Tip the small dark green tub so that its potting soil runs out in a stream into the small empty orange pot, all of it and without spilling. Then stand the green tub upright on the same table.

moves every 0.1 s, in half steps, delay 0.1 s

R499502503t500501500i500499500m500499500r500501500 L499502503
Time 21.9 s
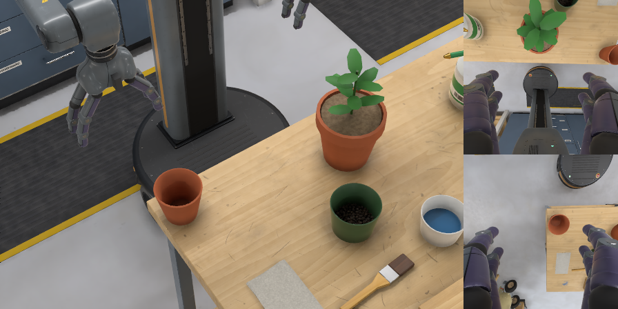C551 R436793519500600500584500554151t522413676i522587676m478587676r478413676e374740607 L549781589500600500416500446151t522588676i522412676m478412676r478588676e598733683

R498504505499496498500t500503501i500496501m500496501r500504501
R500506509498488497500t500512504i500482505m500482505r500518505
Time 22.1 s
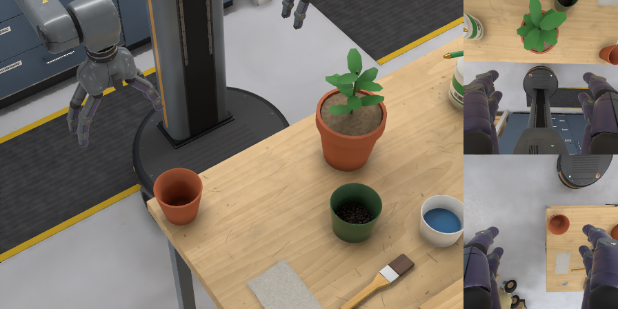C551 R436794519500600500584500554151t522413676i522587676m478587676r478413676e374740607 L549781589500600500416500446151t522588676i522412676m478412676r478588676e598733683

R504512516497472495500t500503501i500495502m500495502r500505502
R508516523495456491500t500511503i500484504m500484504r500516504
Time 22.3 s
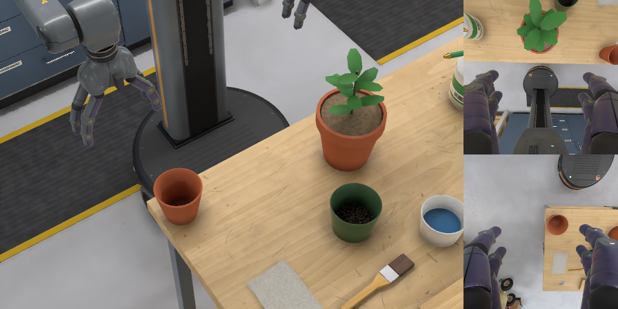C551 R437794520502600499580499560138t522420678i522578679m478578679r478422679e373741608 L549781589500600500416500446151t522588676i522412676m478412676r478588676e598733683

R517520525491446489500t500496497i500507496m500507496r500493496
R524524526488438486500t500502500i500496500m500496500r500504500
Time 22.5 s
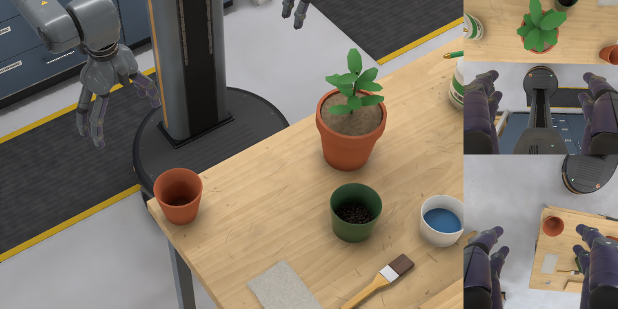C551 R438796522506600497567498574131t522423679i522573680m478573680r478427680e369745608 L549781589500600500416500446151t522588676i522412676m478412676r478588676e598733683

R531526526486434487500t500495498i500509497m500509497r500491497
R537528525484434488500t500497499i500507498m500507498r500493498
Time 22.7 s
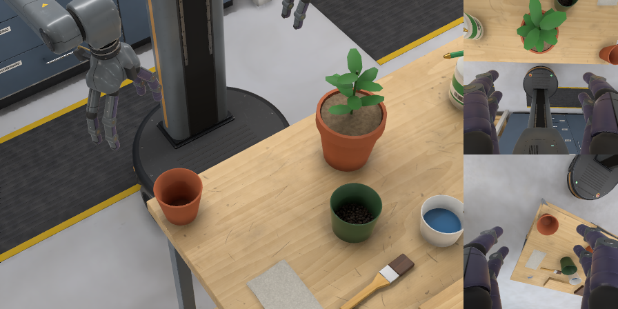C551 R442799524512599494547499588136t522421678i522576678m478576678r478424678e366752609 L549781589500600500416500446151t522588676i522412676m478412676r478588676e598733683

R542528522483434491500t500496498
R547528522482436492500
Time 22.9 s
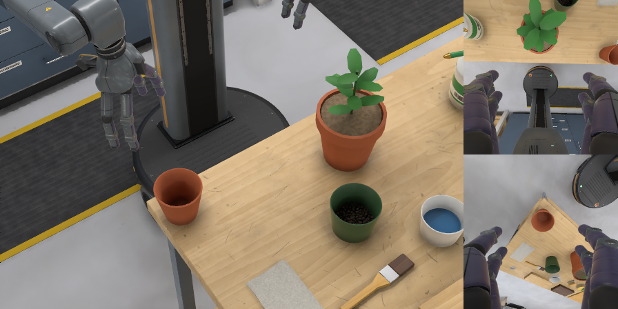C551 R447802526518598492523504597143t522418677i522581677m478581677r478419677e363760608 L548781589500600500416500446151t522588676i522412676m478412676r478588676e598733683

R551528522479436491500
R555530520476436490500
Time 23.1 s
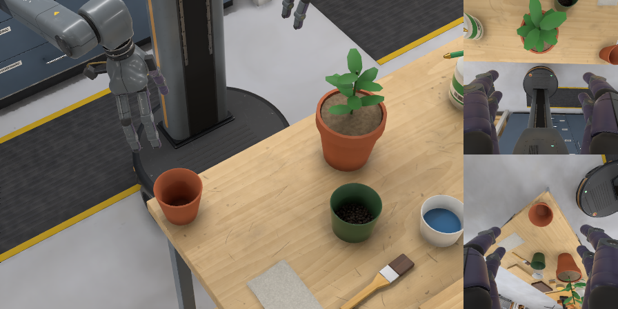C551 R453805527523597490499511599146t522417676i522583676m478583676r478417676e362765607 L549781589500600500416500446151t522588676i522412676m478412676r478588676e598733683

R557532516474436491500
R562532513473438492500
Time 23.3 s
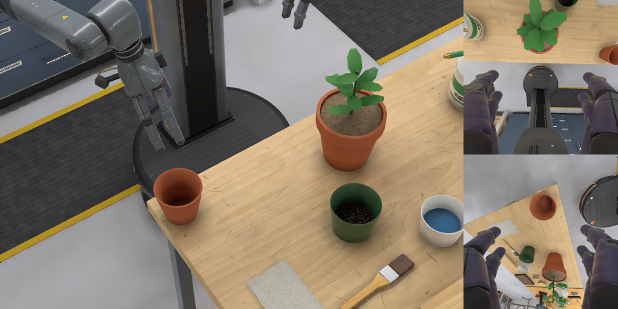C551 R459807528527595488481518596147t522417676i522583676m478583676r478417676e362767607 L549781589500600500416500446151t522588676i522412676m478412676r478588676e598733683

R569534512471438493500
R571536508468438493500
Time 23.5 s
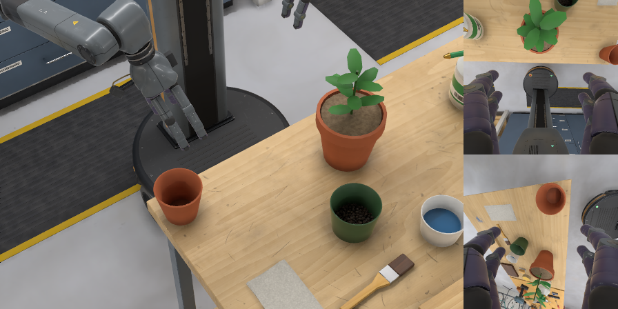C551 R468811529534593485454530583147t522417676i522583676m478583676r478417676e362770605 L549781589500600500416500446151t522588676i522412676m478412676r478588676e598733683

R572540505467440494500
R574540504465442495500
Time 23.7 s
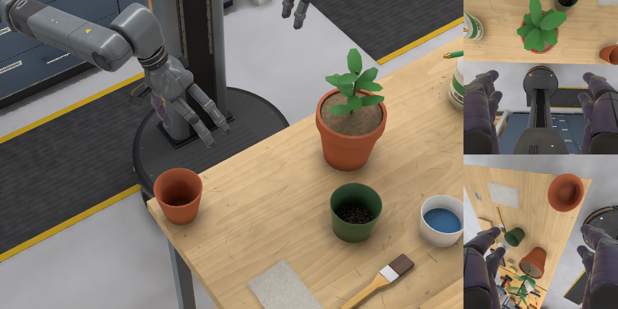C551 R477814529540590483436541566147t522417676i522583676m478583676r478417676e364777602 L549781589500600500416500446151t522588676i522412676m478412676r478588676e598733683

R577542502463442496500
R580544499460442498500
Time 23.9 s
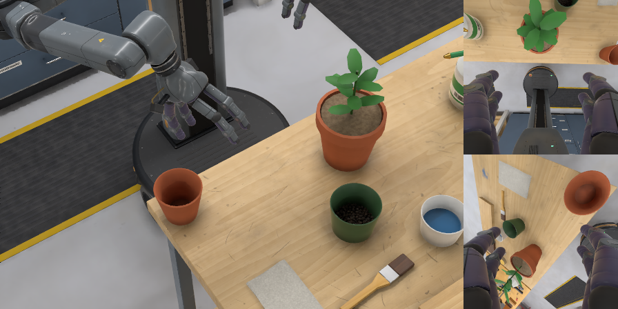C551 R486819529545587481424549544147t522417676i522583676m478583676r478417676e367787598 L549781589500600500416500446151t522588676i522412676m478412676r478588676e598733683

R583548497458444499500
R585550496457446497500
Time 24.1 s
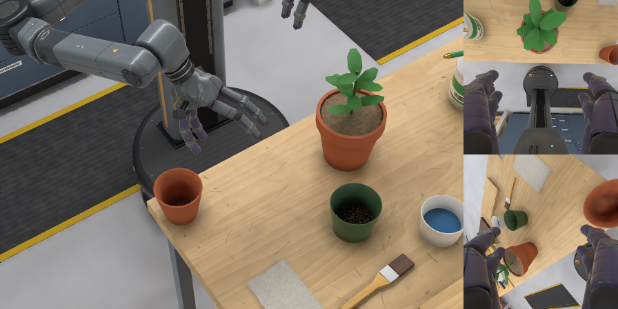C551 R495824528550584478418554518147t522417676i522583676m478583676r478417676e371796595 L548781589500600500416500446151t522588676i522412676m478412676r478588676e598733683

R583554492455448498500
R579558490453450499500
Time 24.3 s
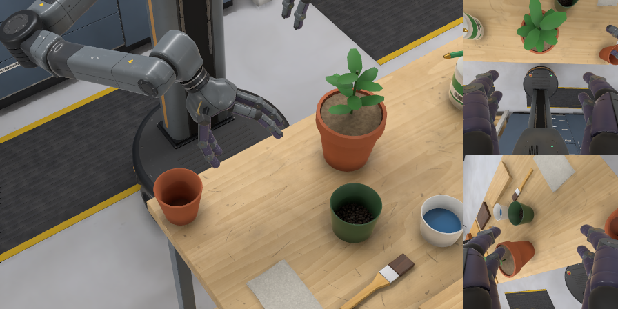C551 R505829527555580476417555492147t522417676i522583676m478583676r478417676e375804592 L549781589500600500416500446151t522588676i522412676m478412676r478588676e598733683

R578560488454452501500
R577564486454452501500
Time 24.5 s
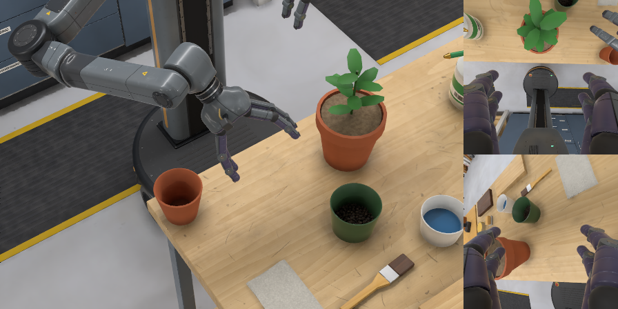C551 R514835526560576474421551466147t522417676i522583676m478583676r478417676e380810591 L549781589500600500416500446151t522588676i522412676m478412676r478588676e598733683

R576568484453454502500
R572572485451458503500
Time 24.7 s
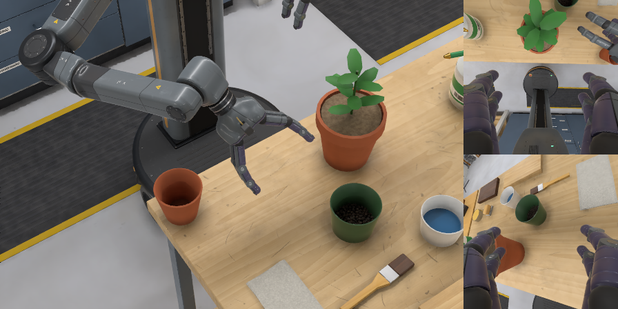C551 R523842524564572473429542444147t522417676i522583676m478583676r478417676e385816589 L549781589500600500416500446151t522588676i522412676m478412676r478588676e598733683

R566572483453460502500
R561574482453464502500
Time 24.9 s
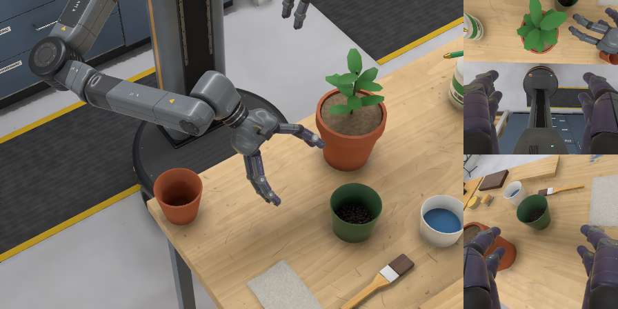C551 R531850522568568471439530426147t522417676i522583676m478583676r478417676e390821588 L549781589500600500416500446151t522588676i522412676m478412676r478588676e598733683

R550568483457470501500
R539558487466476501500
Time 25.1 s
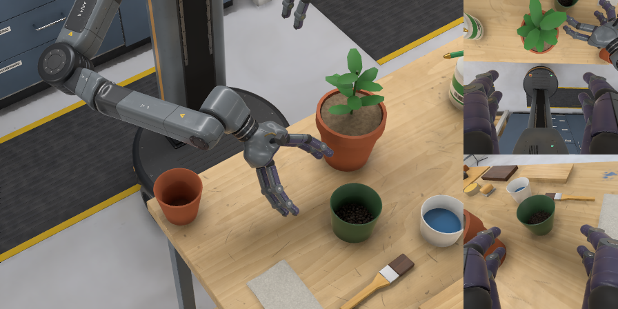C551 R538858520571563469450515415147t522417676i522583676m478583676r478417676e394826588 L549781589500600500416500446151t522588676i522412676m478412676r478588676e598733683

R526542490476484502500
R515528494485492502500
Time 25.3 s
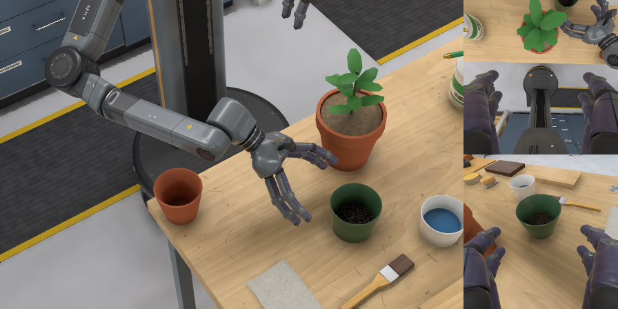C551 R542863518573560469457505410147t522417676i522583676m478583676r478417676e398829589 L549781589500600500416500446151t522588676i522412676m478412676r478588676e598733683

R505514497493496499500
R500506500
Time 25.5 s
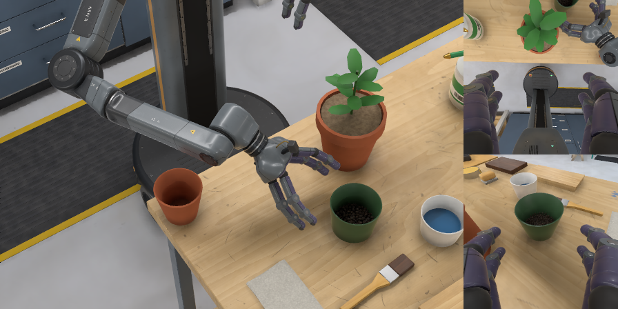C551 R544865517574559468460500408147t522417676i522583676m478583676r478417676e399830589 L549781589500600500416500446151t522588676i522412676m478412676r478588676e598733683

hold
hold
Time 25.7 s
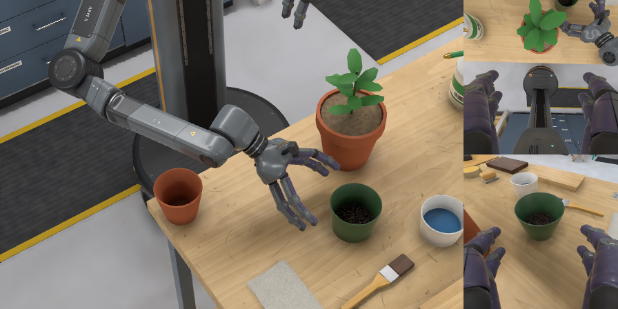C551 R544866517574559468460500408147t522417676i522583676m478583676r478417676e400831589 L549781589500600500416500446151t522588676i522412676m478412676r478588676e598733683

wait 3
R498502504
hold
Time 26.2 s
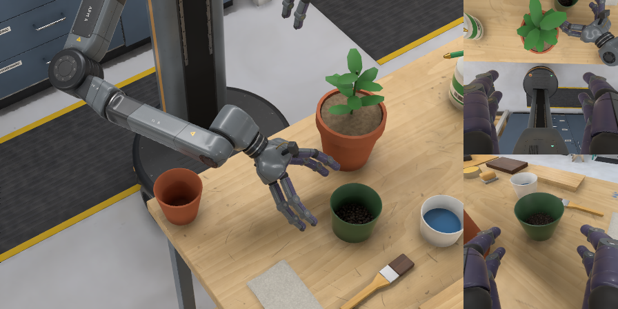C551 R544866517574559468460500408147t522417676i522583676m478583676r478417676e400831589 L549781589500600500416500446151t522588676i522412676m478412676r478588676e598733683

R498500504
hold
hold
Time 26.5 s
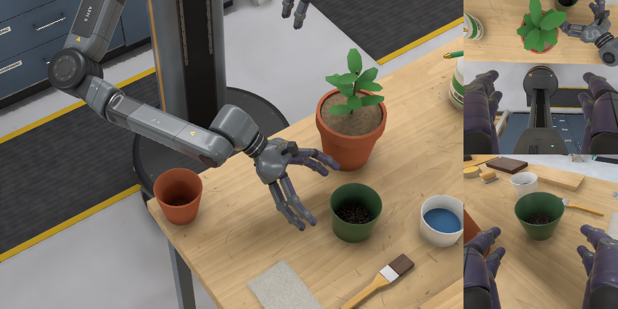C551 R544866517574559468460500408147t522417676i522583676m478583676r478417676e399830589 L549781589500600500416500446151t522588676i522412676m478412676r478588676e598733683

R511506499t500507500i500496500m500496500r500504500
R525514495
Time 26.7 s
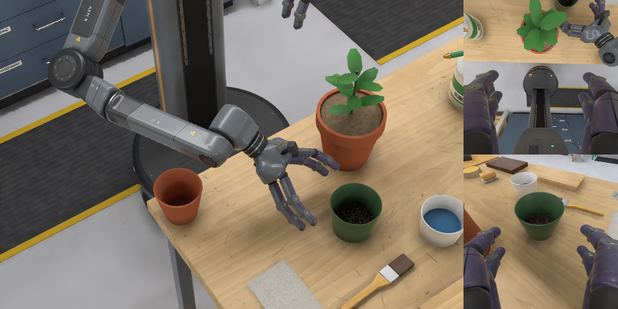C551 R544866517574559468460500408147t522417676i522583676m478583676r478417676e399830589 L549781589500600500416500446151t522588676i522412676m478412676r478588676e598733683

R544524489i500496500m500496500r500504500
R557526479t500502500i500496500m500496500r500504500
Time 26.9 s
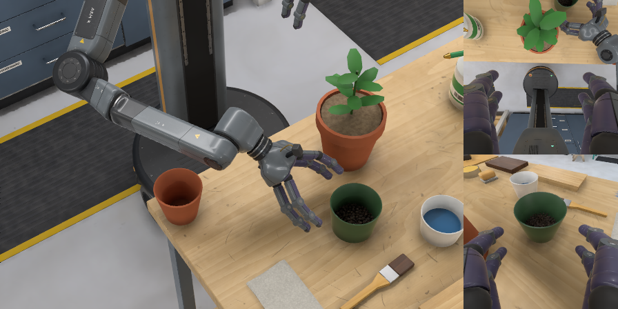C551 R547868516574559468460501408137t522423676i522579676m478579676r478421676e402832588 L548781589500600500416500446151t522588676i522412676m478412676r478588676e598733683

R565528477i500496500r500504500
R562524476t500501500i500496499m500496499r500504499
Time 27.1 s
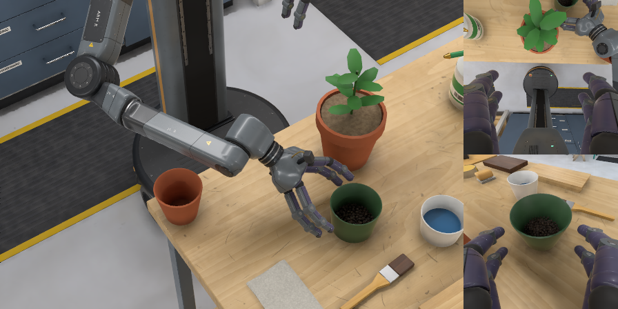C551 R554871514574559468460501408133t522424676i522577676m478577676r478423676e409834587 L549781589500600500416500446151t522588676i522412676m478412676r478588676e598733683

R553518479t500502500i500497500m500497500r500503500
R541512484t500503500i500496500m500496500r500504500 L498500504
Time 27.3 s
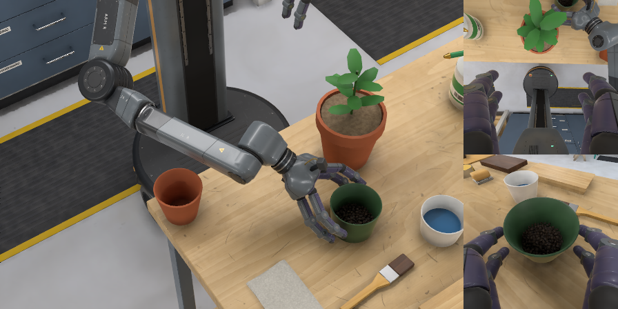C551 R561874511574559469461501408130t522425676i522574676m478574676r478426676e417836586 L549781589500600500416500446151t522588676i522412676m478412676r478588676e598733683

R526506490t500503500i500495500m500495500r500505500
R516502496t500503500
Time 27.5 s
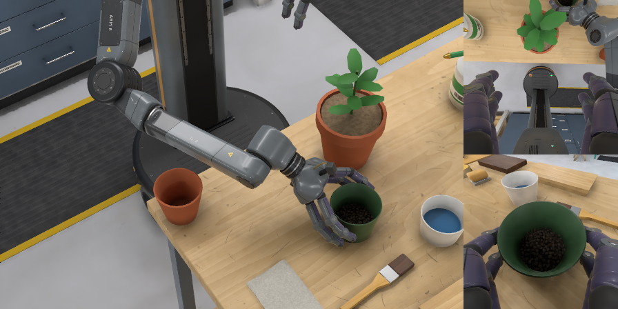C551 R566875509574559468460501408126t522427676i522572676m478573676r478428676e423836585 L549781589500600500416500446151t522588676i522412676m478412676r478588676e598733683

Rt500503500i500496500m500496500r500504500
R501500502t500503500i500495500m500495500r500505500
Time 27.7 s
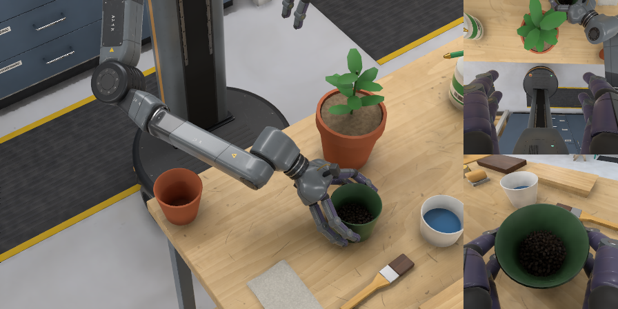C551 R567875508574559468460500408121t522429676i522569676m478570676r478431676e425836585 L549781589500600500416500446151t522588676i522412676m478412676r478588676e598733683

Rt500503500i500495500r500505500
Rt500503500i500495500m500495500r500505500
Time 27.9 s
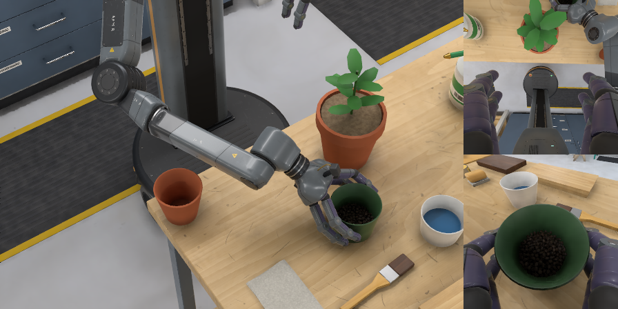C551 R567875508574559468460500408116t522431676i522567676m478567676r478433676e425836585 L549781589500600500416500446151t522588676i522412676m478412676r478588676e598733683

Rt500504500i500495500m500495500r500505500
Rt500504500i500495500m500495500r500505500
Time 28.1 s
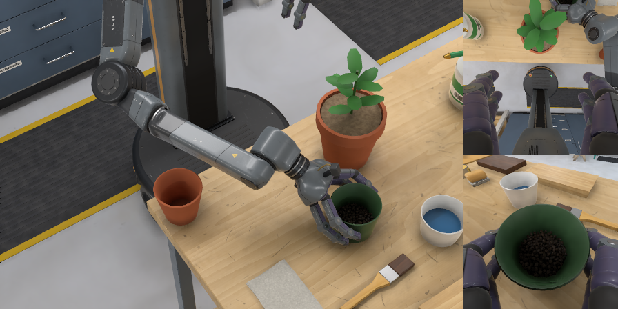C551 R567875508574559468460500408112t522433676i522564676m478564676r478436676e425836585 L549781589500600500416500446151t522588676i522412676m478412676r478588676e598733683

Rt500504500i500495500m500495500r500505500
Rt500504500i500495500m500501500r500505500
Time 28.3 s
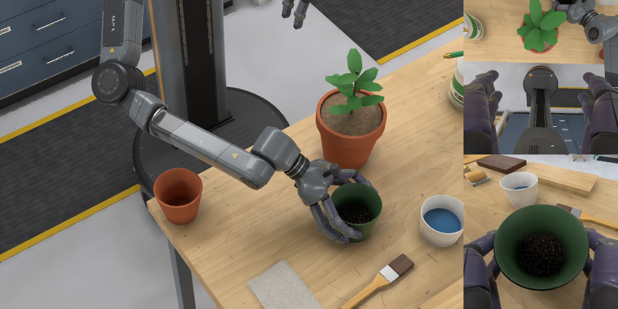C551 R567875508574559468460500408106t522435676i522561676m478562676r478439676e425836585 L549781589500600500416500446151t522588676i522412676m478412676r478588676e598733683

Rt500504500i500499500r500501500
Rt500502500i500495500m500494500r500505500
Rt500506500i500486500m500485500r500513500
Rt500512500i500478499m500478499r500520499
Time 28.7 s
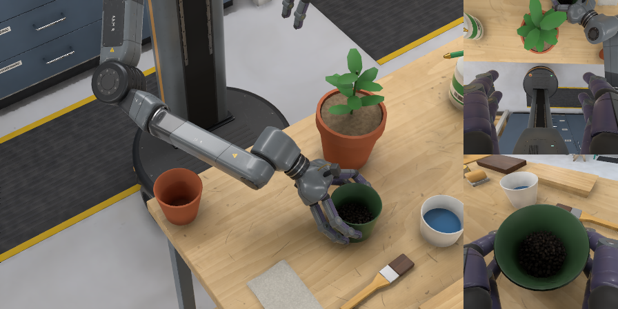C551 R567875508574559468460500408103t522438676i522560676m478562676r478441676e425836585 L549781589500600500416500446151t522588676i522412676m478412676r478588676e598733683

Ri500478499r500521499
hold
Rm500480500
Rm500479500
R497498502
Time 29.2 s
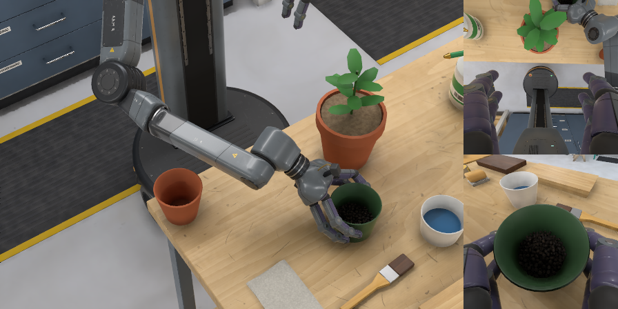C551 R567875508574559468460500408099t522440675i522559676m478561676r478442676e425836585 L549781589500600500416500446151t522588676i522412676m478412676r478588676e598733683

R497486502
R495472503
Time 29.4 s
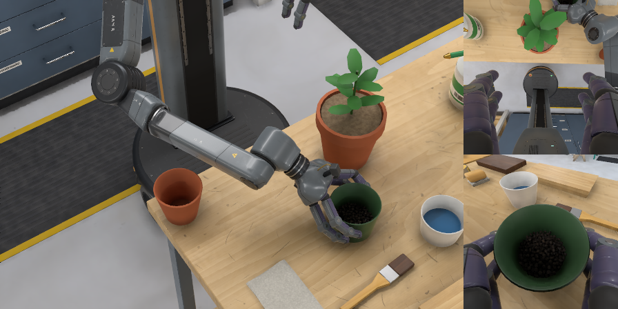C551 R567875508574559468460500408099t522440675i522559676m478560676r478442676e425836585 L549781589500600500416500446151t522588676i522412676m478412676r478588676e598733683

R487448505503506498500
R477432508510514497500e489488493
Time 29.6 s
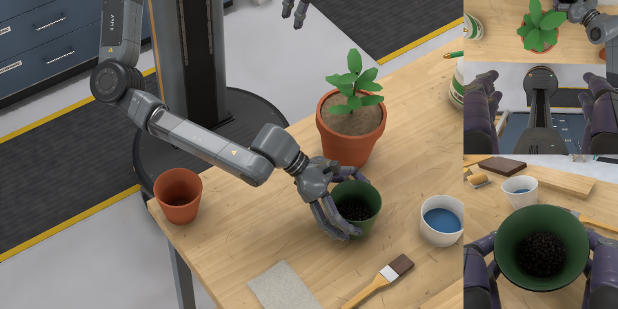C551 R566871508574559468460501409099t522440675i522559676m478560676r478442676e425835584 L549781589500600500416500446151t522588676i522412676m478412676r478588676e598733683

R472436511514522497500e490490494
R468454513520528498500
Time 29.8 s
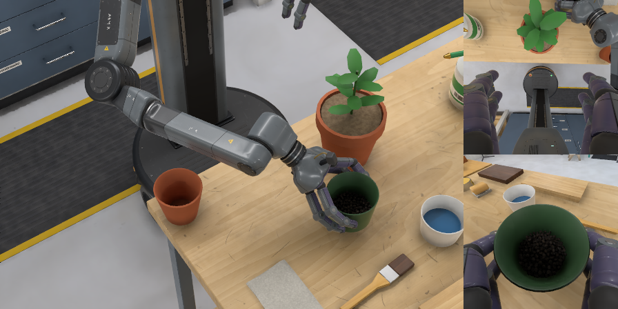C551 R564863509573559465454505412099t522440675i522559676m478560676r478442676e422834583 L549781589500600500416500446151t522588676i522412676m478412676r478588676e598733683

R469464511523530496500
R466468510522530494500
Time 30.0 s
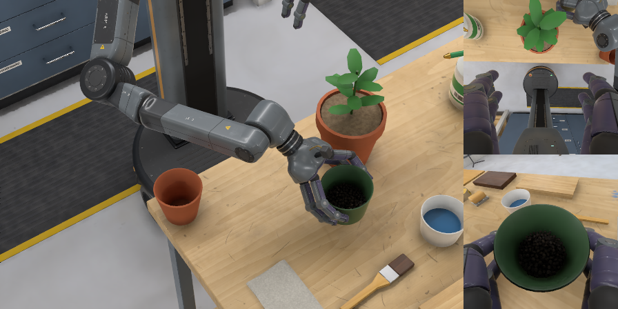C551 R560859510569561462444513418099t522440675i522559676m478560676r478442676e419833583 L549781589500600500416500446151t522588676i522412676m478412676r478588676e598733683

R463474512520530495500
R460474514521530497500
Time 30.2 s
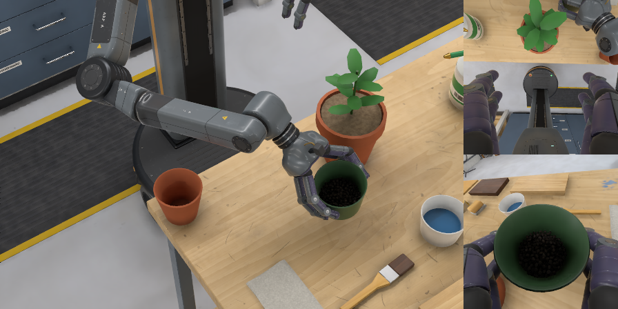C551 R557856511566563459435521427099t522440675i522559676m478560676r478442676e417832583 L549781589500600500416500446151t522588676i522412676m478412676r478588676e598733683

R456478516521530497500
R454478517521530497500
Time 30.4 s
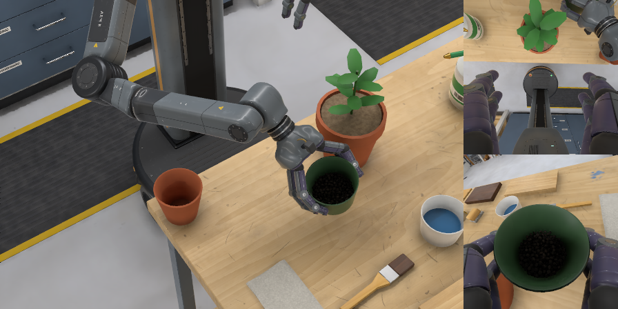C551 R552853512563565457428528437099t522440675i522559676m478560676r478442676e415832583 L549781589500600500416500446151t522588676i522412676m478412676r478588676e598733683

R451480519521530497500
R446480519520530495500
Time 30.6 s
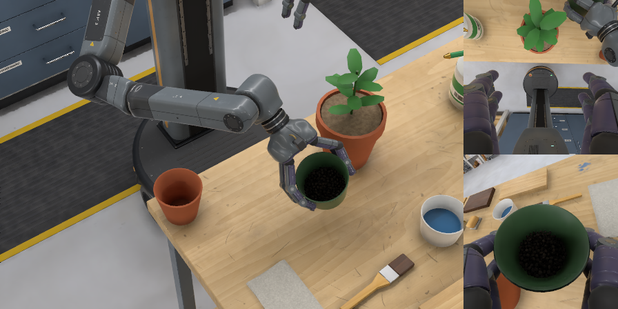C551 R547851514558568455422534448099t522440675i522559676m478561676r478442676e412831584 L549781589500600500416500446151t522588676i522412676m478412676r478588676e598733683

R443486521523530496500
R441486522523530496500e483502507
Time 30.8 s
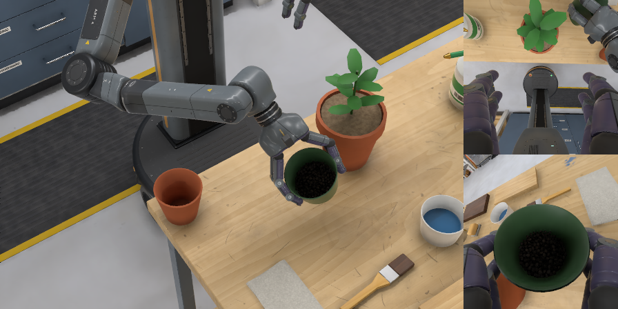C551 R541849516555570454417539460099t522440675i522559676m478561676r478442676e408830585 L549781589500600500416500446151t522588676i522412676m478412676r478588676e598733683

R438486521521530497500
R437488522521530497500
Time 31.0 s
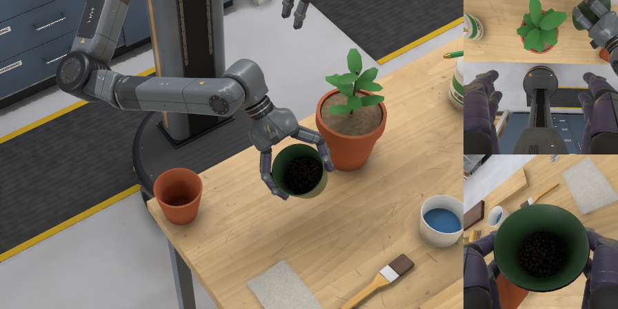C551 R534848518551573454414543474099t522440675i522559676m478561676r478442676e405830586 L549781589500600500416500446151t522588676i522412676m478412676r478588676e598733683

R432490522523530496500
R429492524523530496500
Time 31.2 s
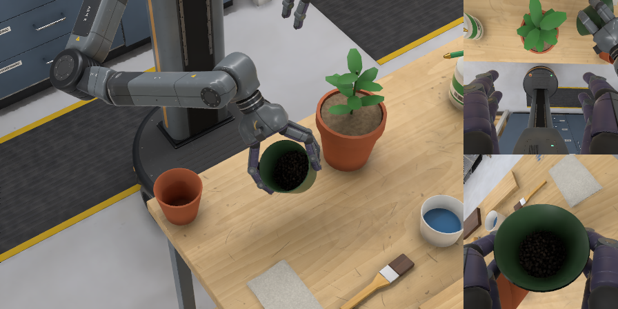C551 R527847520547576455412547487099t522440675i522559676m478561676r478442676e401829587 L549781589500600500416500446151t522588676i522412676m478412676r478588676e598733683

R425494526521530497500
R424494527521530497500
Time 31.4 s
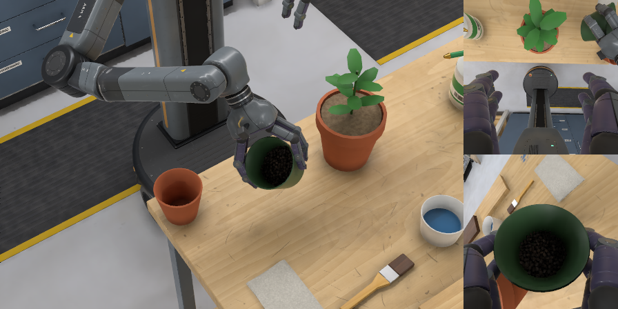C551 R519846523543579456413549502099t522440675i522559676m478561676r478442676e396828589 L549781589500600500416500446151t522588676i522412676m478412676r478588676e598733683

R421496527523530496500e462488519
R419498528523528496500e459486521
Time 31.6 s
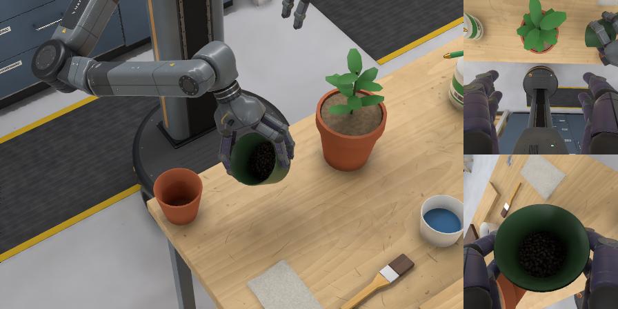C551 R511845526540581457415550515099t522440675i522559676m478561676r478442676e391825591 L549781589500600500416500446151t522588676i522412676m478412676r478588676e598733683

R416500529523528496500e454478524
R416498529521528497500
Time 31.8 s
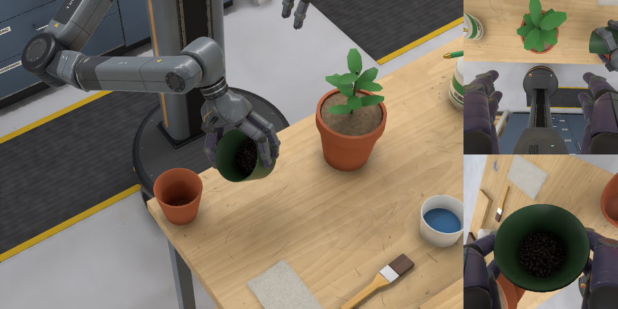C551 R502845529537584460418550529099t522440675i522559676m478561676r478442676e384823594 L549781589500600500416500446151t522588676i522412676m478412676r478588676e598733683

R423498526520526498500
R437502522517522497500
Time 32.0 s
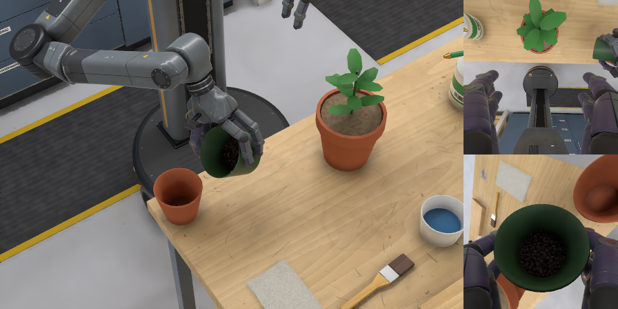C551 R493845532534586462423548541099t522440675i522559676m478561676r478442676e378819598 L549781589500600500416500446151t522588676i522412676m478412676r478588676e598733683

R454502517513514499500
R471502510507508501500
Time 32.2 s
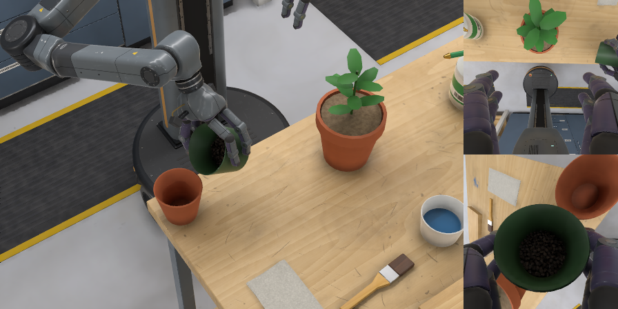C551 R487845534532588465427547549099t522440675i522559676m478561676r478442676e372815601 L548781589500600500416500446151t522588676i522412676m478412676r478588676e598733683

R484502504503504501500
hold
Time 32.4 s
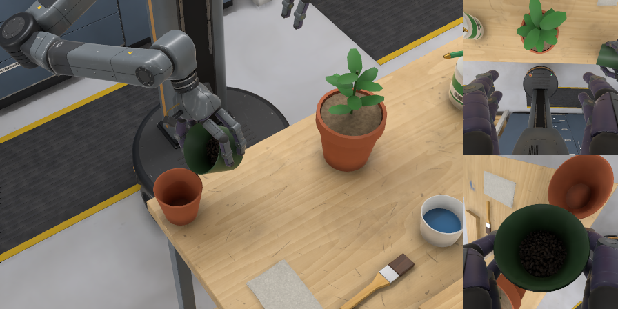C551 R485845534531588466428546552099t522440675i522559676m478561676r478442676e371814602 L549781589500600500416500446151t522588676i522412676m478412676r478588676e598733683

R496500505
hold
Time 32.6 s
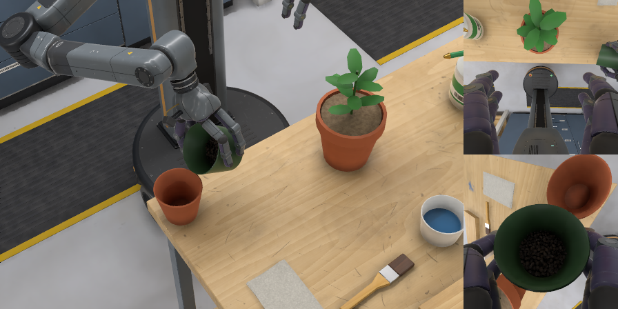C551 R485845534531589466428545552099t522440675i522559676m478561676r478442676e370814603 L549781589500600500416500446151t522588676i522412676m478412676r478588676e598733683

hold
hold
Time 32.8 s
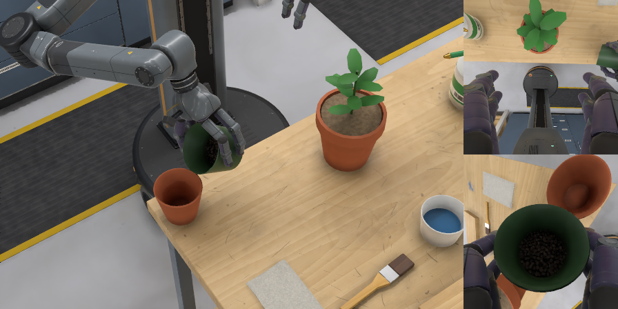C551 R485845535531589466428545552099t522440675i522559676m478561676r478442676e370814603 L549781589500600500416500446151t522588676i522412676m478412676r478588676e598733683

R496500505502500499500
R494502506
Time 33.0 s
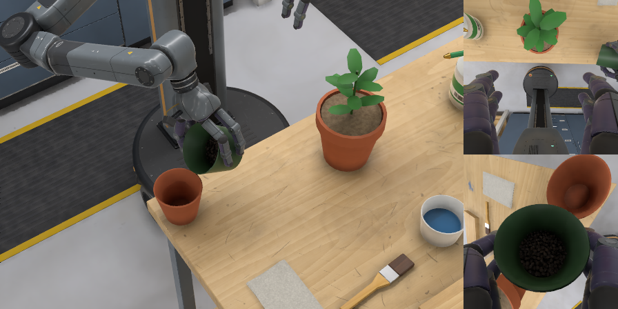C551 R485845535531589466428545552099t522440675i522559676m478561676r478442676e370814602 L549781589500600500416500446151t522588676i522412676m478412676r478588676e598733683

hold
hold
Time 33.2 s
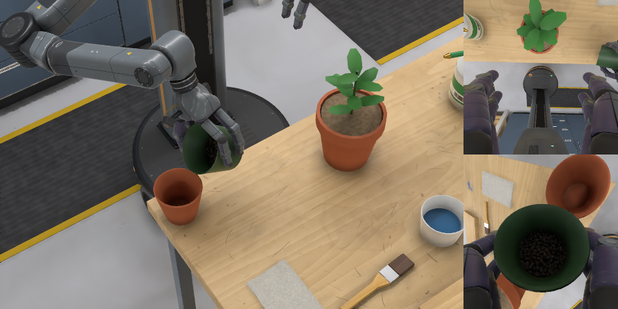C551 R484845535531589467428545552099t522440675i522559676m478561676r478442676e370814603 L549781589500600500416500446151t522588676i522412676m478412676r478588676e598733683

hold
R497498502502500496500
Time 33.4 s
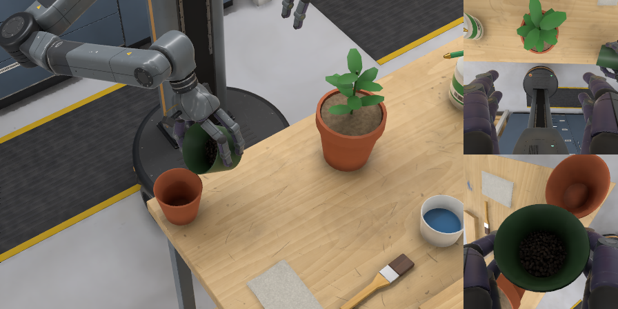C551 R484845535531589467428545552099t522440675i522559676m478561676r478442676e370814603 L549781589500600500416500446151t522588676i522412676m478412676r478588676e598733683

R494498501504500491500
R488504500509500483500
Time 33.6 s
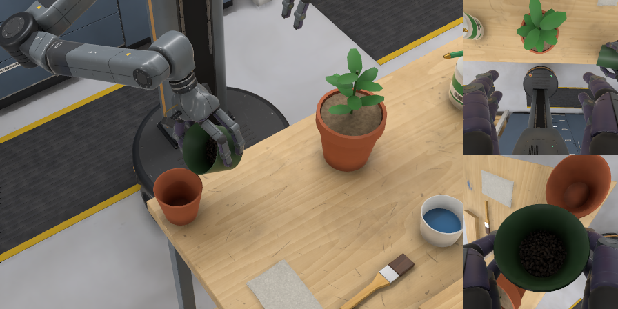C551 R484845535533589468429546553099t522440675i522559676m478561676r478442676e370815603 L549781589500600500416500446151t522588676i522412676m478412676r478588676e598733683

R486508499514500480500
R486510496512500481500
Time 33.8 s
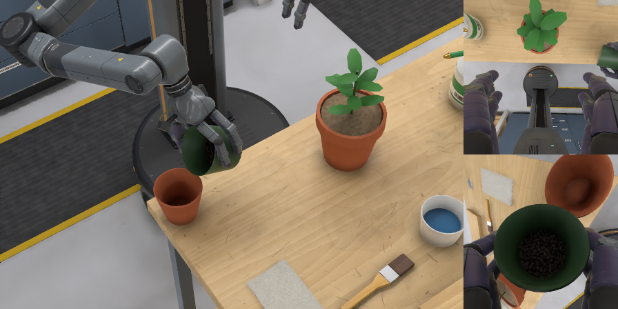C551 R484846534539588471432548555099t522440675i522559676m478561676r478442676e369817606 L549781589500600500416500446151t522588676i522412676m478412676r478588676e598733683

R489508497509500483500
R491506500508500486500
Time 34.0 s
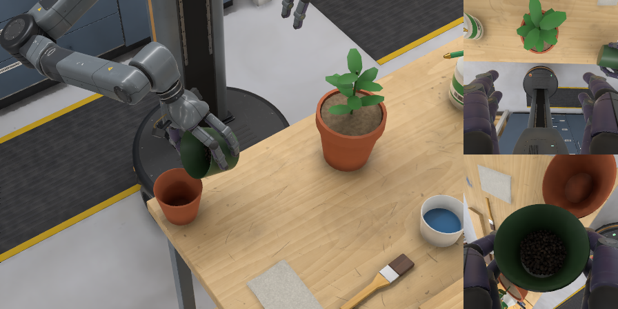C551 R482847534545586475435550557099t522440675i522559676m478561676r478442676e369821609 L548781589500600500416500446151t522588676i522412676m478412676r478588676e598733683

R495502503507500489500
R494500501506500490500
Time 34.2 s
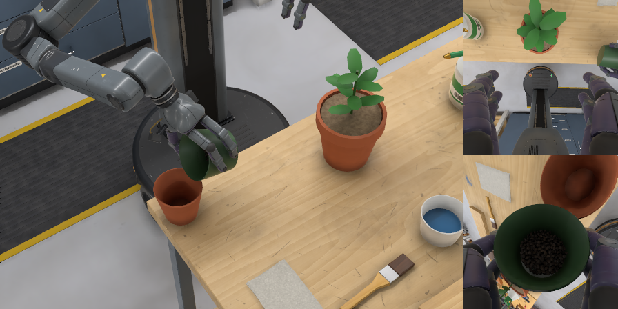C551 R482847534549584478438552558099t522440675i522559676m478561676r478442676e369825612 L549781589500600500416500446151t522588676i522412676m478412676r478588676e598733683

R494498501504500491500
R494498501505500493500
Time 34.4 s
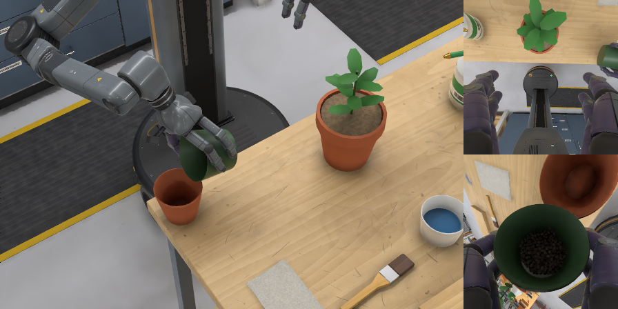C551 R482847533552583479439553560099t522440675i522559676m478561676r478442676e370827613 L549781589500600500416500446151t522588676i522412676m478412676r478588676e598733683

R496498500507500492500
R495498498506500490500
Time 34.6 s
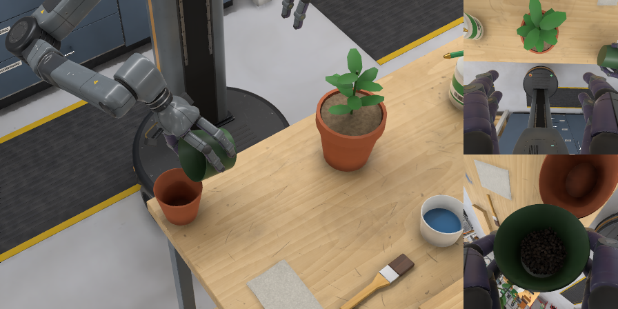C551 R481847533554582481441553561099t522440675i522559676m478561676r478442676e370828614 L549781589500600500416500446151t522588676i522412676m478412676r478588676e598733683

R494498501506500490500
R494498501507500492500
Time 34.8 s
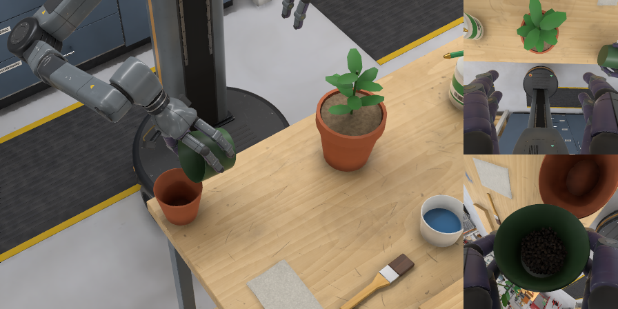C551 R481847533557580483443554562099t522440675i522559676m478561676r478442676e371829615 L549781589500600500416500446151t522588676i522412676m478412676r478588676e598733683

R494496501507500492500
R493498499504500491500
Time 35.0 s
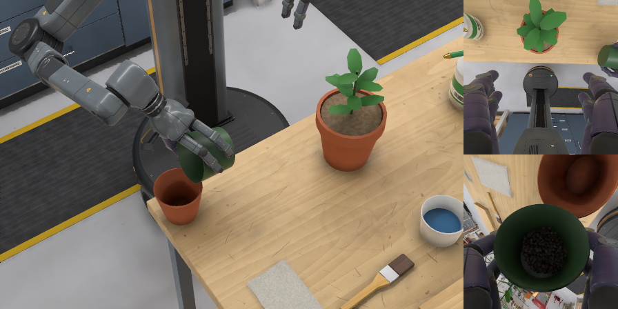C551 R481846533560579485445554563099t522440675i522559676m478561676r478442676e371831616 L549781589500600500416500446151t522588676i522412676m478412676r478588676e598733683

R493498499506500490500
R493498499506500490500
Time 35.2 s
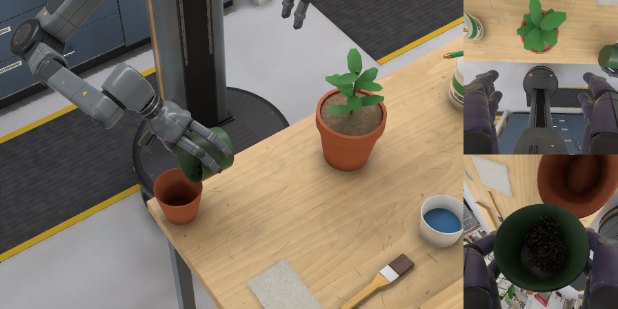C551 R480846532563577486447555564099t522440675i522559676m478561676r478442676e371832617 L549781589500600500416500446151t522588676i522412676m478412676r478588676e598733683

R493498499506500490500
R492498498509500488500t500513501i500476499m500476499r500523499
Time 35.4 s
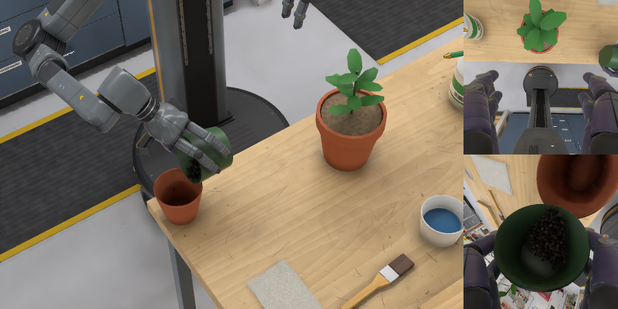C551 R480846532566575488449556565099t522440675i522559676m478561676r478442676e372833618 L549781589500600500416500446151t522588676i522412676m478412676r478588676e598733683

R490498499510500485500
R489498497511500482500
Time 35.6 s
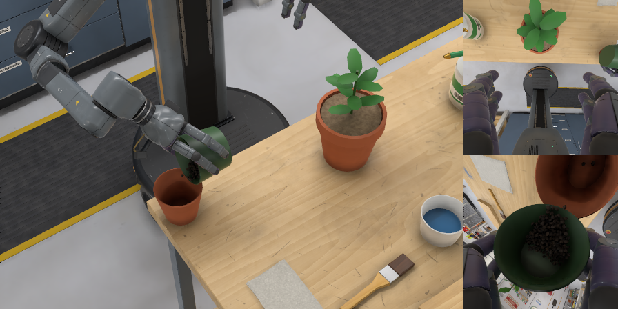C551 R479845532569572491452556568098t522441676i522559676m478561676r478442676e373835619 L549781589500600500416500446151t522588676i522412676m478412676r478588676e598733683

R486498496511500482500
R485498494511500482500
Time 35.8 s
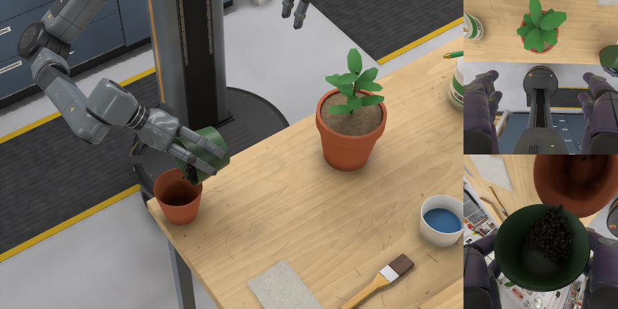C551 R478845531574567494455556570098t522441676i522559676m478561676r478443676e374837620 L549781589500600500416500446151t522588676i522412676m478412676r478588676e598733683

R486498496511500482500
R488498495509500483500
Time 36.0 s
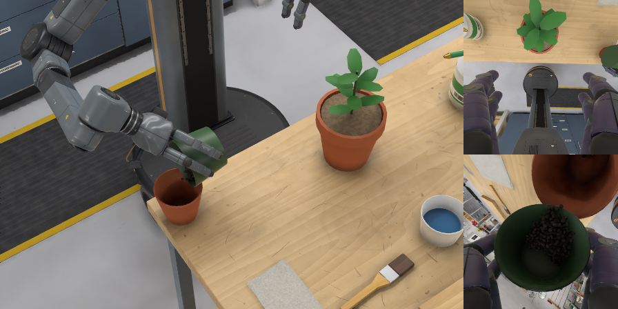C551 R477845530578562496459556572098t522441676i522559676m478561676r478443676e375839621 L549781589500600500416500446151t522588676i522412676m478412676r478588676e598733683

R488498495510500485500e519518494
R489498497508500486500
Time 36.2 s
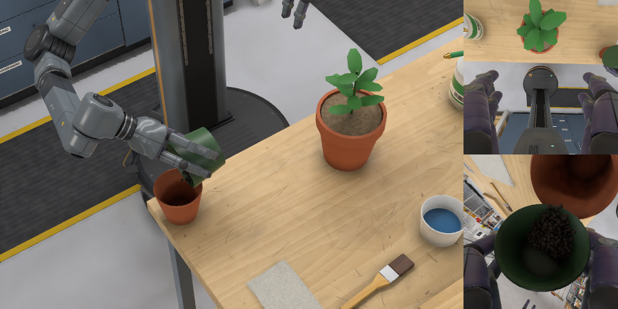C551 R475844529582557498462556574098t522441676i522559676m478561676r478443676e377841622 L549781589500600500416500446151t522588676i522412676m478412676r478588676e598733683

R492498498509500488500
R491498496509500488500
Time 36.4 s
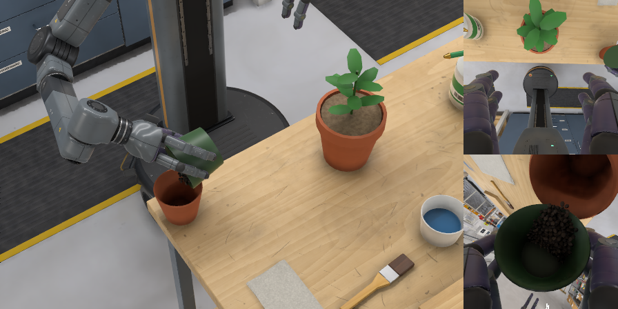C551 R475844529585553500465555576098t522441676i522559676m478561676r478443676e378843623 L549781589500600500416500446151t522588676i522412676m478412676r478588676e598733683

R489498497506500487500
R489500497506500487500
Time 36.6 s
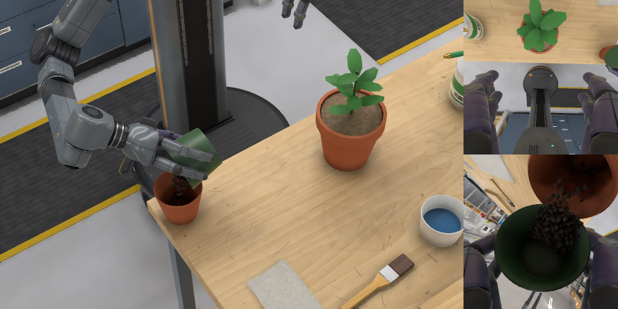C551 R474843528587549502468554578098t522441676i522559676m478561676r478443676e379844623 L549781589500600500416500446151t522588676i522412676m478412676r478588676e597733683

R490500499509500488500
R490500499509500488500
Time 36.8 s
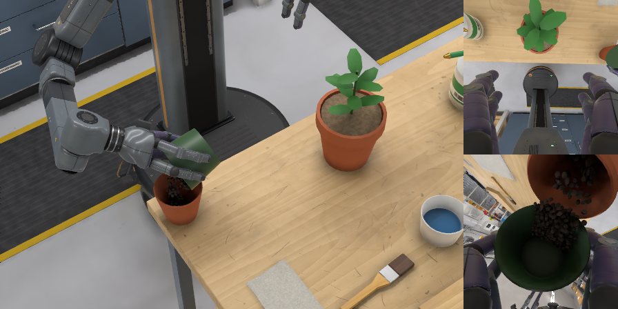C551 R473843528589545503470553579098t522441676i522559676m478561676r478443676e381845623 L549781589500600500416500446151t522588676i522412676m478412676r478588676e598733683

R492498498506500487500
R491500496506500487500
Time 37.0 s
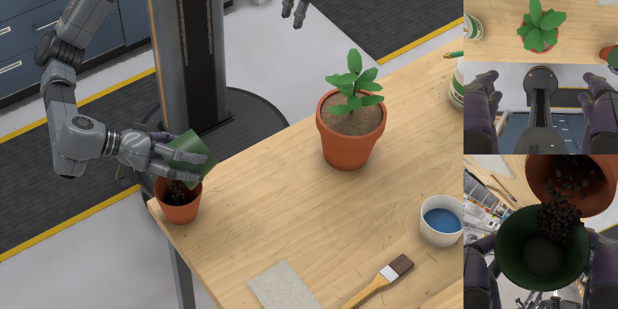C551 R472843527591540505473552581098t522441676i522559676m478561676r478443676e382846623 L549781589500600500416500446151t522588676i522412676m478412676r478588676e598733683

R492500498509500488500
R492500498509500488500
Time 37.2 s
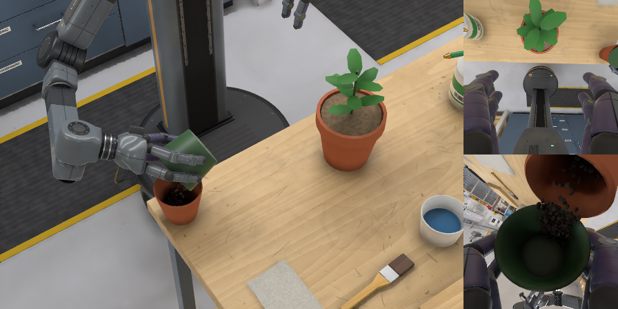C551 R471843527593536506475551583098t522441676i522559676m478561676r478443676e383848623 L549781589500600500416500446151t522588676i522412676m478412676r478588676e598733683

R492500498508500486500
R489500497509500483500
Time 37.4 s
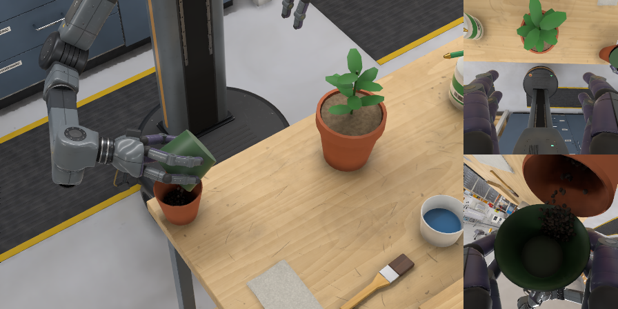C551 R470842526595531507478549584098t522441676i522559676m478561676r478443676e384848623 L549781589500600500416500446151t522588676i522412676m478412676r478588676e598733683

R489500497511500482500
R488502495511500482500
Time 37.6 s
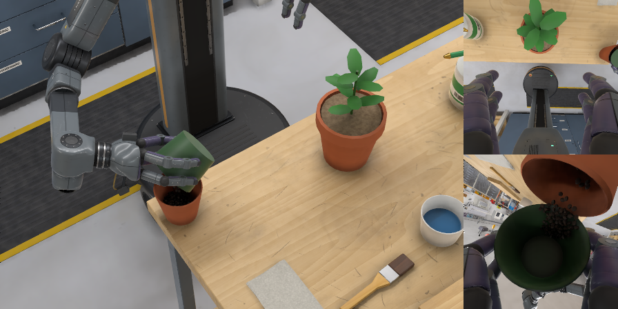C551 R469842526597524508481547586098t522441676i522559676m478561676r478443676e386850624 L549781589500600500416500446151t522588676i522412676m478412676r478588676e598733683

R487502494512500481500
R487502494514500480500
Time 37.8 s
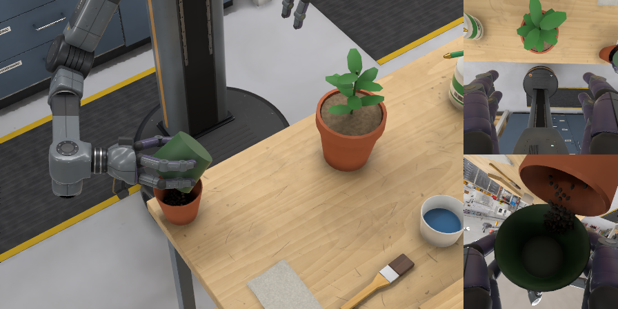C551 R468842525598517509484545588098t522441676i522559676m478561676r478443676e388851624 L549781589500600500416500446151t522588676i522412676m478412676r478588676e598733683

R488504495512500481500
R492504498507500484500
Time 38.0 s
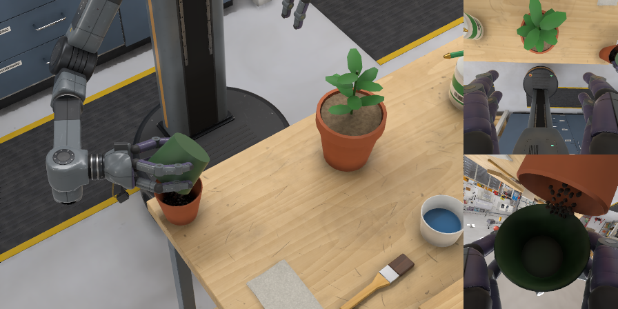C551 R467842524599510510487541590098t522441676i522559676m478561676r478443676e390852623 L549781589500600500416500446151t522588676i522412676m478412676r478588676e598733683

R493502499506500490500
hold
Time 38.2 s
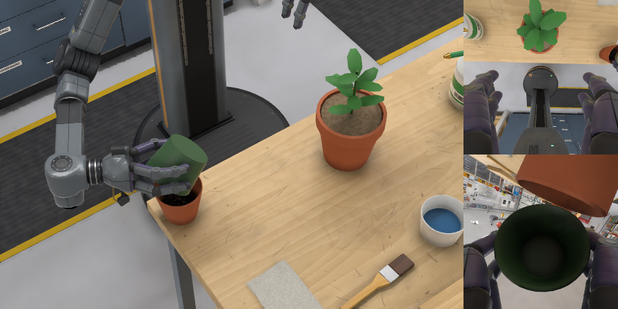C551 R466842523599504510489539591098t522441676i522559676m478561676r478443676e392854623 L549781589500600500416500446151t522588676i522412676m478412676r478588676e598733683

hold
hold
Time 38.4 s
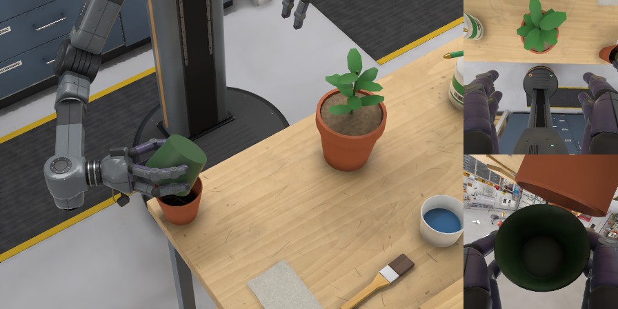C551 R465842523599503510490538592098t522441676i522559676m478561676r478443676e392854623 L549781589500600500416500446151t522588676i522412676m478412676r478588676e598733683

hold
hold
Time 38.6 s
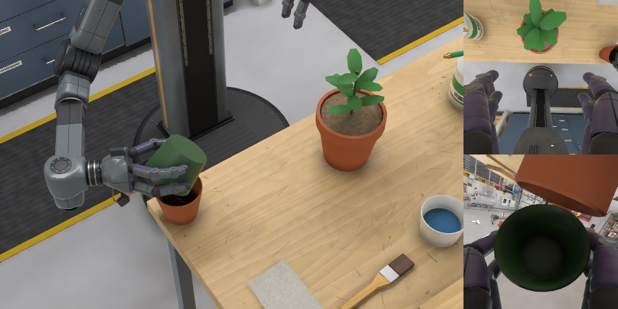C551 R466842523599503510490538592098t522441676i522559676m478561676r478443676e392854623 L549781589500600500416500446151t522588676i522412676m478412676r478588676e598733683

R501500502
hold
R502500503
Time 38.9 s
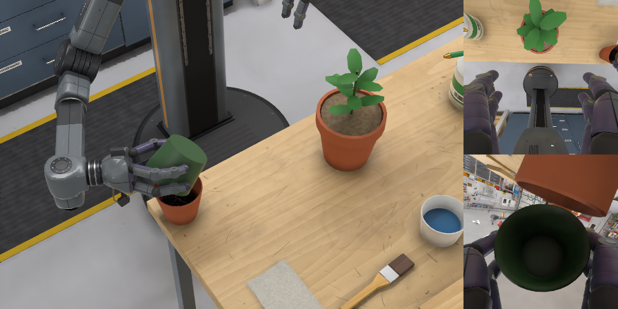C551 R466842523599503510490538592098t522441676i522559676m478561676r478443676e392854623 L549781589500600500416500446151t522588676i522412676m478412676r478588676e598733683

hold
R499500503
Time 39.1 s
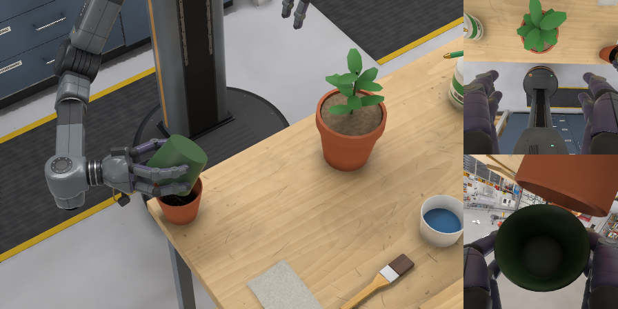C551 R466842523599503510490538592098t522441676i522559676m478561676r478443676e392854623 L549781589500600500416500446151t522588676i522412676m478412676r478588676e597733683

hold
R501498502498496504500
R505498502493492508500
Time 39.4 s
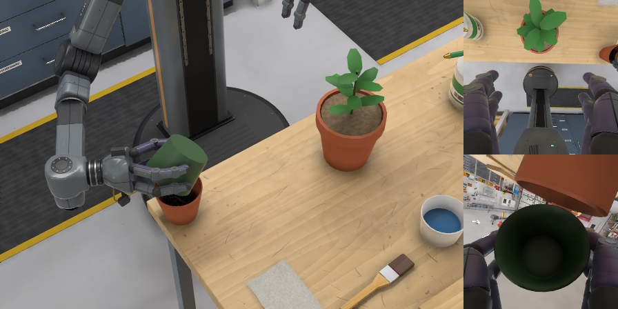C551 R466842523599503510490538592098t522441676i522559676m478561676r478443676e392854623 L549781589500600500416500446151t522588676i522412676m478412676r478588676e597733683

R511496499488488516500
R514494497482484522500e499468445
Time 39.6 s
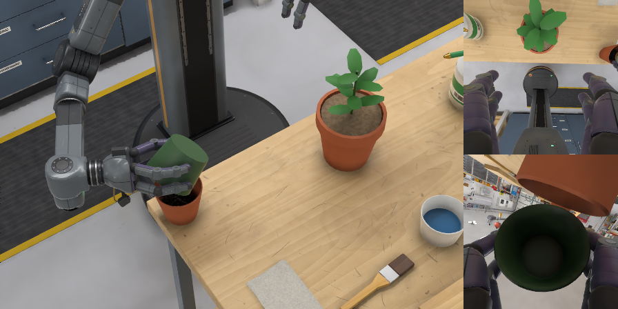C551 R467842523599506513486540591098t522441676i522559676m478561676r478443676e391852621 L549781589500600500416500446151t522588676i522412676m478412676r478588676e598733683

R517494497480480525500
R521496497480480525500
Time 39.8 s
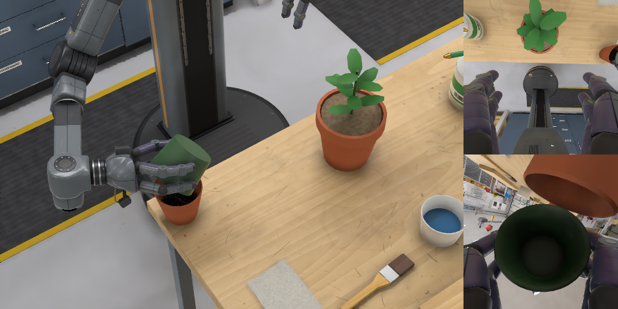C551 R468841523597515518477544587098t522441676i522559676m478561676r478443676e391849616 L548781589500600500416500446151t522588676i522412676m478412676r478588676e598733683

R526494497479480523500
R528494496478480522500
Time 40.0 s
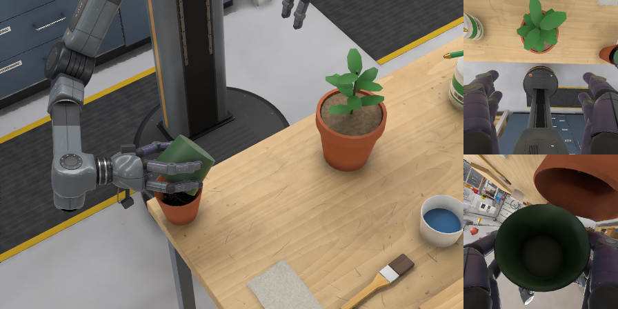C551 R471841522594526524466548581098t522441676i522559676m478561676r478443676e390845610 L549781589500600500416500446151t522588676i522412676m478412676r478588676e598733683

R532496496475480521500
R535496496475480521500
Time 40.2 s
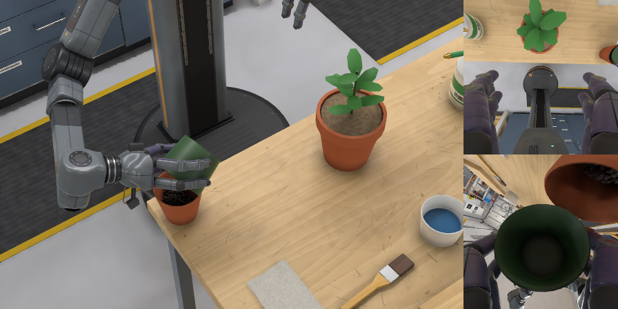C551 R474841522589536529455551574098t522441676i522559676m478561676r478443676e390841605 L549781589500600500416500446151t522588676i522412676m478412676r478588676e598733683

R538496494475480521500
R541496495474480519500
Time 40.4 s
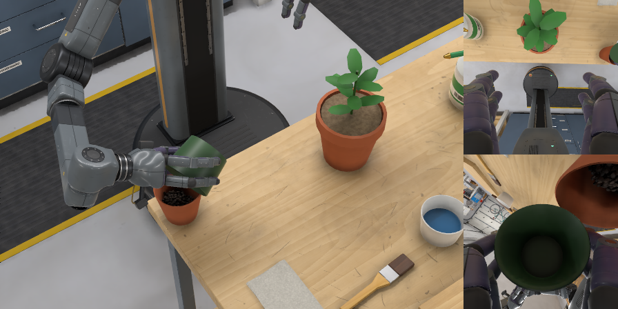C551 R477841521583545532446553565098t522441676i522559676m478561676r478443676e391837600 L549781589500600500416500446151t522588676i522412676m478412676r478588676e598733683

R544496496472482516500
R544498496472482516500
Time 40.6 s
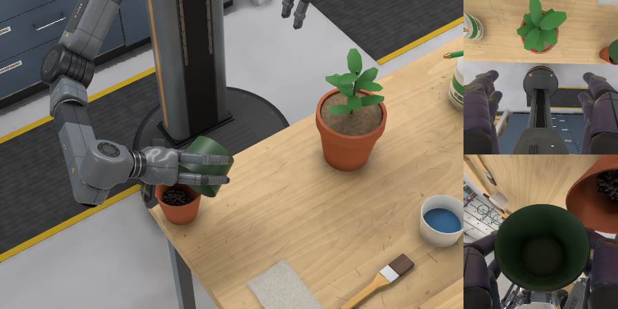C551 R482841520576555534437555555098t522441676i522559676m478561676r478443676e393833595 L549781589500600500416500446151t522588676i522412676m478412676r478588676e598733683

R545498495472480516500
R549500493471480514500
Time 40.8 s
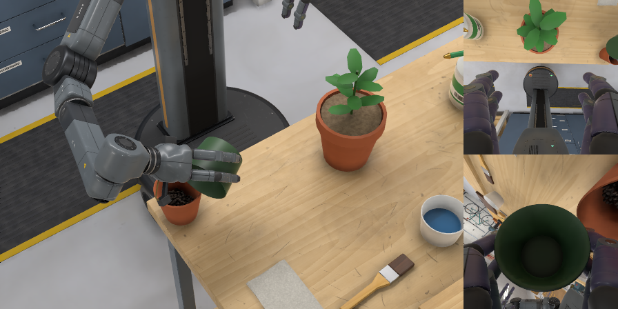C551 R487841519570563534430556544098t522441676i522559676m478561676r478443676e396830591 L549781589500600500416500446151t522588676i522412676m478412676r478588676e598733683

R552500494470480512500
R553502495471482510500
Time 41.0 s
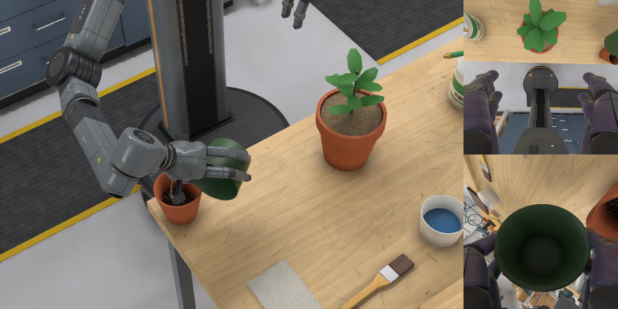C551 R492842518564570532423556532098t522441676i522559676m478561676r478443676e400828587 L549781589500600500416500446151t522588676i522412676m478412676r478588676e598733683

R555502496471482510500
R555504496468480509500e551492476
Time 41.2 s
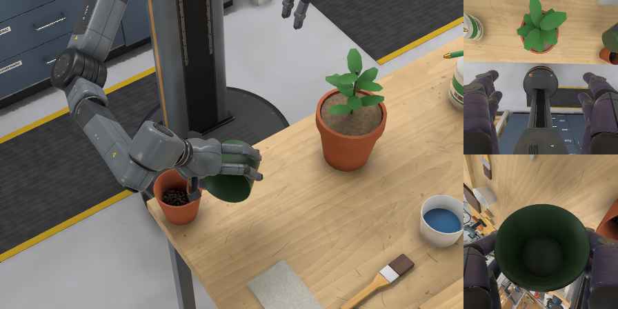C551 R498842517559576529419555520098t522441676i522559676m478561676r478443676e403826584 L549781589500600500416500446151t522588676i522412676m478412676r478588676e598733683

R556502493467480507500
R559506494469480506500
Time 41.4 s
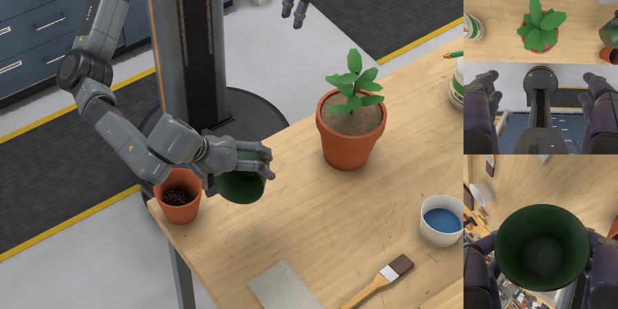C551 R504842516554581524416554507098t522441676i522559676m478561676r478443676e408825582 L549781589500600500416500446151t522588676i522412676m478412676r478588676e598733683

R557506495469482506500
R557508495468482504500
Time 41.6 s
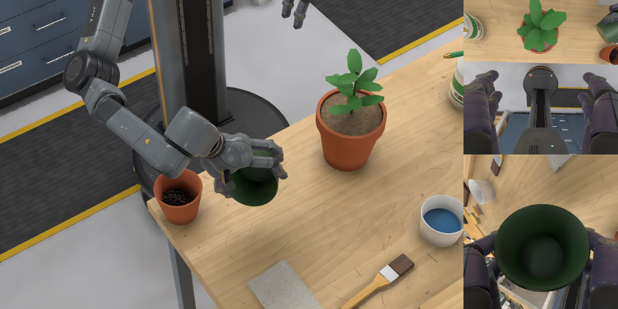C551 R510843515550585519414551494098t522441676i522559676m478561676r478443676e412824580 L549781589500600500416500446151t522588676i522412676m478412676r478588676e598733683

R557508495469480502500
R559508494468480500500
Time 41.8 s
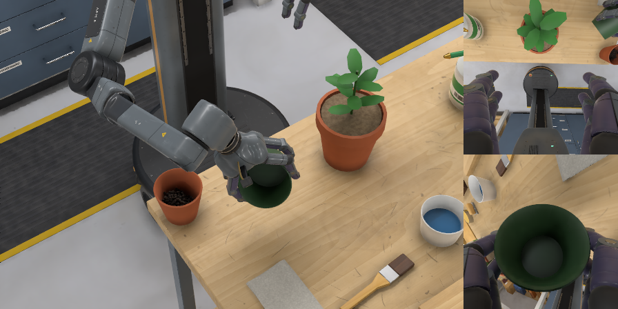C551 R517844514546588512414548482098t522441676i522559676m478561676r478443676e415823578 L549781589500600500416500446151t522588676i522412676m478412676r478588676e598733683

R559510494468480500500
R558512497467480498500
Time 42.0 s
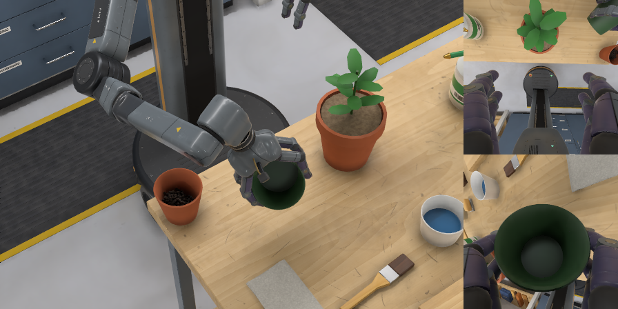C551 R523845513545589505416545469098t522441676i522559676m478561676r478443676e418823577 L549781589500600500416500446151t522588676i522412676m478412676r478588676e598733683

R555514496469480497500
R554514494468480495500
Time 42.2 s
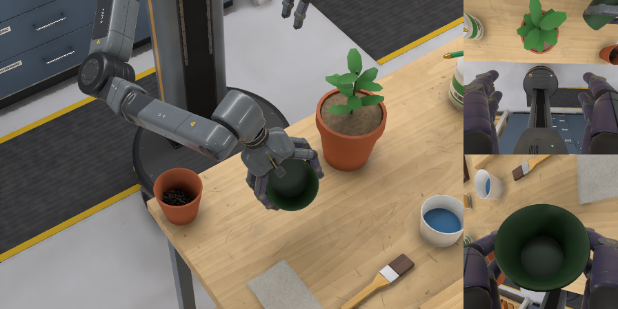C551 R530847512545589498419540457098t522441676i522559676m478561676r478443676e421823577 L549781589500600500416500446151t522588676i522412676m478412676r478588676e598733683

R555516496468482495500
R554518497468482493500
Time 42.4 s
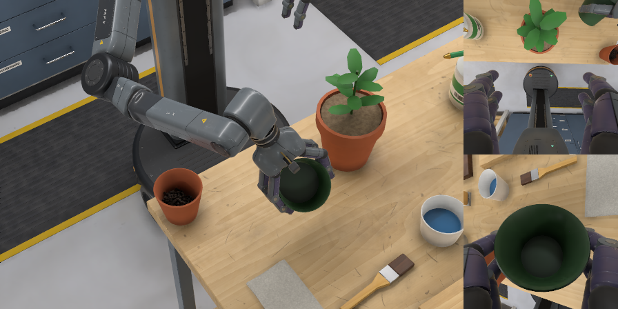C551 R536848510547588491423535446098t522441676i522559676m478561676r478443676e423823577 L549781589500600500416500446151t522588676i522412676m478412676r478588676e598733683

R551520496470480492500e523520508
R548522496469480490500e520524511
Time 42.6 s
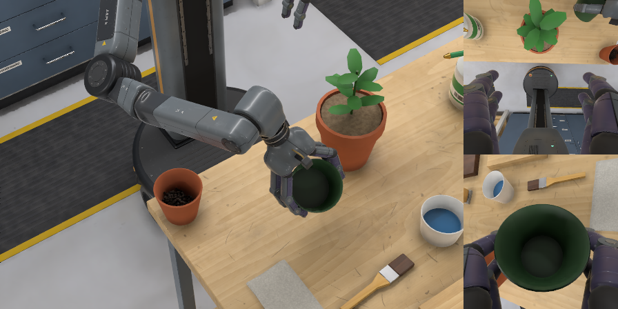C551 R543850509549586484428529437098t522441676i522559676m478561676r478443676e424824577 L549781589500600500416500446151t522588676i522412676m478412676r478588676e598733683

R546524497469480490500
R545524498470480487500
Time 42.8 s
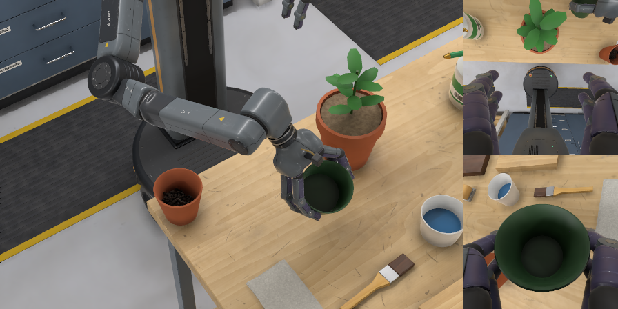C551 R548852508553582479434524428098t522441676i522559676m478561676r478443676e426827578 L549781589500600500416500446151t522588676i522412676m478412676r478588676e598733683

R543526499472480486500
R542530497472480486500
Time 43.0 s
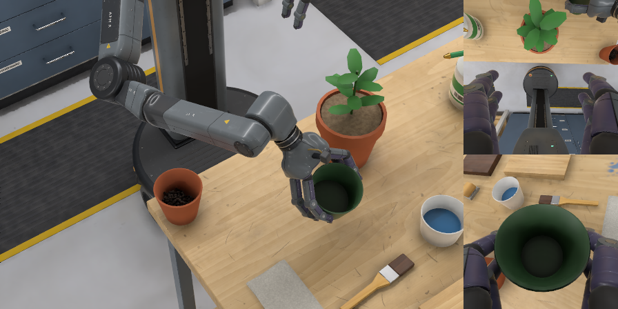C551 R554854508558577474441517421098t522441676i522559676m478561676r478443676e426829580 L549781589500600500416500446151t522588676i522412676m478412676r478588676e598733683

R544538496471480485500
R546550497472482484500
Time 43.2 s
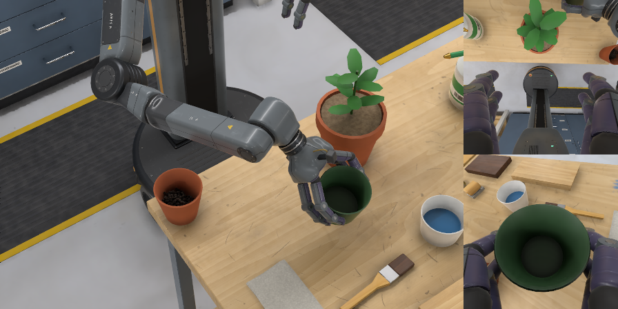C551 R559857507564571471449511415098t522441676i522559676m478561676r478443676e427831581 L549781589500600500416500446151t522588676i522412676m478412676r478588676e598733683

R542560497479486487500
R535566496485490490500
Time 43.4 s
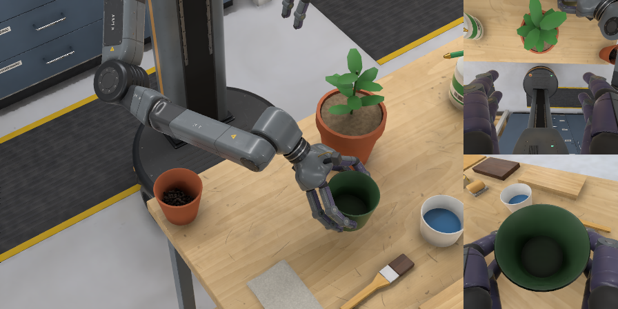C551 R565862506570565469456504410098t522441676i522559676m478561676r478443676e428834583 L549781589500600500416500446151t522588676i522412676m478412676r478588676e598733683

R521556500492494493500
R507540501
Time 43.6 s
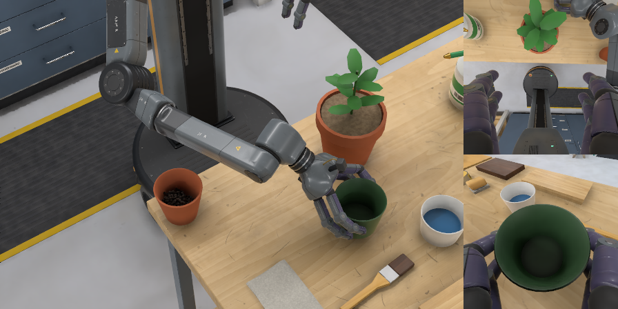C551 R569869505573560468460500408098t522441676i522559676m478561676r478443676e431837585 L549781589500600500416500446151t522588676i522412676m478412676r478588676e598733683

R498522501
R498514504
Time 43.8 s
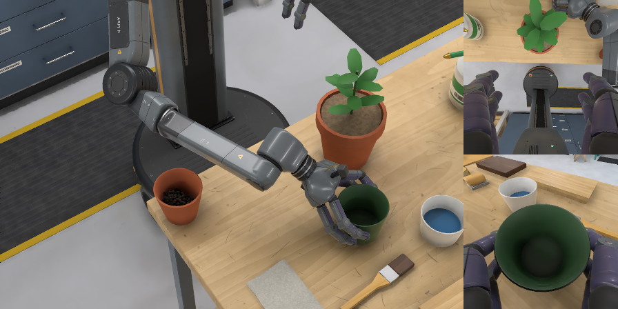C551 R571873505574559468461500408098t522441676i522559676m478561676r478443676e432839586 L549781589500600500416500446151t522588676i522412676m478412676r478588676e598733683

hold
hold
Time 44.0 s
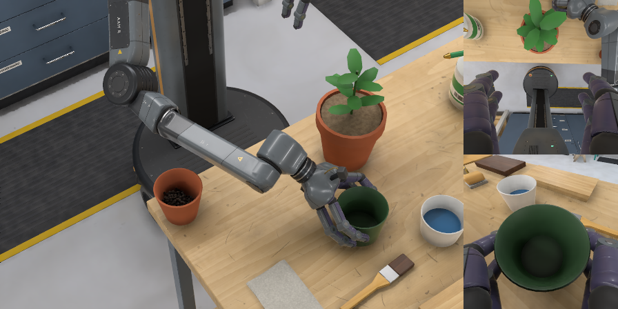C551 R571875505574559468461500408098t522441676i522559676m478561676r478443676e432839586 L549781589500600500416500446151t522588676i522412676m478412676r478588676e598733683

hold
Rt500506500i500488500m500488500r500511500
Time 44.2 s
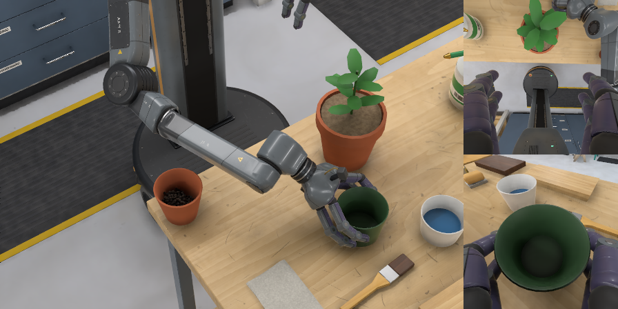C551 R571875505574559468461500408099t522441676i522560676m478562676r478442676e432839586 L549781589500600500416500446151t522588676i522412676m478412676r478588676e598733683

Rt500501500i500500501m500500501r500500501
Rt500498500i500501500m500501500r500499500
Rt500497500i500502500m500502500r500497500
Rt500496500i500503500m500503500r500496500
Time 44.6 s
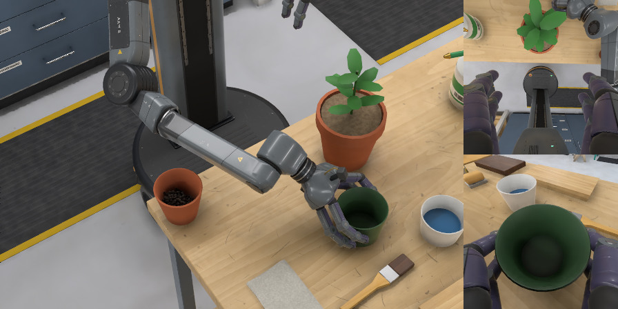C551 R571875505574559468461500408103t522439676i522562676m478563676r478441676e432839587 L549781589500600500416500446151t522588676i522412676m478412676r478588676e598733683

Rt500492500i500507500m500507500r500490500
Rt500487500i500515500m500515500r500483500
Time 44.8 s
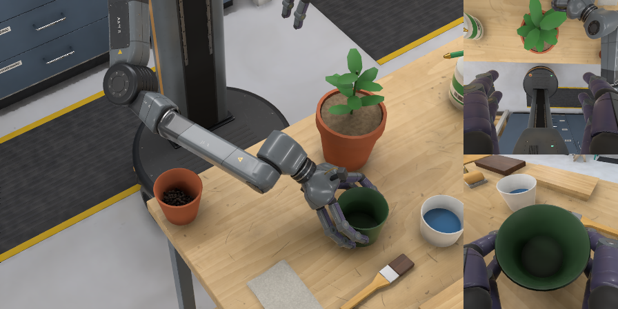C551 R571875505574559468461500408107t522437676i522563676m478565676r478439676e432839587 L549781589500600500416500446151t522588676i522412676m478412676r478588676e598733683

Rm500511500
Rt500492500
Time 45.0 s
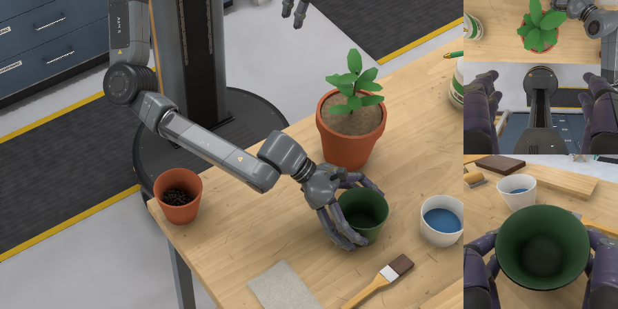C551 R571875505574559468461500408125t522428676i522573677m478574677r478428676e432839587 L549781589500600500416500446151t522588676i522412676m478412676r478588676e598733683

hold
hold
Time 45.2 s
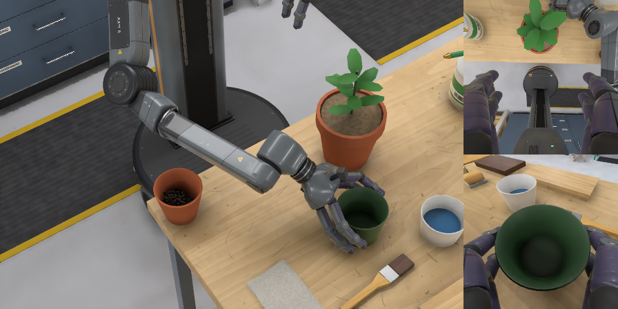C551 R571875505574559468461500408134t522424676i522577676m478577676r478423676e432839587 L549781589500600500416500446151t522588676i522412676m478412676r478588676e598733683

hold
hold
hold
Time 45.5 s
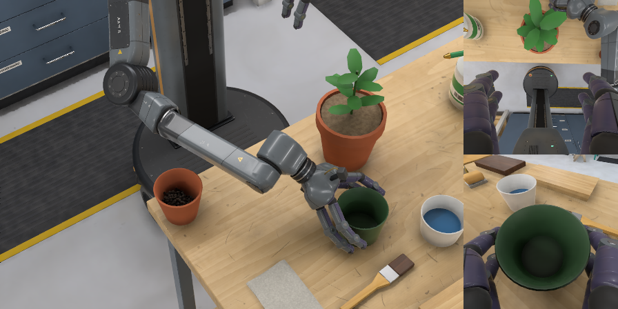C551 R571875505574559468461500408135t522423676i522577676m478577676r478423676e432839587 L549781589500600500416500446151t522588676i522412676m478412676r478588676e598733683

R493500504
R486498508
R471490514
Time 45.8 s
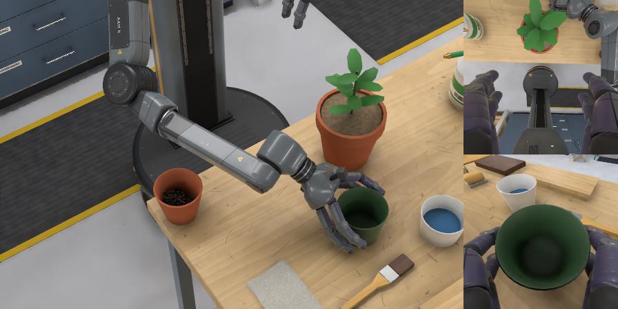C551 R570875506574559468461500408135t522423676i522577676m478577676r478423676e432839587 L549781589500600500416500446151t522588676i522412676m478412676r478588676e598733683

R455480521e463506507
R440468527
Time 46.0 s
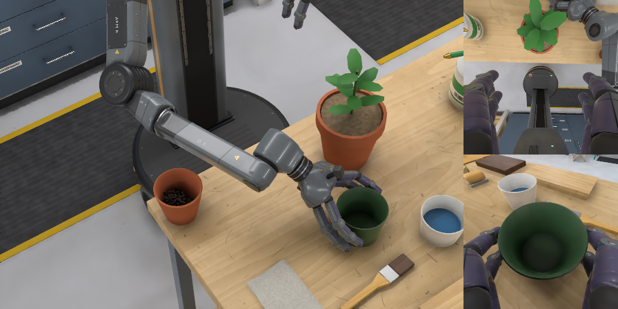C551 R568874507574559468460500408135t522423676i522577676m478577676r478423676e428839587 L549781589500600500416500446151t522588676i522412676m478412676r478588676e598733683

R428456532
R425442531
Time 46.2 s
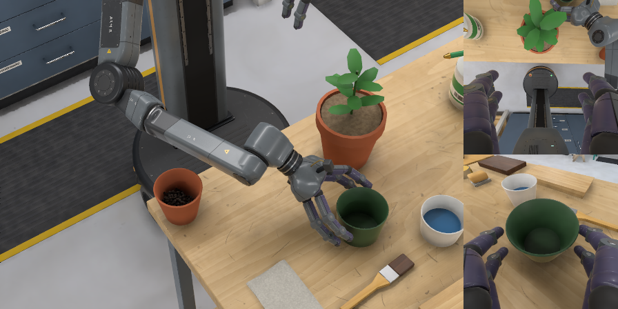C551 R561871510574559468460500408135t522423676i522577676m478577676r478423676e421840588 L549781589500600500416500446151t522588676i522412676m478412676r478588676e598733683

R428434532
R438434528502500499500
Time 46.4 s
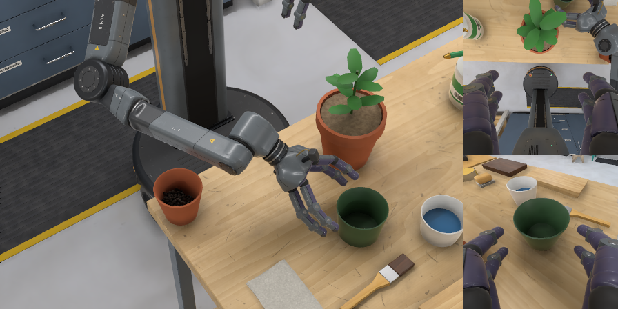C551 R553865513574559467460499408135t522423676i522577676m478577676r478423676e412838589 L549781589500600500416500446151t522588676i522412676m478412676r478588676e598733683

R453442522
R466456517
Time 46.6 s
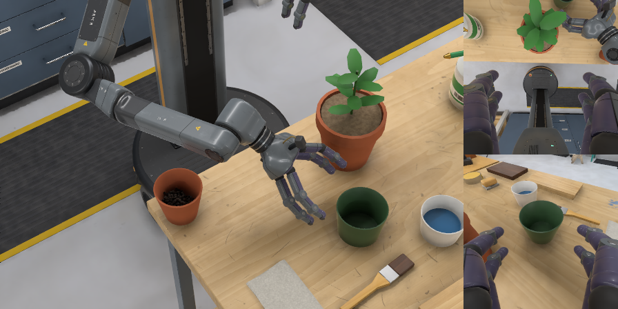C551 R546857516574559467460500408135t522423676i522577676m478577676r478423676e404834589 L549781589500600500416500446151t522588676i522412676m478412676r478588676e598733683

R478470510
R489482504
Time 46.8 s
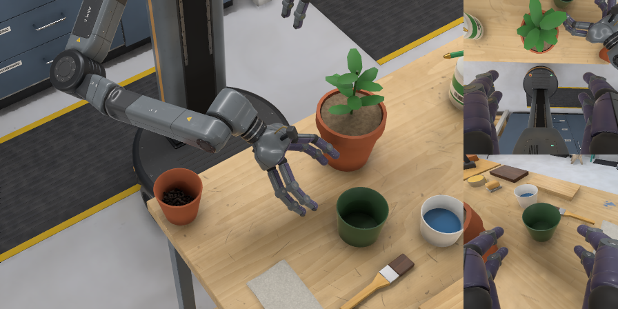C551 R542852518574559467460500408135t522423676i522577676m478577676r478423676e400832590 L549781589500600500416500446151t522588676i522412676m478412676r478588676e598733683

R495494503
hold
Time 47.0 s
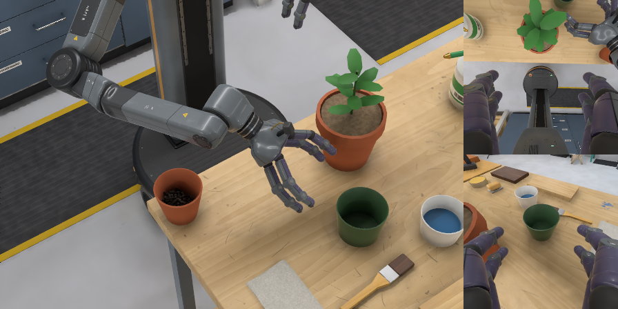C551 R541850518574559468460500408135t522423676i522577676m478577676r478423676e398831590 L549781589500600500416500446151t522588676i522412676m478412676r478588676e598733683

hold
hold
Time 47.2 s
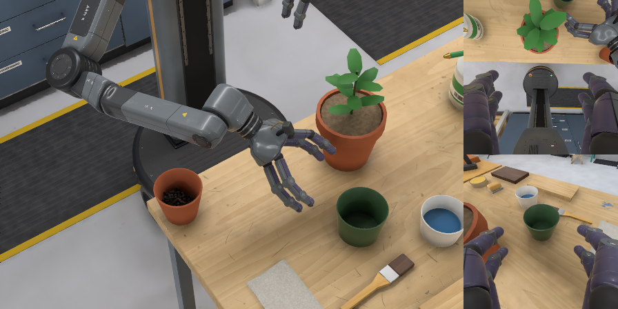C551 R541850518574559468460500408135t522423676i522577676m478577676r478423676e398831590 L549781589500600500416500446151t522588676i522412676m478412676r478588676e598733683

hold
hold
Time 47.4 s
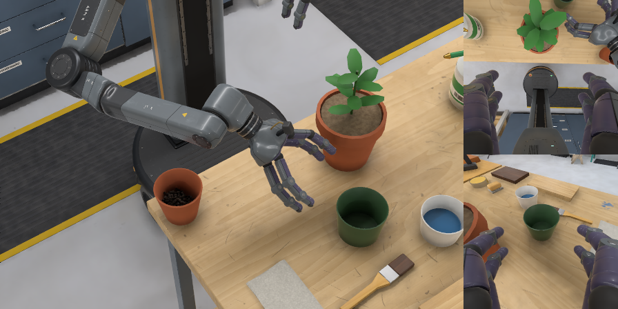C551 R541850518574559468460500408135t522423676i522577676m478577676r478423676e398831590 L549781589500600500416500446151t522588676i522412676m478412676r478588676e598733683

hold
hold
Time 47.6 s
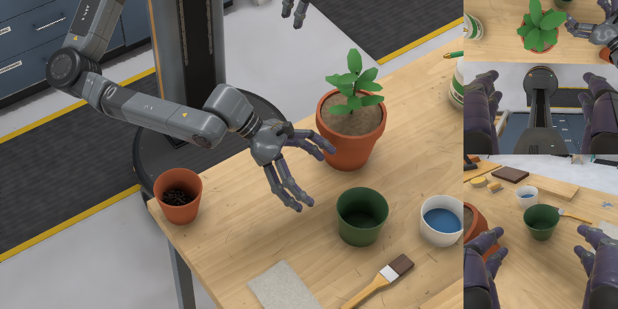C551 R541850518574559468460500408135t522423676i522577676m478577676r478423676e398831590 L549781589500600500416500446151t522588676i522412676m478412676r478588676e598733683

hold
hold
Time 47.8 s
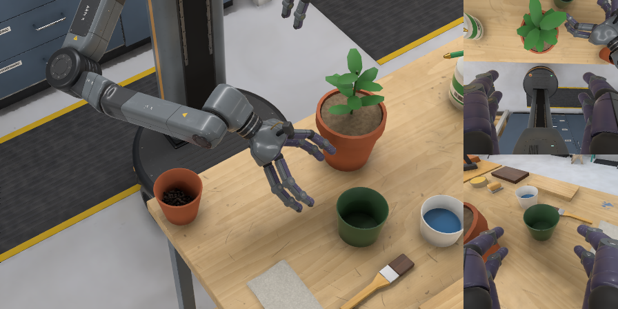C551 R541850518574559468460500408135t522423676i522577676m478577676r478423676e398831590 L549781589500600500416500446151t522588676i522412676m478412676r478588676e598733683

done
